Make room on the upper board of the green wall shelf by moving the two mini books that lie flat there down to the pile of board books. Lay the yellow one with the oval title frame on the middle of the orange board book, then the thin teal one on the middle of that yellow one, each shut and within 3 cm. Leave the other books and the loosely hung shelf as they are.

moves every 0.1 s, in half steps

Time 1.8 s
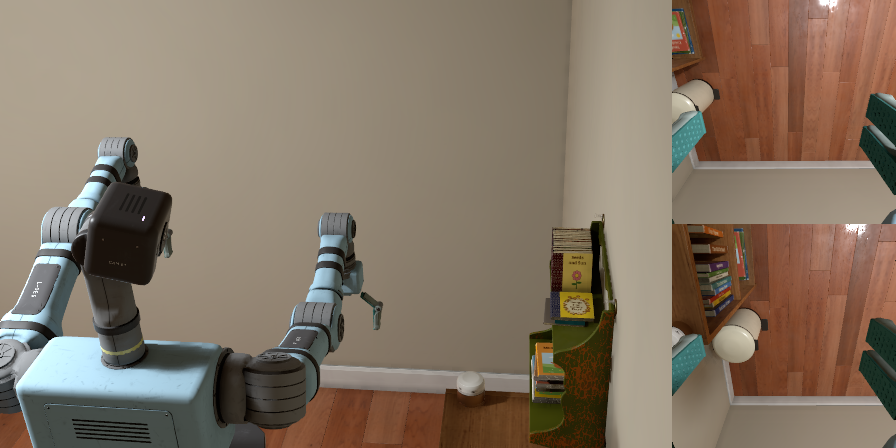C528 R487772647500600500402500518120e476732591 L382732667500600500402500518120e372686609

R500500500500500500495
R507496502502500490500
R518490505503498477500
R532482505506496460500
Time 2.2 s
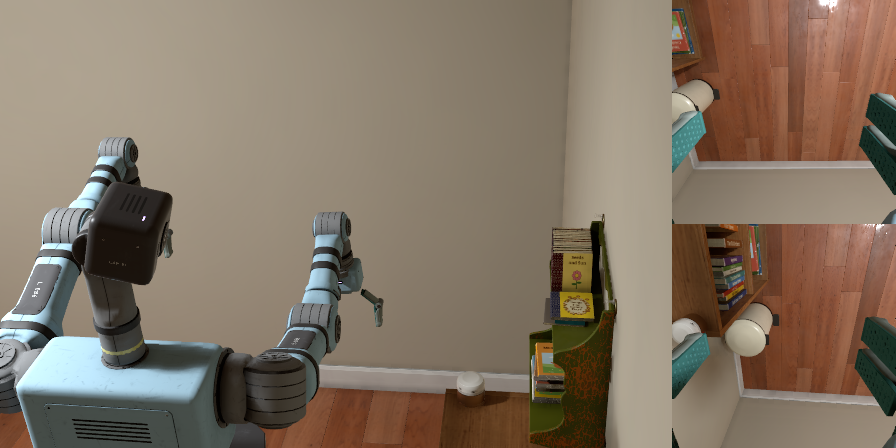C528 R490770648511599502402511517115e475733591 L382732667500600500402500518120e372686609

R545472503511496445497
R552464497509498435500
R554456484507500435495
R558444466502502434500
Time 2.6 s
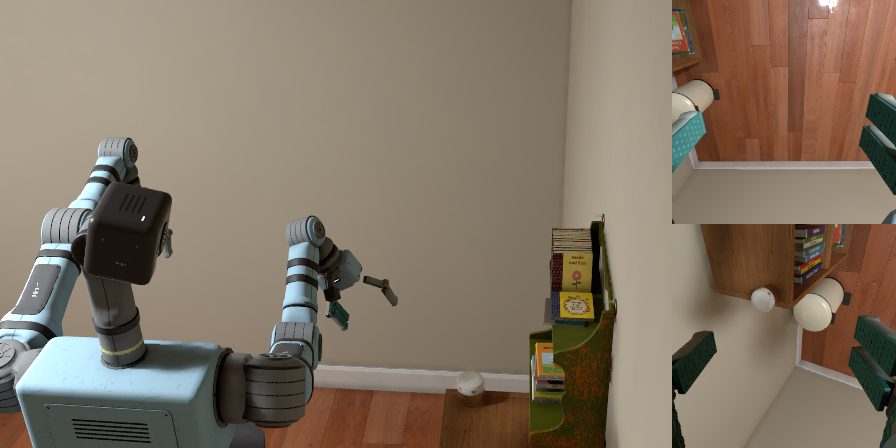C528 R501762646553584509416551518107e466741589 L382732667500600500402500518120e372686609

R560432447498504435495
R560424430492508443500
R558422419489514455496
R554422415488516462500
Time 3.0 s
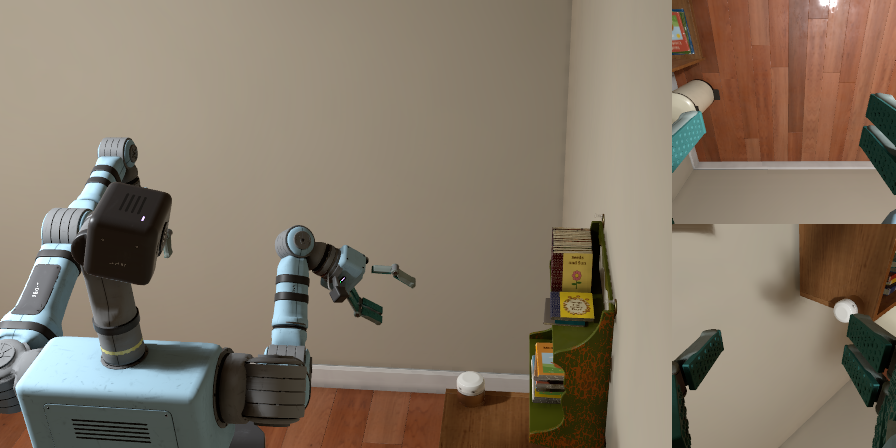C528 R514746631580560503441578519098e461749584 L382732667500600500402500518120e372686609

R552422410486518466495
R551420409485520470500
R549422410486520474496
R548422409486520477500
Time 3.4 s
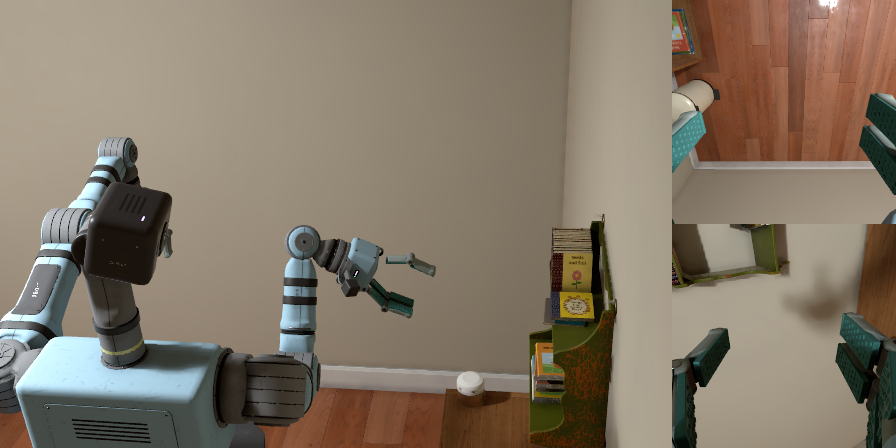C528 R524729612590543490459589517089e465752583 L382732667500600500402500518120e372686609

R549422407486520477496
R548420409486520477500
R545420409486518477493
R544420407486518477500
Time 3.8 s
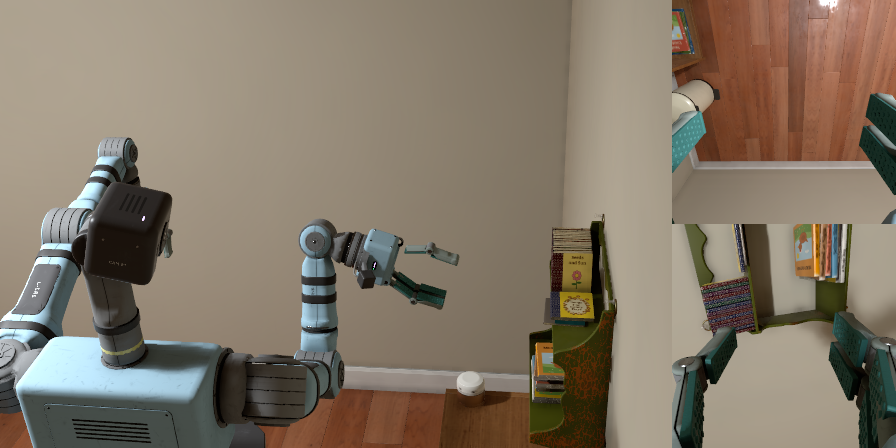C528 R534712593593528476474596512077e475751582 L382732667500600500402500518120e372686609

R542422409485520479500
R537430420486518480500
R526446438489512483500
R515466461492508489500
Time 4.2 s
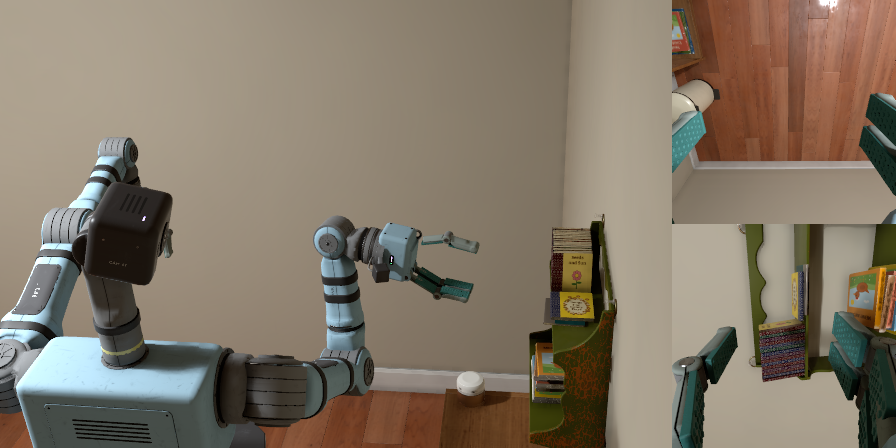C528 R541699577593514466487599505077e488748580 L383732667500600500402500518120e372686609

hold
hold
hold
R500498500
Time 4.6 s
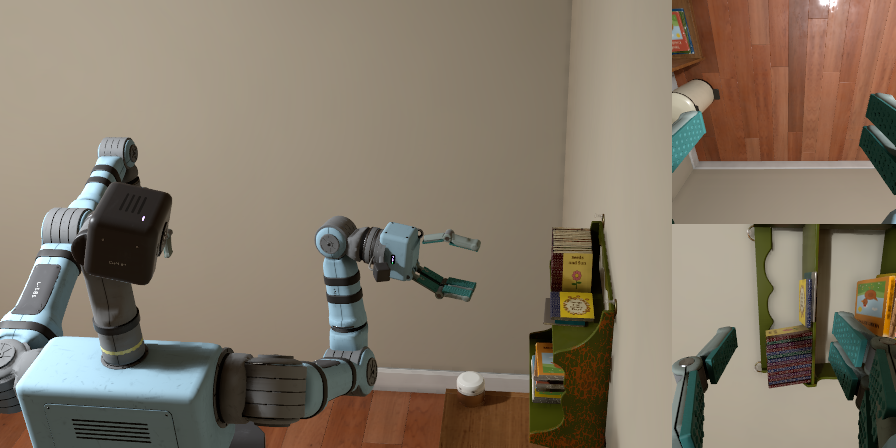C528 R541698577593512464489599504077e489748579 L382732667500600500402500518120e372686609

hold
L501502499
Re500500506 L500506497e499504499
L499510499e500510500
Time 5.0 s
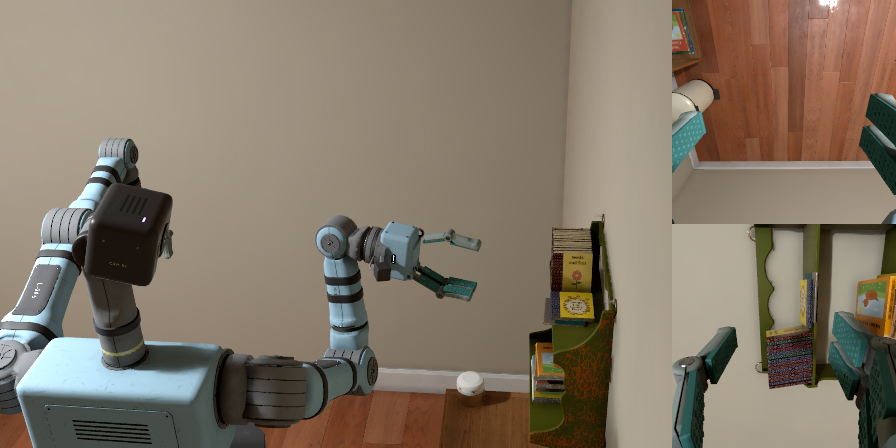C528 R542698576593512464489599505077e489748580 L383733667500600500402500518120e372686609

Re500502508 L499514499e500516500
Re500500508 L500514500e500516500
R500498500e500502511 L500520500e500520500
Re498502513 L500522500e500524500
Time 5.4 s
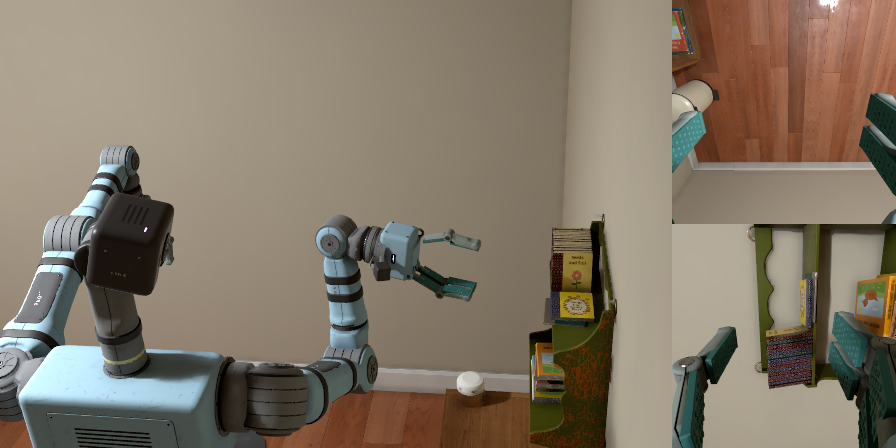C528 R542698576592512464488599504077e489749582 L382737667500600500402500518120e372690609

Re500502514 L500526500e500528500
Re498502516 L499528499e500530500
R499498499e498502516 L499532499e500532500
Re498504516 L500534500e500536500
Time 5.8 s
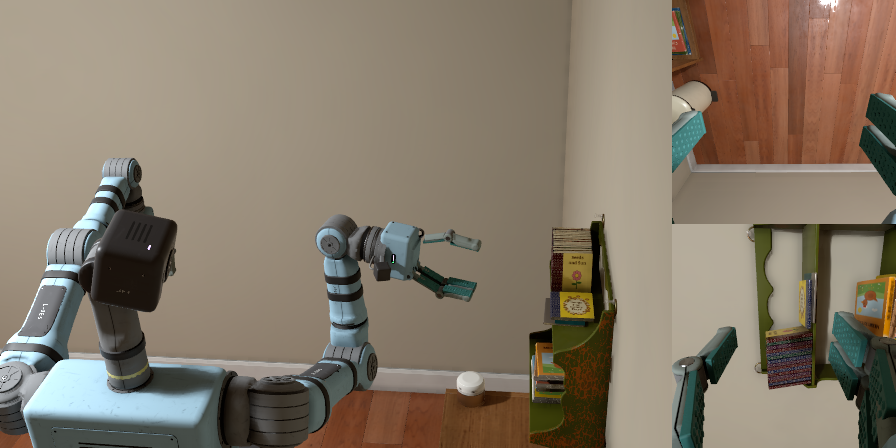C528 R542698576592513464488599505077e489749585 L382744667500600500402500518120e372696609

Re498502516 L500536500e500536500
R500498500e497504514 L499538499e500538500
Re497502514 L500540497e500540500
Re497504514 L501542499e500544500
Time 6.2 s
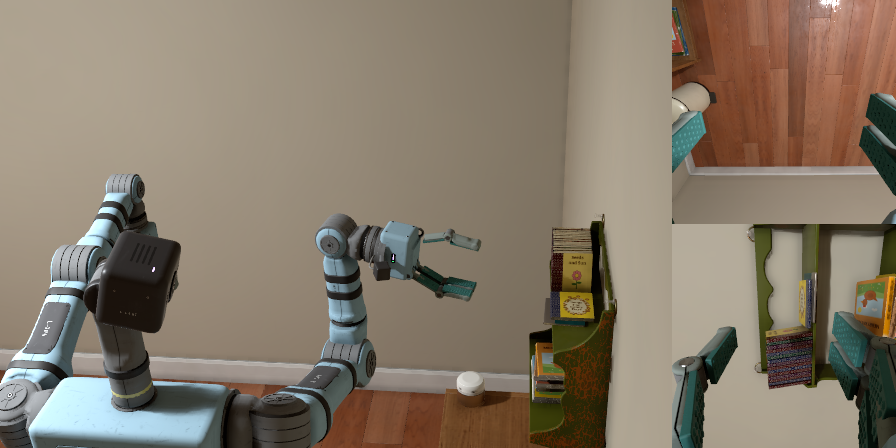C528 R542698576592513464488599505077e489750588 L382753667500600500402500518120e372705609

Re497502511 L500542500e500542500
Re497504508 L499544499e500538500
Re497504508 L499544499e500540500
Re496504507 L500546500e500544500
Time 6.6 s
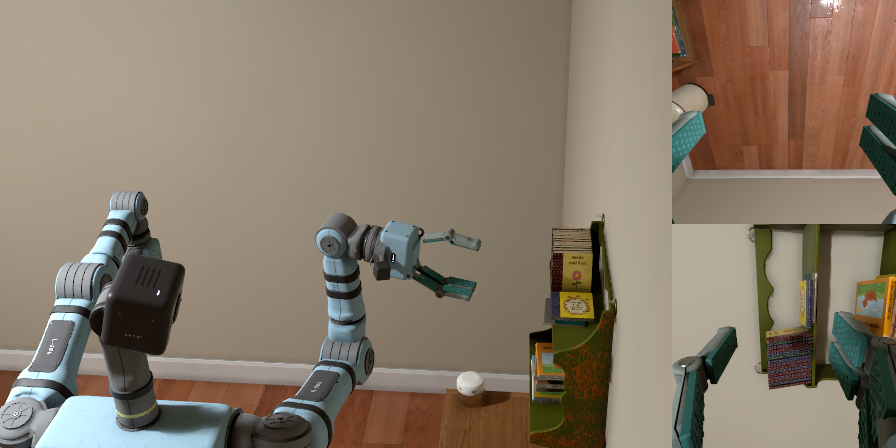C528 R542698576592513464488599505077e488750590 L382763667500600500402500518120e372714608

Re496504507 L500546500e500544500
Re496504504 L500546500e500544500
Re494504503 L499546499e500546500
Re494504503 L499544499e500544500
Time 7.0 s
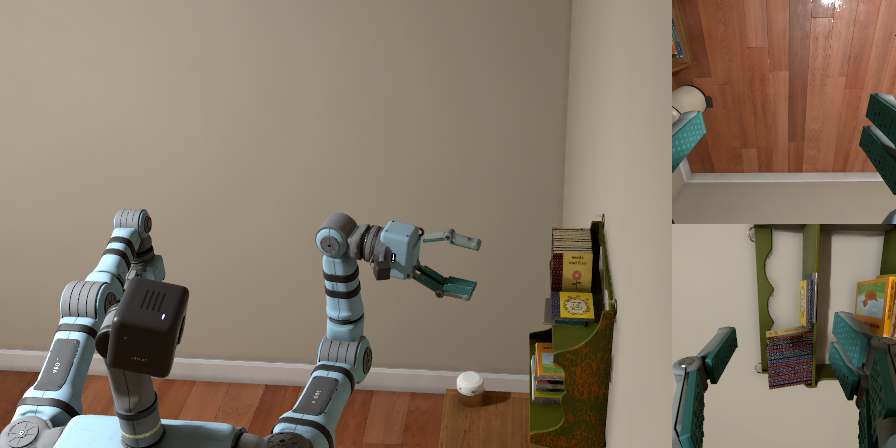C528 R542698576592513464488599505077e487750591 L382772667500600500402500518120e372724609

Re494504500 L501542499e500544500
Re494504500 L501542499e500544500
Re494504497 L500542500e500542500
Re494504497 L499538499e500540500
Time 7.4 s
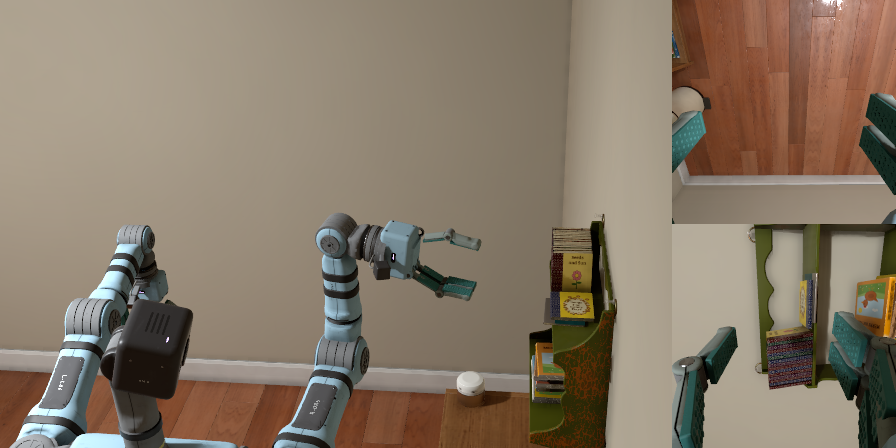C528 R542698576592513464488599505077e486750591 L382782667500600500402500518120e372733608

Re493504496 L499538499e500542500
Re494504494 L500536500e500544500
Re494504494 L500532500e501538501
Re494504494 L500530500e500530500
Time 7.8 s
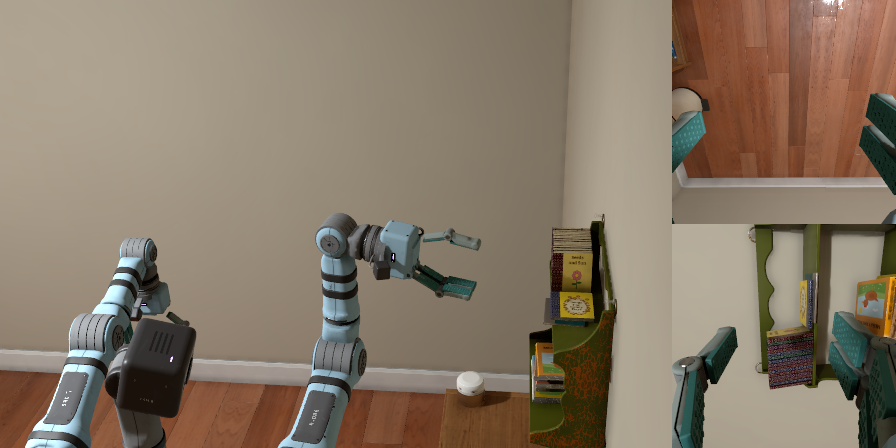C528 R542698576592513464488599505077e485750590 L382790667500600500402500518120e372742609

Re496504496 L500528500e500528500
Re496504496 L500524500e500524500
R500502500e497504494 L499522499e500522500
Re497504494 L499518499e500518500
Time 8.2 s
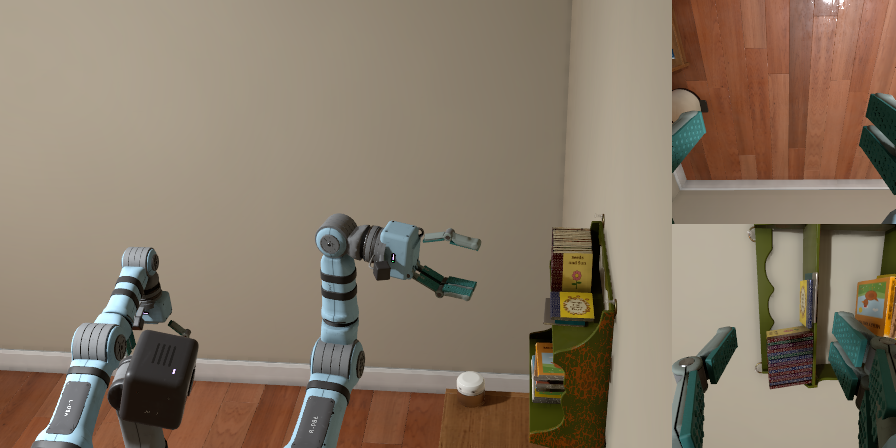C528 R542698576592513464488599505077e484750588 L382795667500600500402500518120e372747609

L500514500e499518499
R499500499 L500510500e500510500
L501510499e500508500
hold
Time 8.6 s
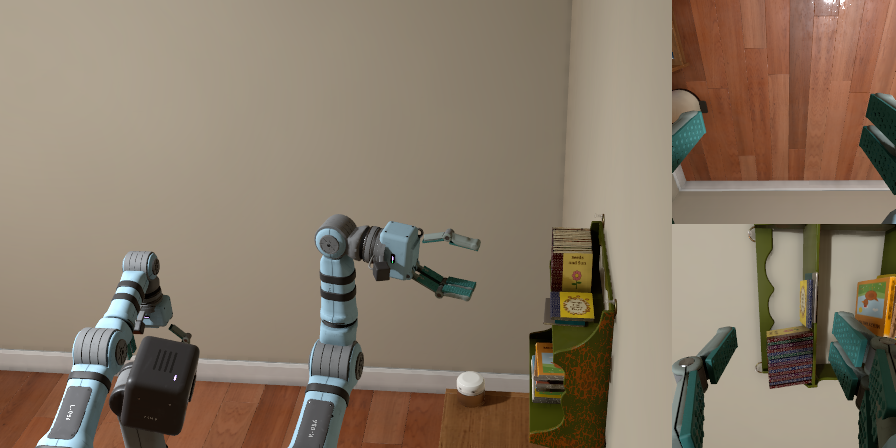C528 R542698576592512464488599505078e484750587 L382797667500600500402500518120e372750609

L500502500
hold
hold
R533516488503496511500
R565530478507492524500
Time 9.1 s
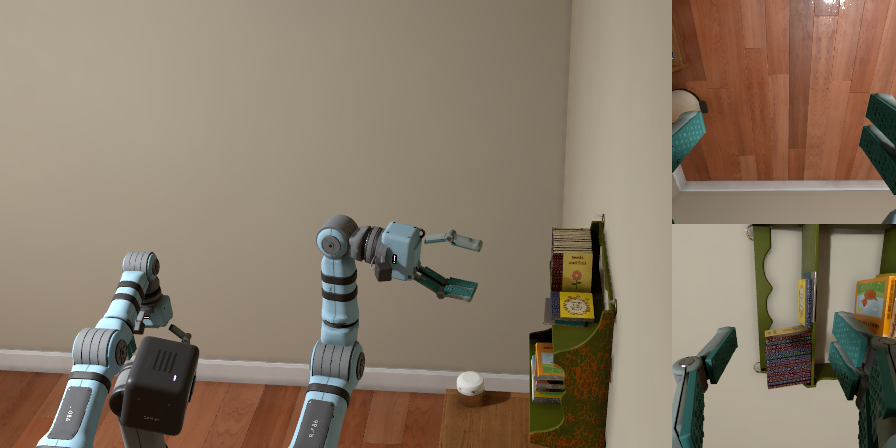C528 R544699576592515465486599505077e486749587 L382797667500600500402500518120e372750609

R580538473509490530500
R580538473509488530500
R578538474509486530500
R574536476508488528500
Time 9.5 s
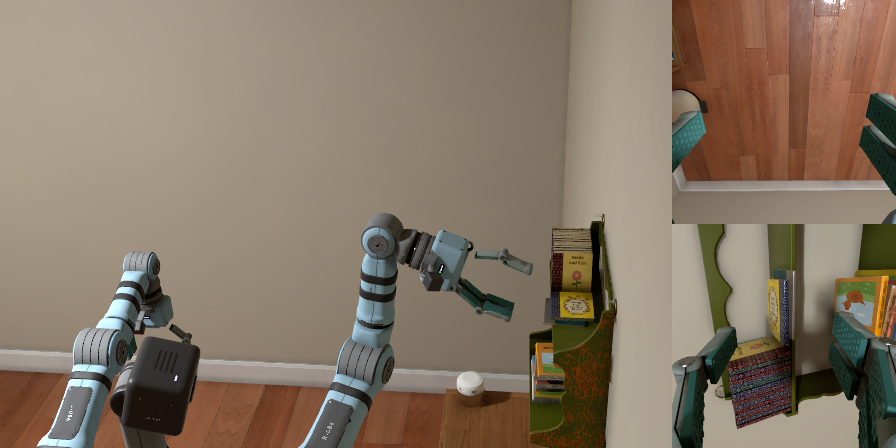C528 R561707570589537473464593509077e498744578 L383797667500600500402500518120e372750609

R574534476508488528500
R574534476510486527500
R565530478510488521500
R551522484505492511500
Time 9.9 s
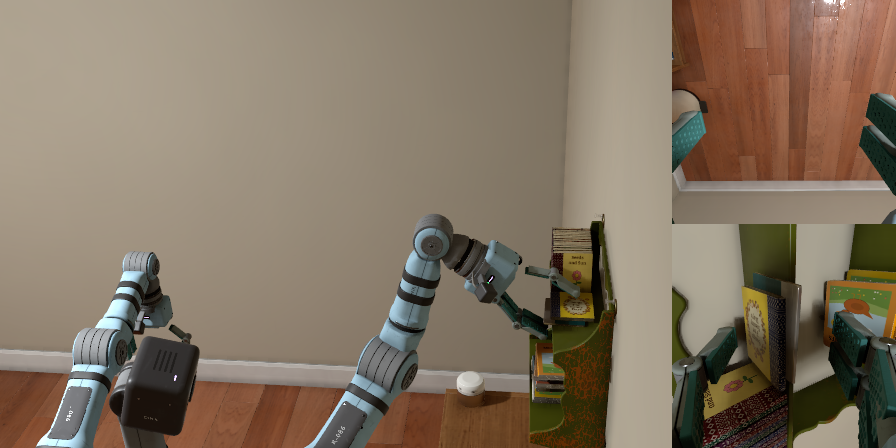C528 R577714565582555482446584511078e507737567 L382797667500600500402500518120e372750609

R541514491503496506500
R533508496
R520504497
hold
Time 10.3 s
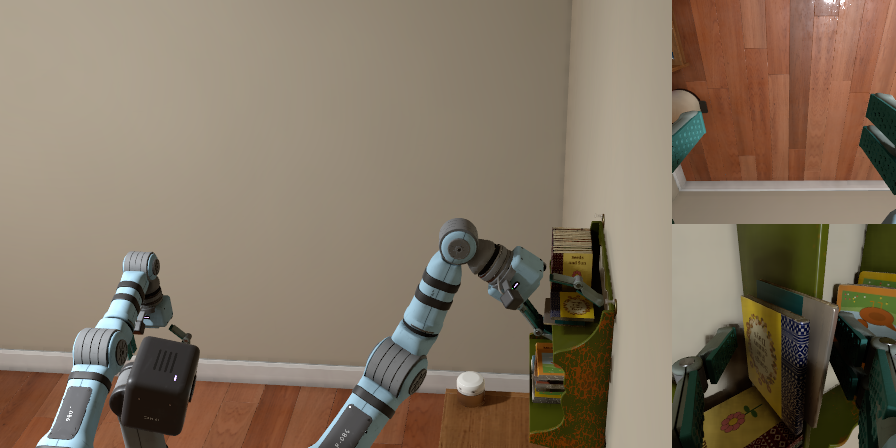C528 R584717564580557483444582511078e510735562 L382797667500600500402500518120e372750609

hold
hold
R500506500
R500510500500498500500
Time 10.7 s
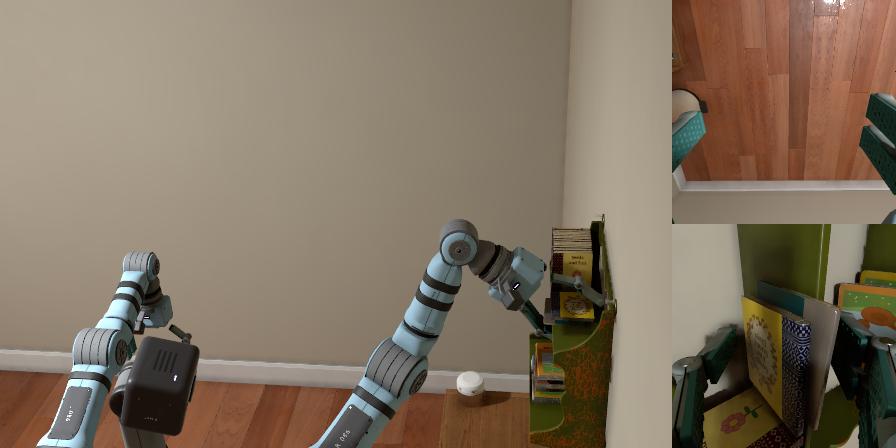C528 R584717564581557484444582511077e510736563 L382797667500600500402500518120e372750609

R501512501
R497510503
R470504507
R446498508
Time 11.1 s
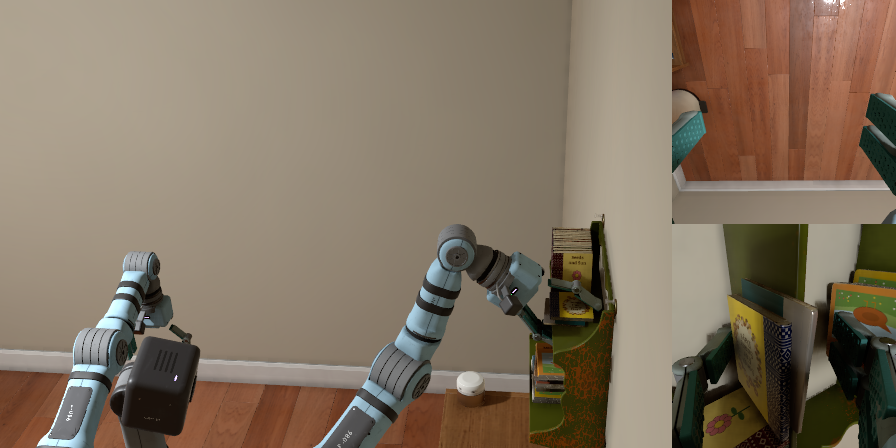C528 R582719564581557485444582511078e511740566 L383797667500600500402500518120e372750609

R457496508
hold
hold
hold
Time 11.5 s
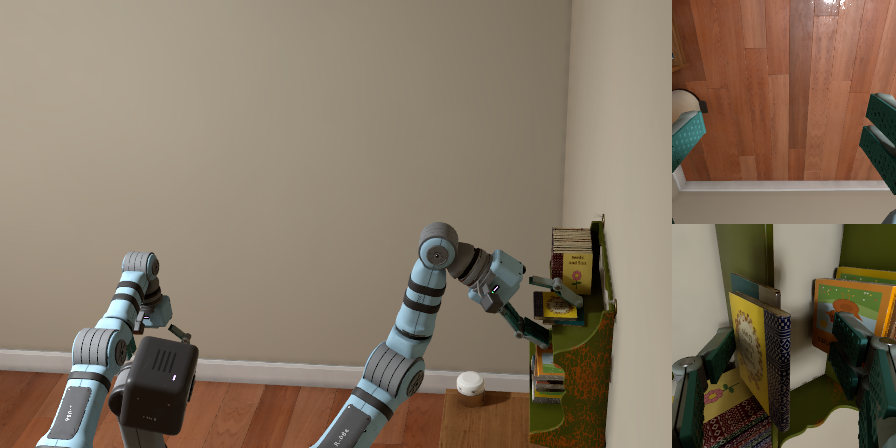C528 R576718566581557485444582511077e509742568 L382797667500600500402500518120e372750609

hold
hold
R496498499
hold
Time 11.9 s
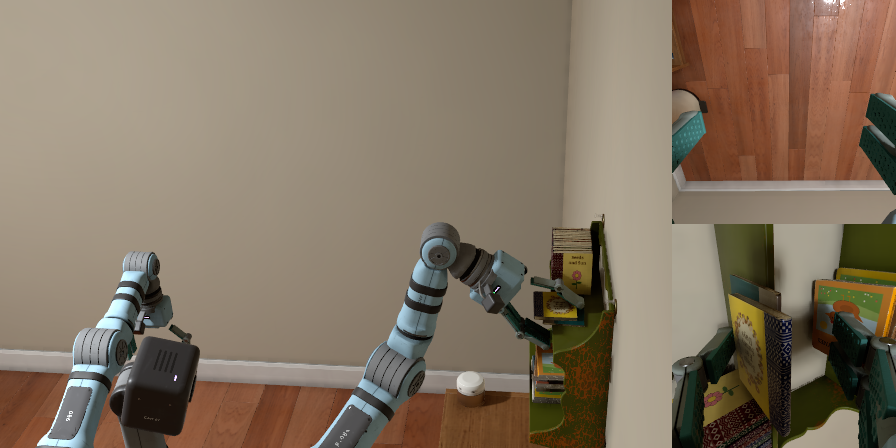C528 R576718565581557485444582511078e509741568 L382797667500600500402500518120e372750609

R499498499
hold
hold
hold
R499490501
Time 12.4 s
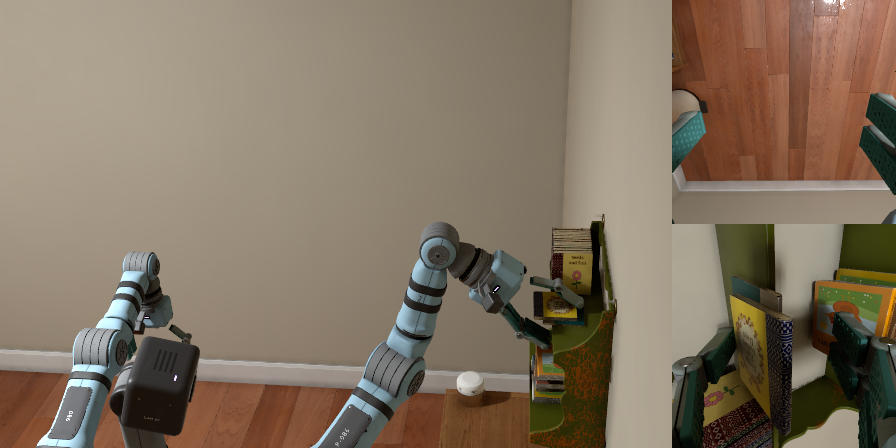C528 R576718565581557485444582511077e509741568 L382797667500600500402500518120e372750609

R496480501500500494485
R484480501496498476500
R473486504492498457471
R467490507489500449500
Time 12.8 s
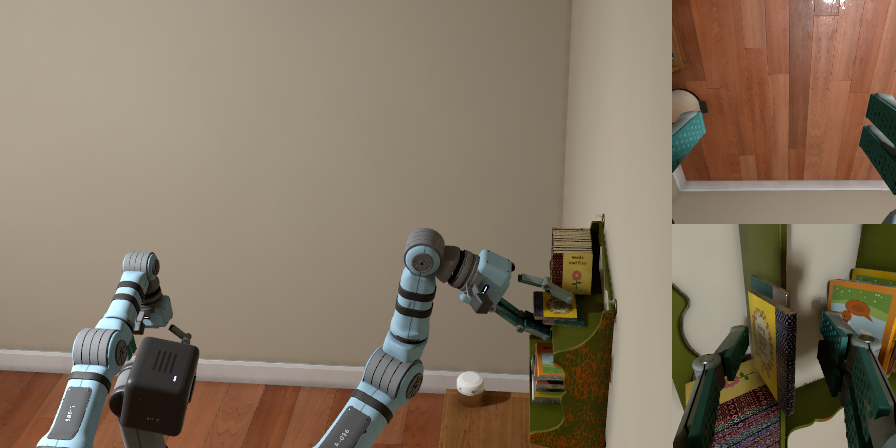C528 R573714566589542485458591508050e509749573 L382797667500600500402500518120e372750609

R466490508489502449484
R465490507489502449500
R467490504491500453475
R483494500493500470500
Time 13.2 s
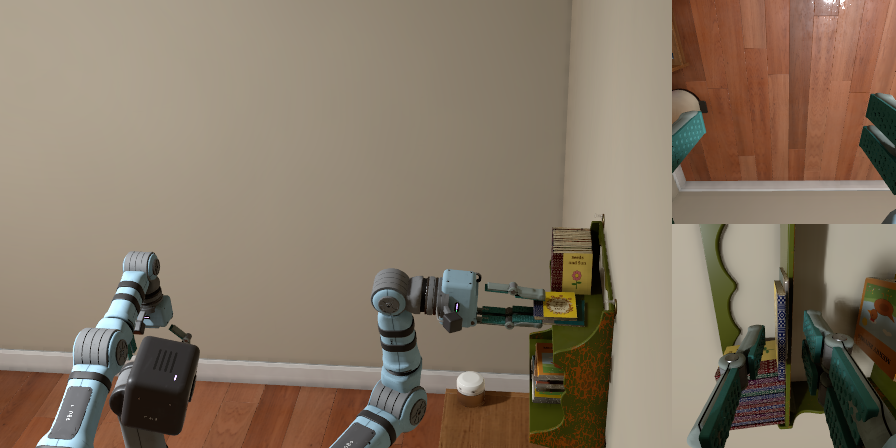C528 R566712567598509484491600502031e510769578 L382797667500600500402500518120e372750609

R499498499497502489474
hold
R500500500
hold
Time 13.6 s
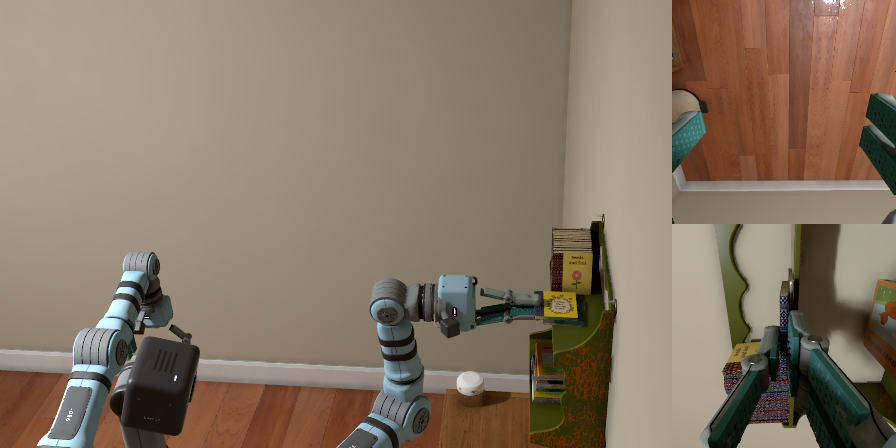C528 R565712567599500483500600500005e511772578 L382797667500600500402500518120e372750609

hold
hold
hold
R492494500
R480488503
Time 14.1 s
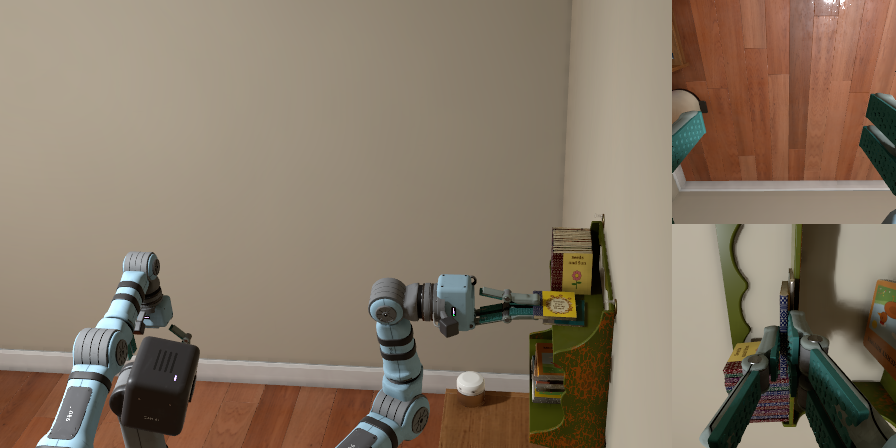C528 R565711567599500483500600500005e510771578 L382797667500600500402500518120e372750609

R459490506
R439498512
R435506513
R443520513
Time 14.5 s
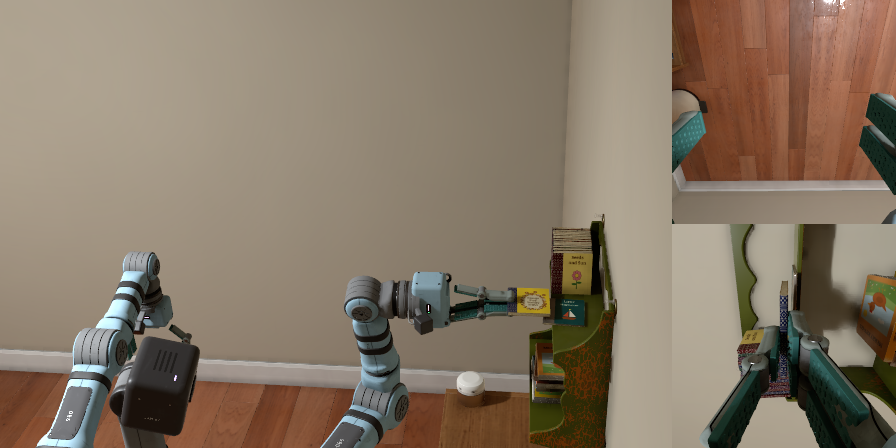C528 R553711569599499484501600500005e501771585 L382797667500600500402500518120e372750609

R469556511501502501500
R494588508
R514598506501502504500
R525590503
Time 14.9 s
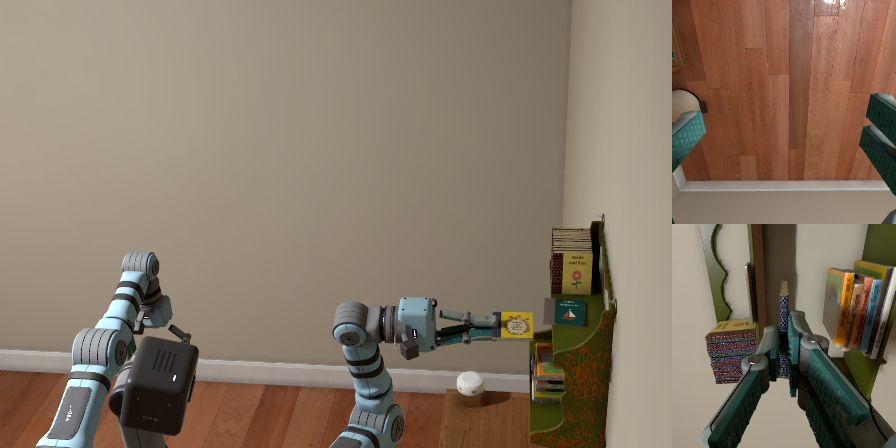C528 R550726571599499484501600500005e501787584 L382797667500600500402500518120e372750609

R543562495500500506500
R553532488500500506500
R535512491
R513504496
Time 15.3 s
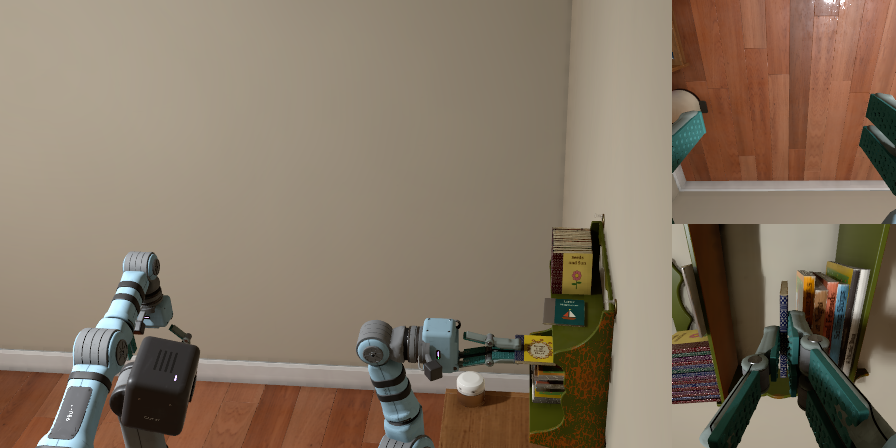C528 R559736570599501483499600500005e513794573 L383797667500600500402500518120e372750609

hold
hold
hold
hold
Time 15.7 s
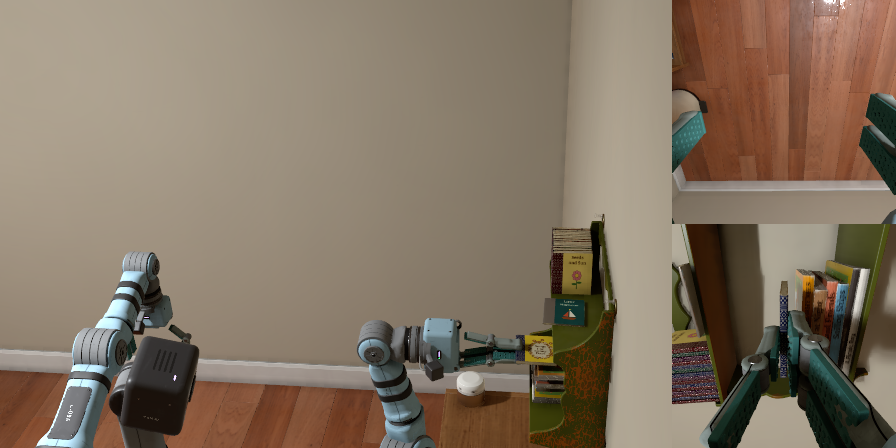C528 R559736570599502484499600500005e513793573 L382797667500600500402500518120e372750609

hold
R501500501
hold
R500500500
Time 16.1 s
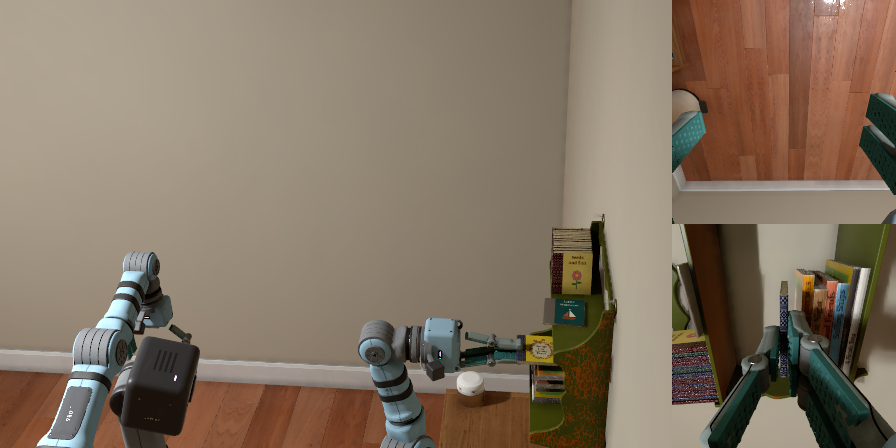C528 R559736570599502483498600500005e513793573 L382797667500600500402500518120e372750609

hold
hold
R516508496
R530518493
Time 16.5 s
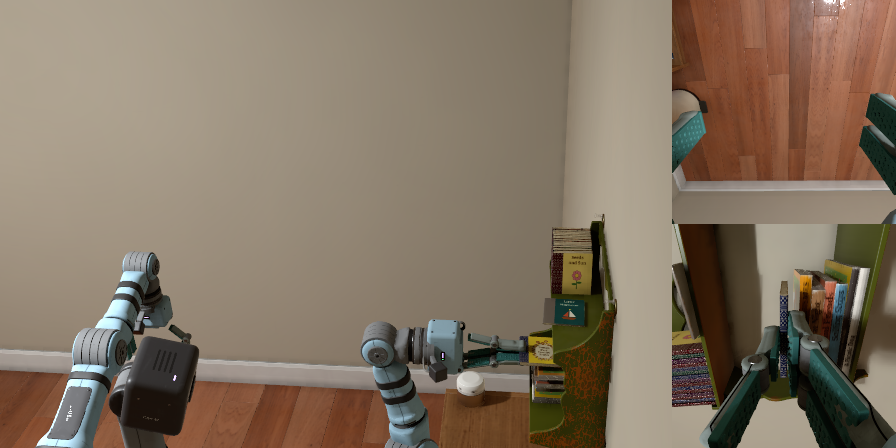C528 R561737570599501483499600500005e515794571 L382797667500600500402500518120e372750609

R524518493
R509512497501500501514
R500504500501500501510
hold
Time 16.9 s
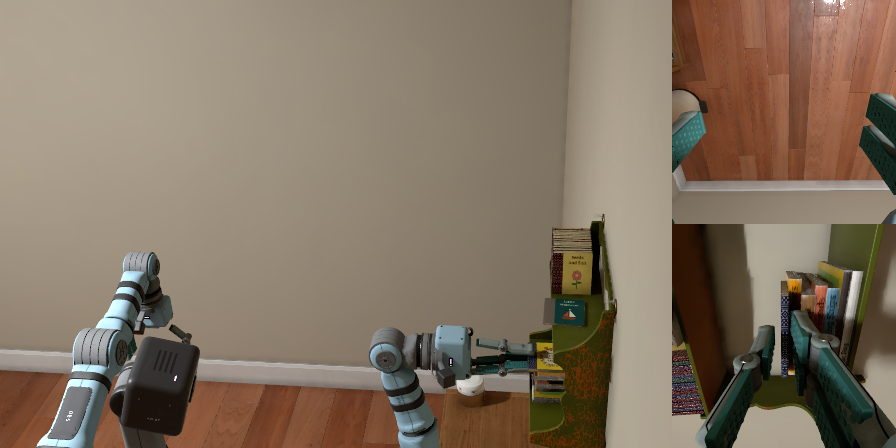C528 R563739569599501483499600501015e518796567 L382797667500600500402500518120e372750609

hold
hold
hold
R499500499
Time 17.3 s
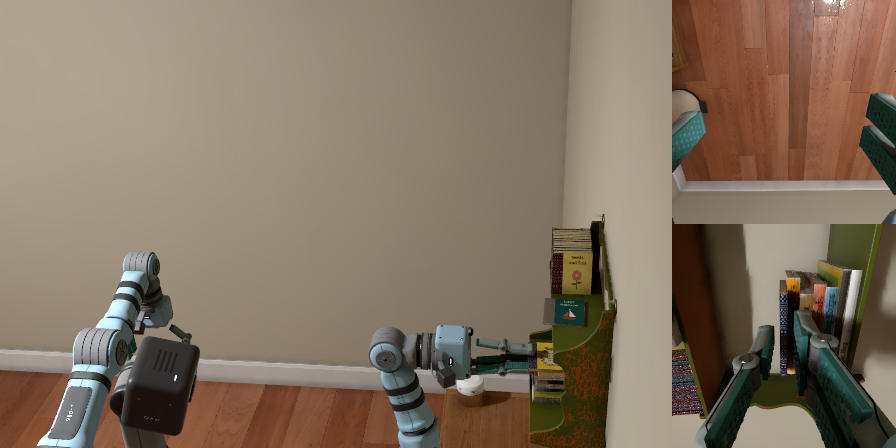C528 R564739570599502483498600501016e518796567 L382797667500600500402500518120e372750609

hold
hold
R483502503500500500540
R467506504500500500540
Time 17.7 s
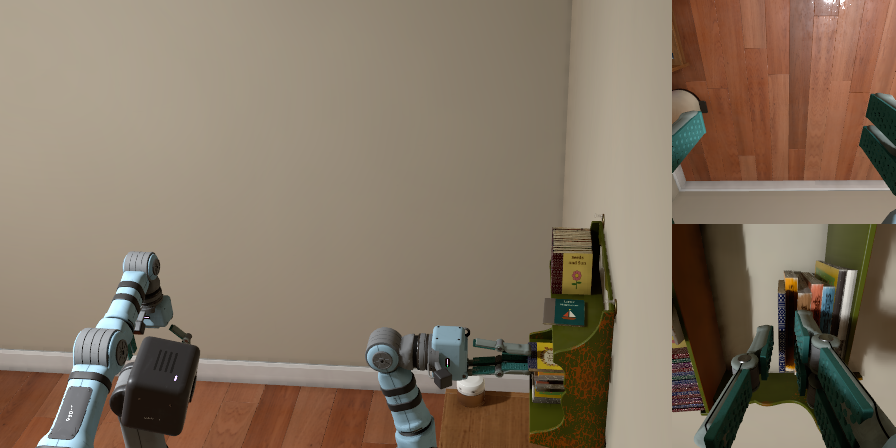C528 R561740570599502484498600501022e517796568 L383797667500600500402500518120e372750609

R474520505500500500540
R491534503499502501540
R501542499500502503500
R506540497501500504506
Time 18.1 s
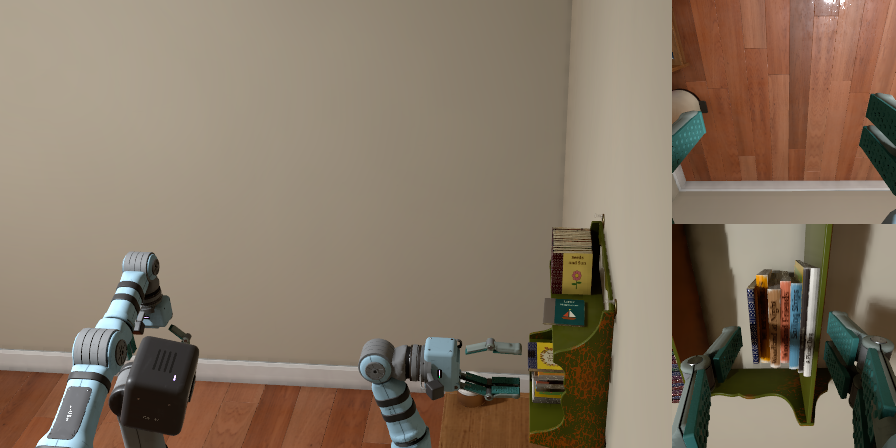C528 R559747570599502483498600501072e516802567 L382797667500600500402500518120e372750609

R504524499
R501508499
R507500499
R517498497
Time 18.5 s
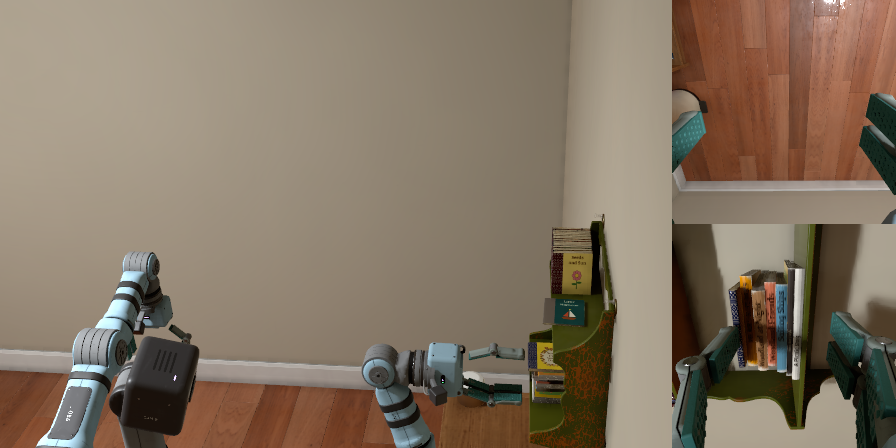C528 R560749570599503483497600501074e518803563 L382797667500600500402500518120e372750609

R523498495
R523500495500500500500
R523500495
R518498496
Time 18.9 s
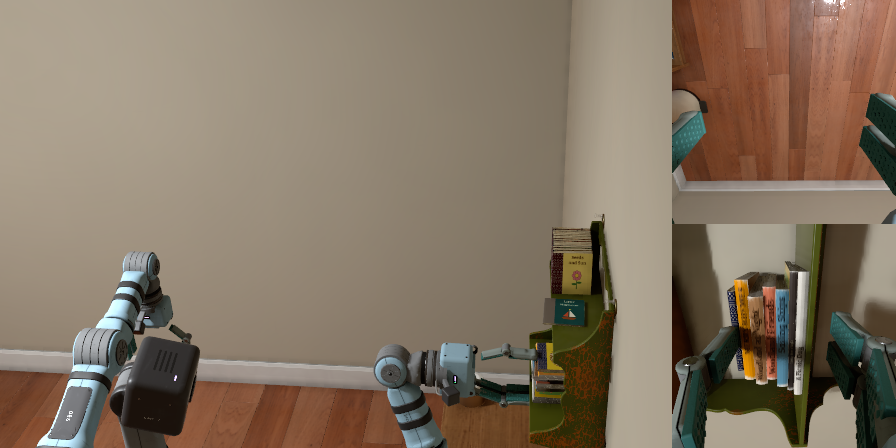C528 R566749569598503483497600501074e522802558 L382797667500600500402500518120e372750609

R511498497
hold
hold
hold
hold
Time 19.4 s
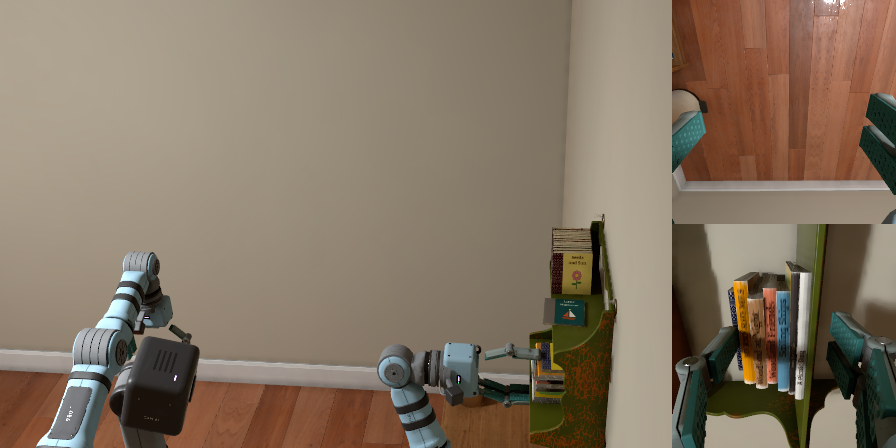C528 R567749569599503483497600501074e523801556 L382797667500600500402500518120e372750609

R472496505
R446490508500500503494
R453466506501502510500
R475436500504504518489
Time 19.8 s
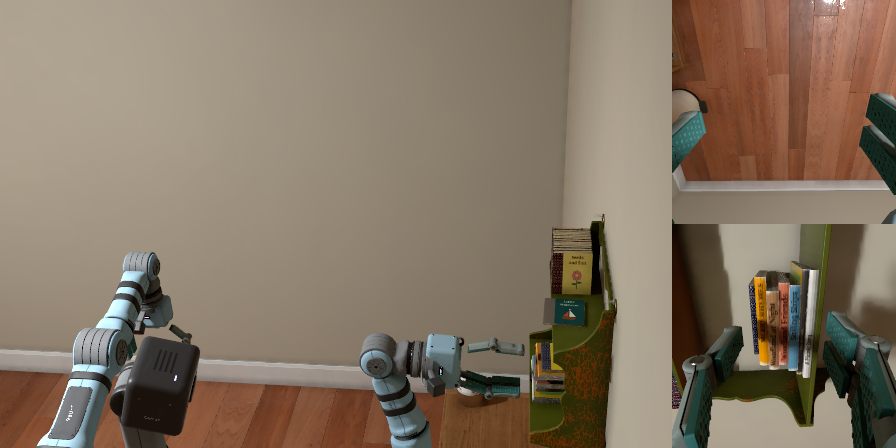C528 R559744570598509483491600502066e515799568 L382797667500600500402500518120e372750609

R493416493505504526500
R500408486505504528493
R503404486507504527500
R503408486505502526495
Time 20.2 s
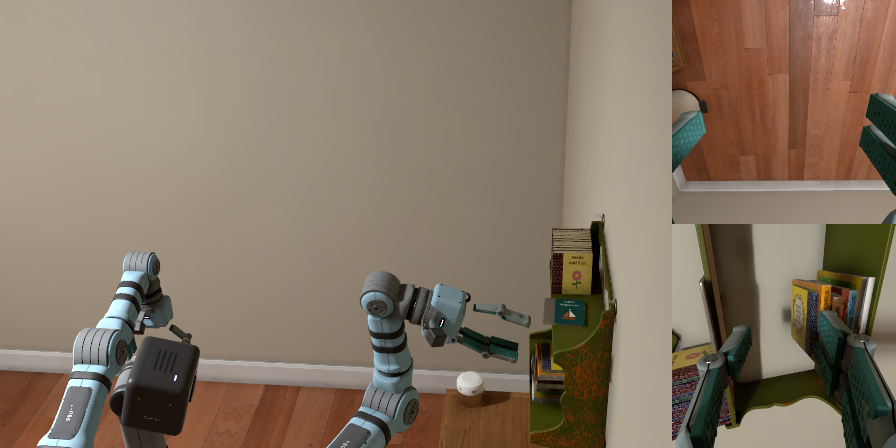C528 R559727568593530480471595506054e507770581 L382797667500600500402500518120e372750609

R509420486504500521500
R517440486504500516500
R531470489
R543494489
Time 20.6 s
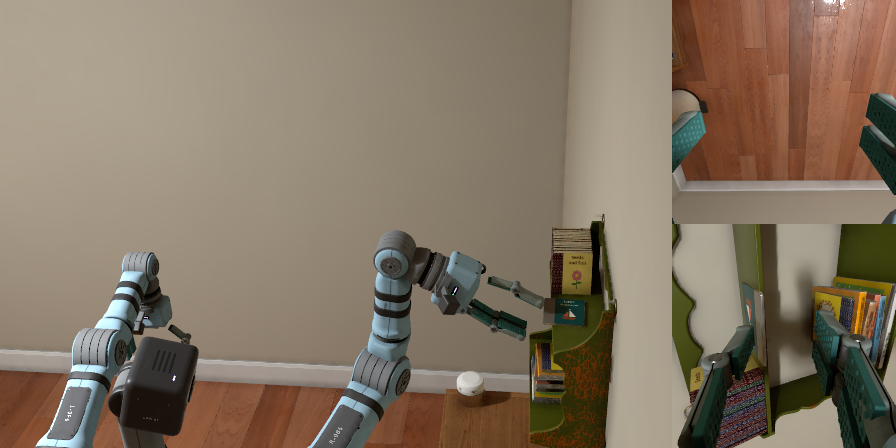C528 R564714565588543480458590509050e504749577 L382797667500600500402500518120e372750609

R550504491
R545506492
R526502495
R506498497
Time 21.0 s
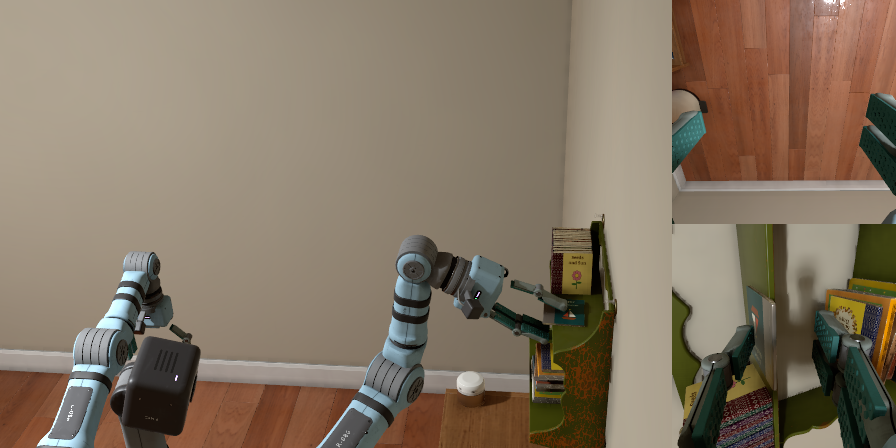C528 R572716564588542480459591509050e509750574 L383797667500600500402500518120e372750609

hold
hold
hold
hold
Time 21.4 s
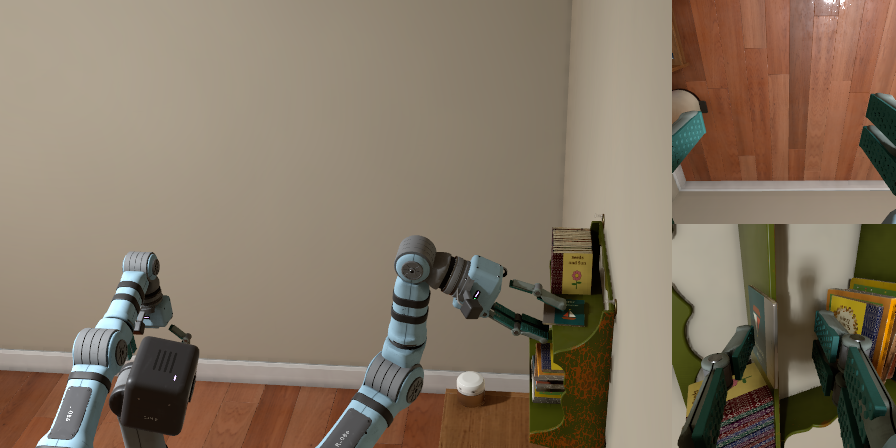C528 R571715564589542481459591509050e509750574 L382797667500600500402500518120e372750609

R501504499
R500508500
R499510501
R499508501500500503500
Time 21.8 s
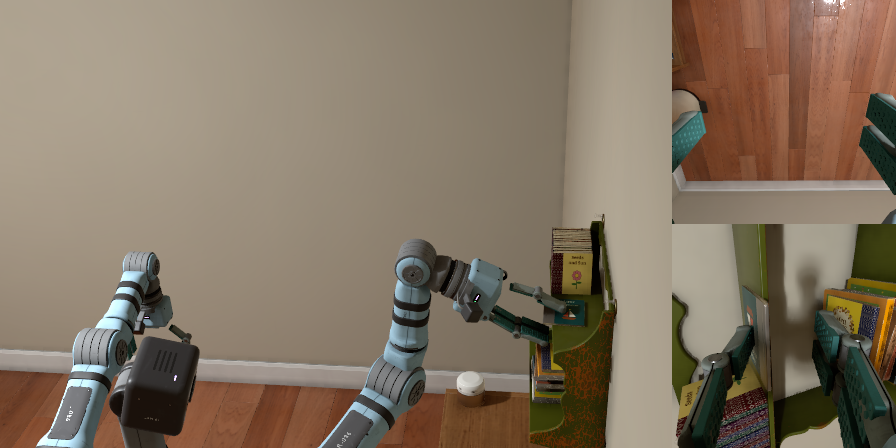C528 R571717564589542481459591509050e509752574 L382797667500600500402500518120e372750609

R497504500
R493504501
R491504503
R491502503
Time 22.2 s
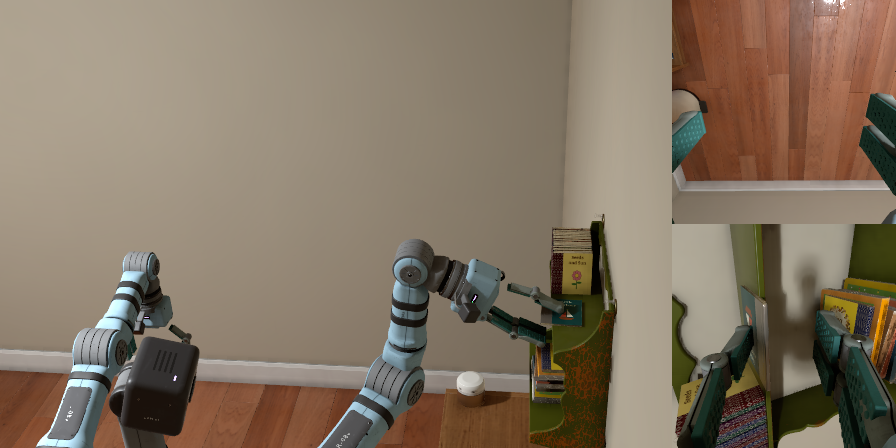C528 R570717564589542481459591509051e509752574 L382797667500600500402500518120e372750609

R494492503500500500500
R496484501499500493491
R494484503495502474500
R491490503489504457487
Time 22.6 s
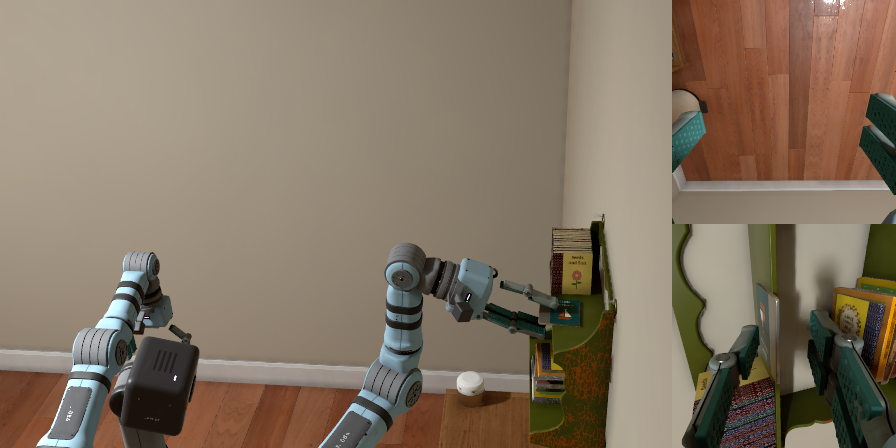C528 R569714565593530479471596507039e508755576 L382797667500600500402500518120e372750609

R490492504487504449500
R490494504488504450478
R496496501493504467500
R501498499497502489474
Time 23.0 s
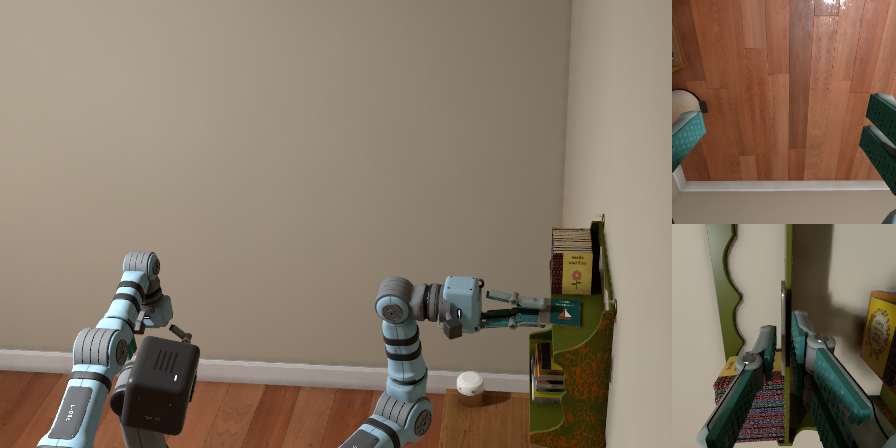C528 R567713565597500476500600500010e512773577 L383797667500600500402500518120e372750609

hold
hold
hold
hold
R501500499
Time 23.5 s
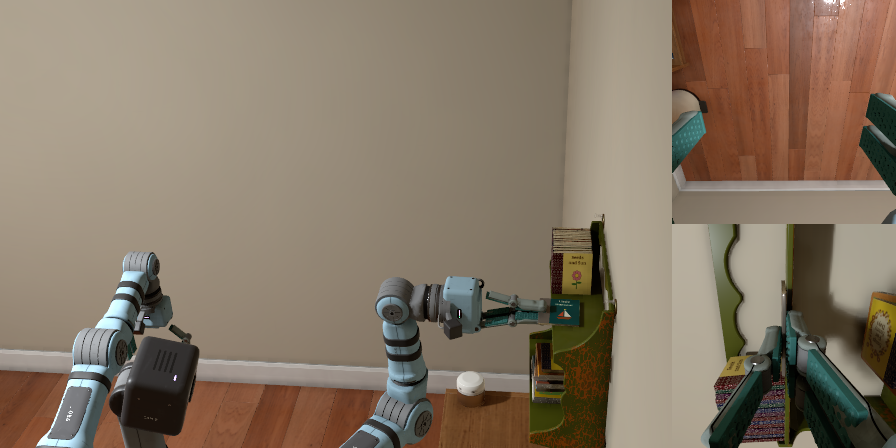C528 R567713565597500476500600500002e512773577 L382797667500600500402500518120e372750609

hold
hold
hold
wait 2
R496494501
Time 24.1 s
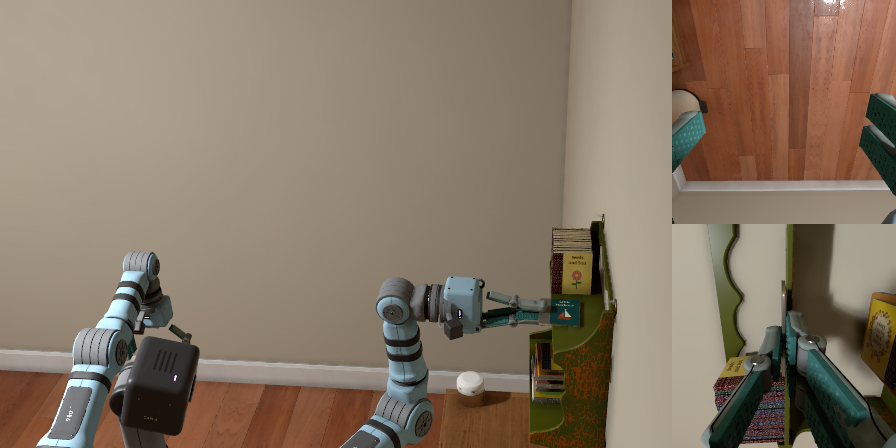C528 R567713565597500476500600500002e512773577 L382797667500600500402500518120e372750609

R487488501
R469490505
R448494509
R442500512
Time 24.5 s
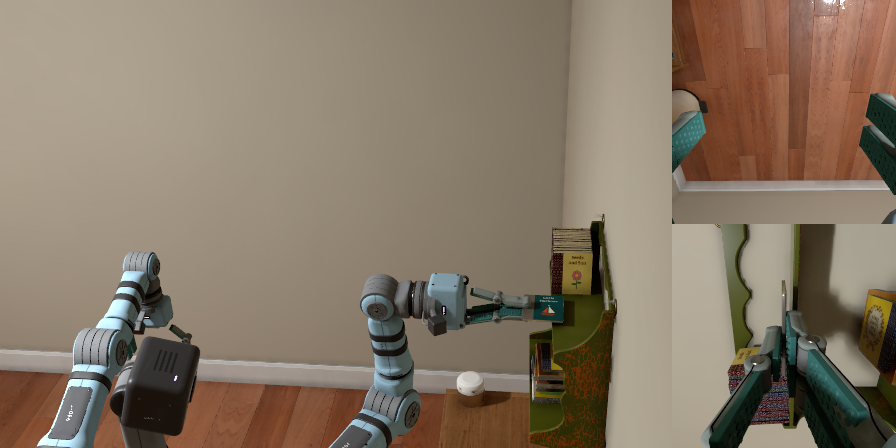C528 R559712566597500477500600500002e507771581 L382797667500600500402500518120e372750609

R447510512
R467538512500500500500
R488570514500496503500
R504586516501494504500
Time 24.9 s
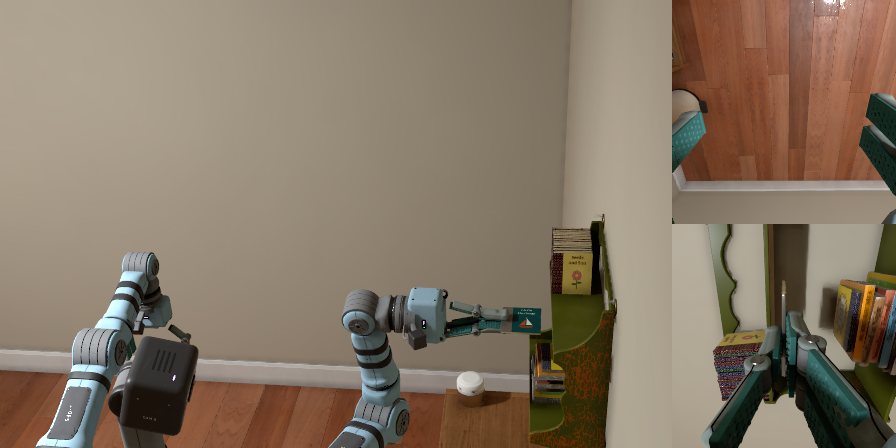C528 R553722570598500480500600500002e503779584 L382797667500600500402500518120e372750609

R513586513501494504500
R527566505500496506500
R538542496
R527520493
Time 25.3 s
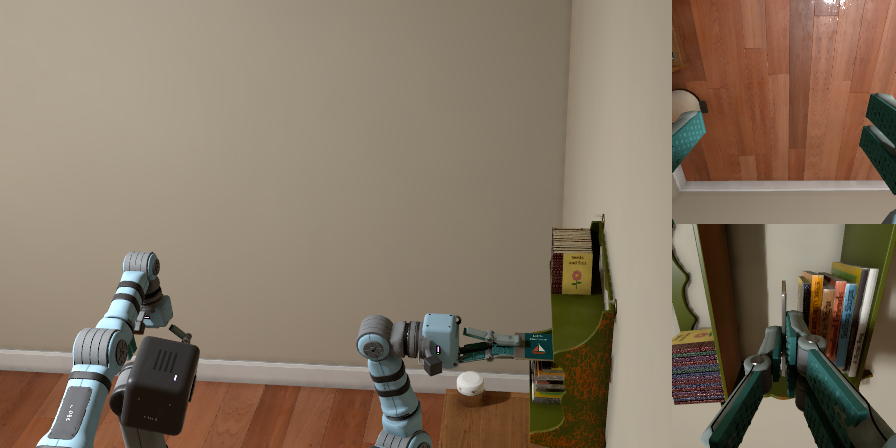C528 R559734570598501481499600500002e511792575 L382797667500600500402500518120e372750609

R510506496
hold
hold
hold
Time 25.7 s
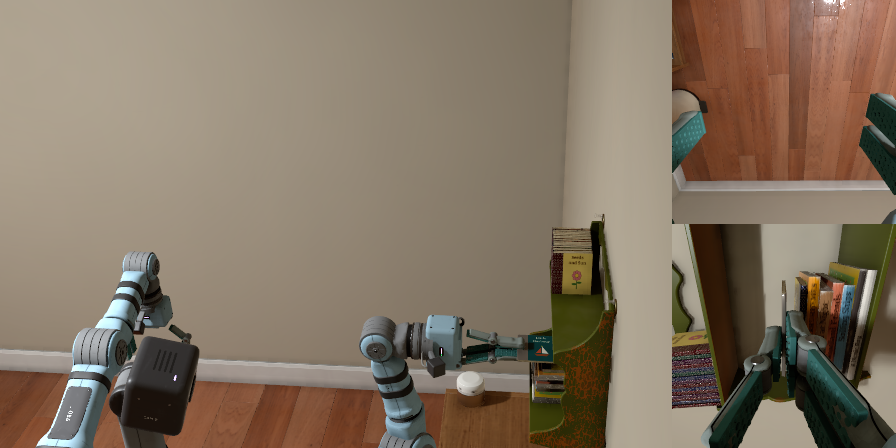C528 R560734570598502482498600500002e513792574 L382797667500600500402500518120e372750609

hold
R516510496501500499500
R528518495
R524516496
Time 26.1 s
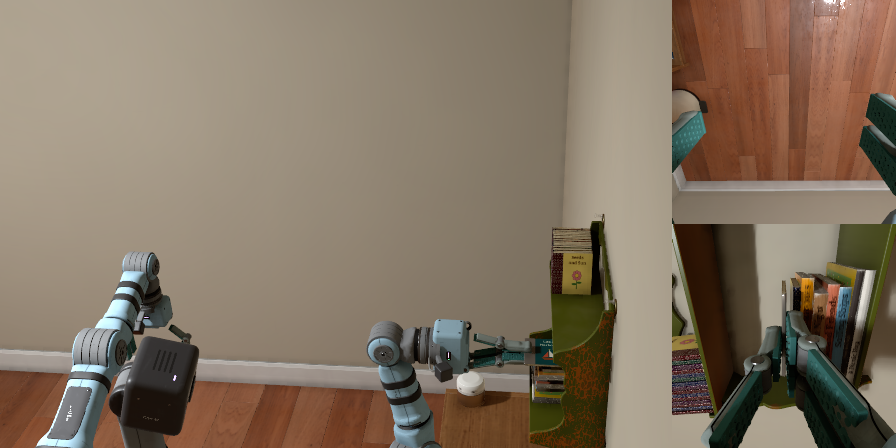C528 R563736570598501482499600501002e516794569 L382797667500600500402500518120e372750609

R509512497501498501514
R500506500500500500507
R497500500500500500500
hold
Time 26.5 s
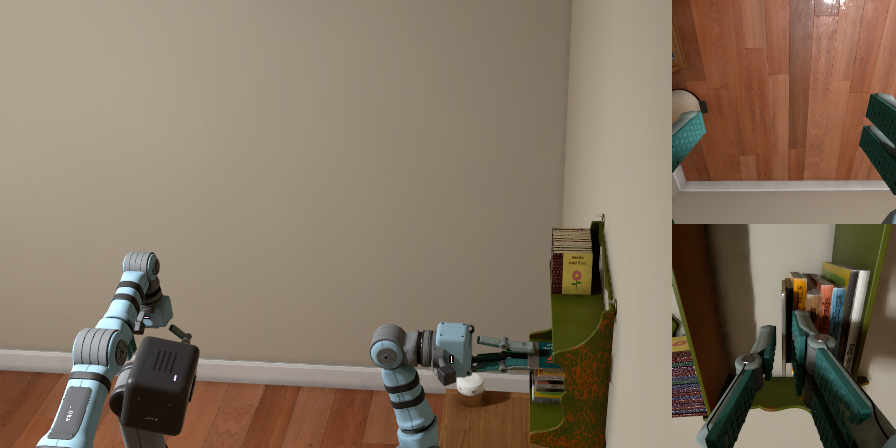C528 R564738570598501482499600501013e518795567 L382797667500600500402500518120e372750609

hold
hold
R483502503500500500540
R466506505500500500540
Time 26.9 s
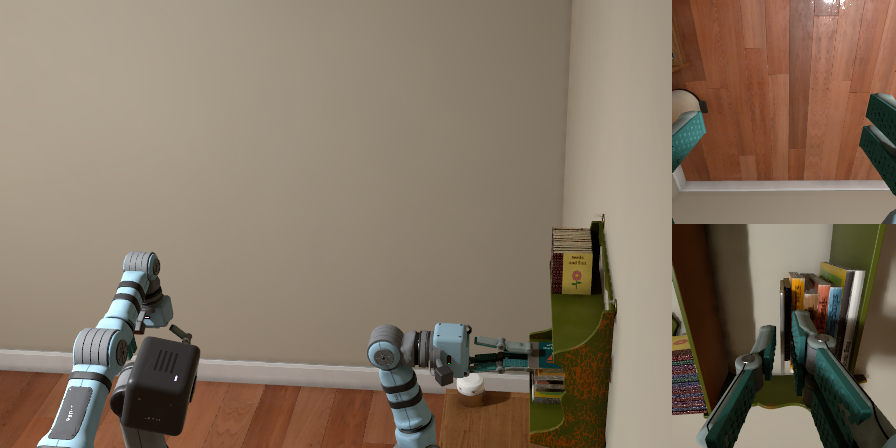C528 R562738570598501482499600501016e517795569 L383797667500600500402500518120e372750609

R474520505500500500540
R491536503500502503540
R503544500500502503531
R506542497500500503515
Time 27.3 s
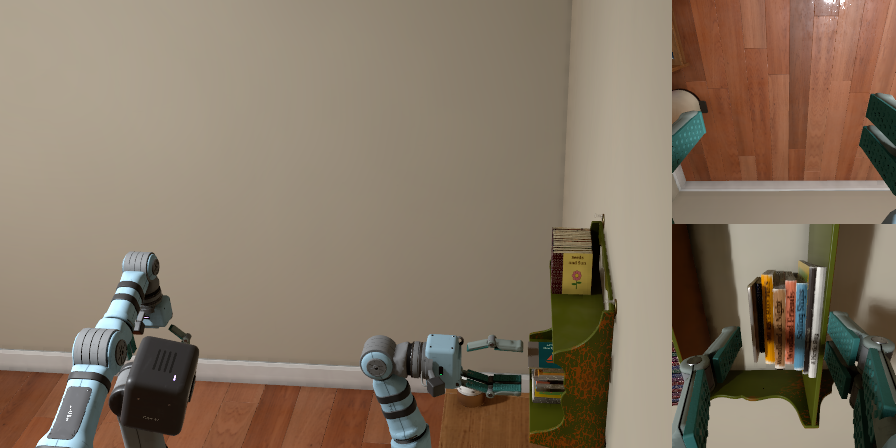C528 R560746570598502482498600501073e515801568 L382797667500600500402500518120e372750609

R503526497
R501508499
R507498499
R514498497
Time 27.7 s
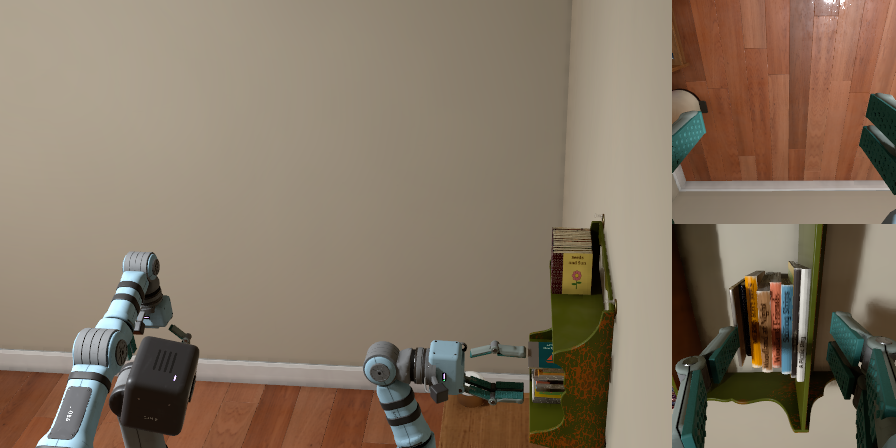C528 R561748570598503482497600501074e517803564 L382797667500600500402500518120e372750609

R520500495501500501500
R521500493
R520498495
R517498497
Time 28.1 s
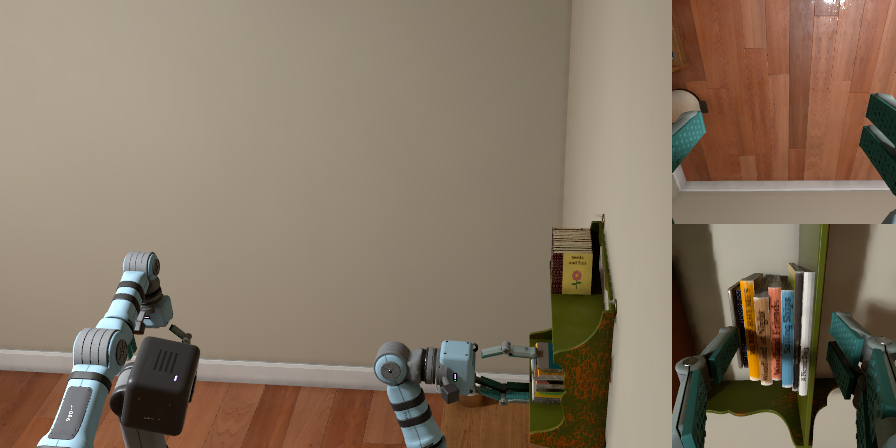C528 R566748569598503482497600501074e521801559 L382797667500600500402500518120e372750609

R510500499
hold
hold
R500498500
hold
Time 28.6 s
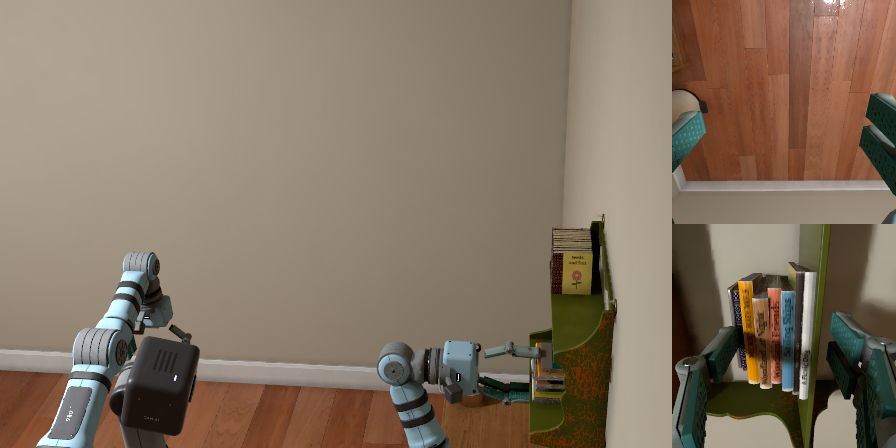C528 R567748569598503482497600501074e523800558 L382797667500600500402500518120e372750609

R483498503
R455498508
R439490512500500500512
R438476513
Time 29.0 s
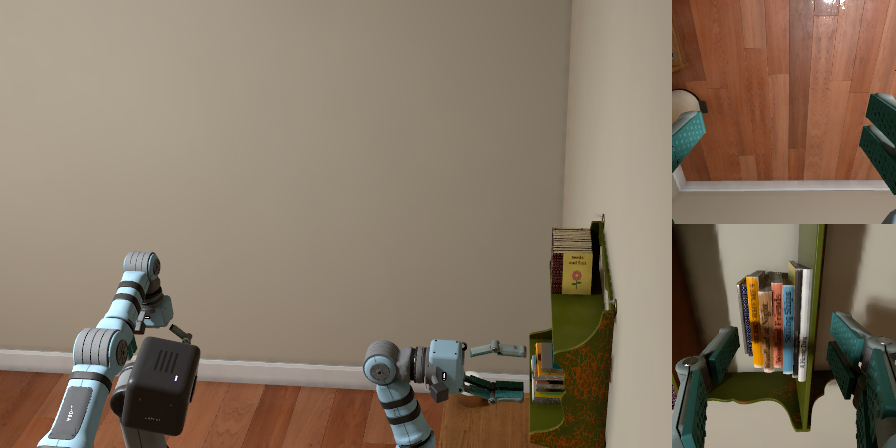C528 R559747570598504483496600501075e515802567 L383797667500600500402500518120e372750609

R440464510500502500525
R443458510
R459466506
R480482503500502497500
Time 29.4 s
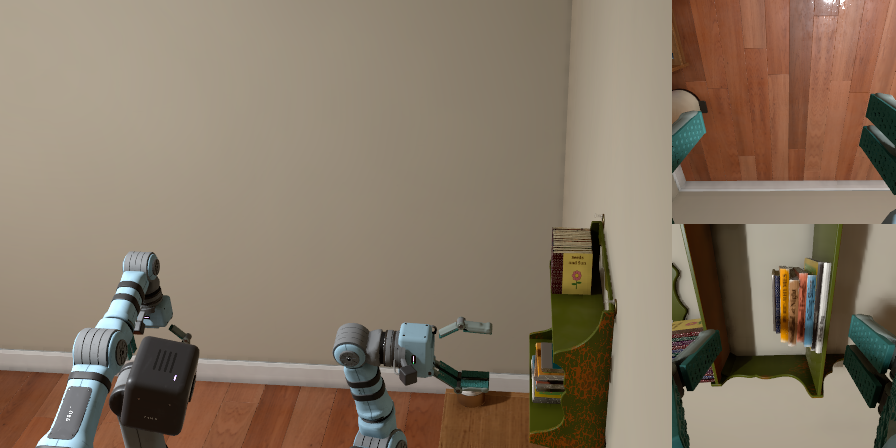C528 R547739573598505483496600501100e499796582 L382797667500600500402500518120e372750609

hold
R501502499
hold
hold
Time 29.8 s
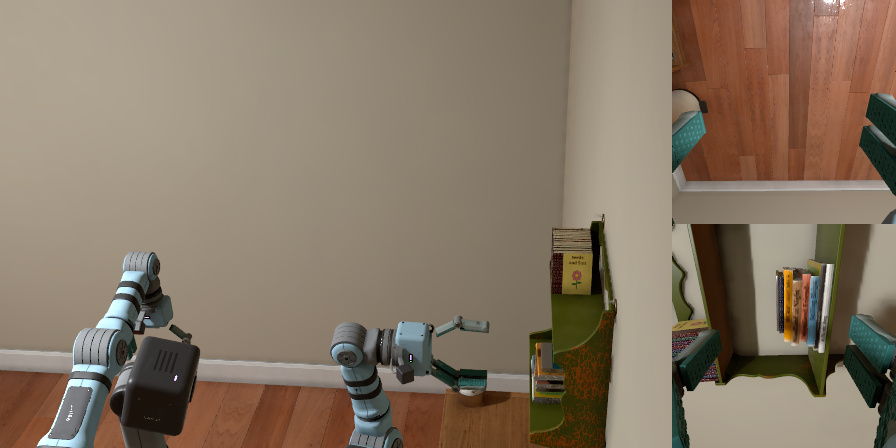C528 R547739573598504482497600501100e498796583 L383797667500600500402500518120e372750609

hold
hold
hold
hold
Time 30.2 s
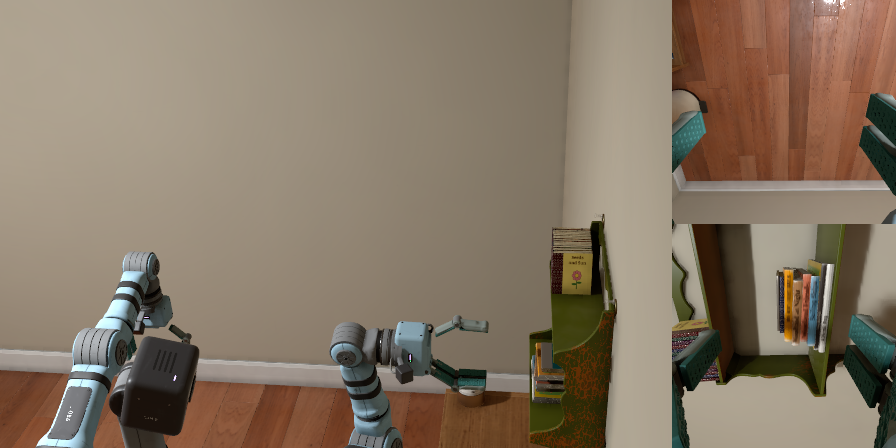C528 R547739573598503482497600501100e498797583 L382797667500600500402500518120e372750609

hold
hold
hold
hold
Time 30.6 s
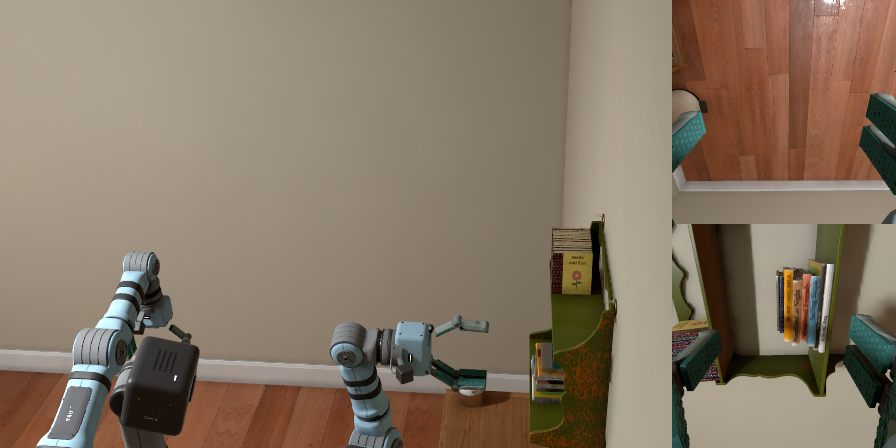C528 R547739573598503482497600501100e498797583 L382797667500600500402500518120e372750609

hold
hold
hold
hold
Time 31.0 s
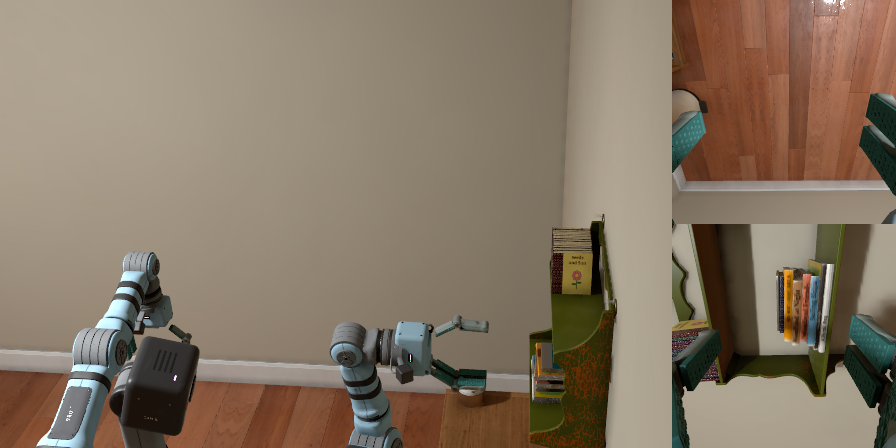C528 R547739573598503482497600501100e498797583 L382797667500600500402500518120e372750609

done
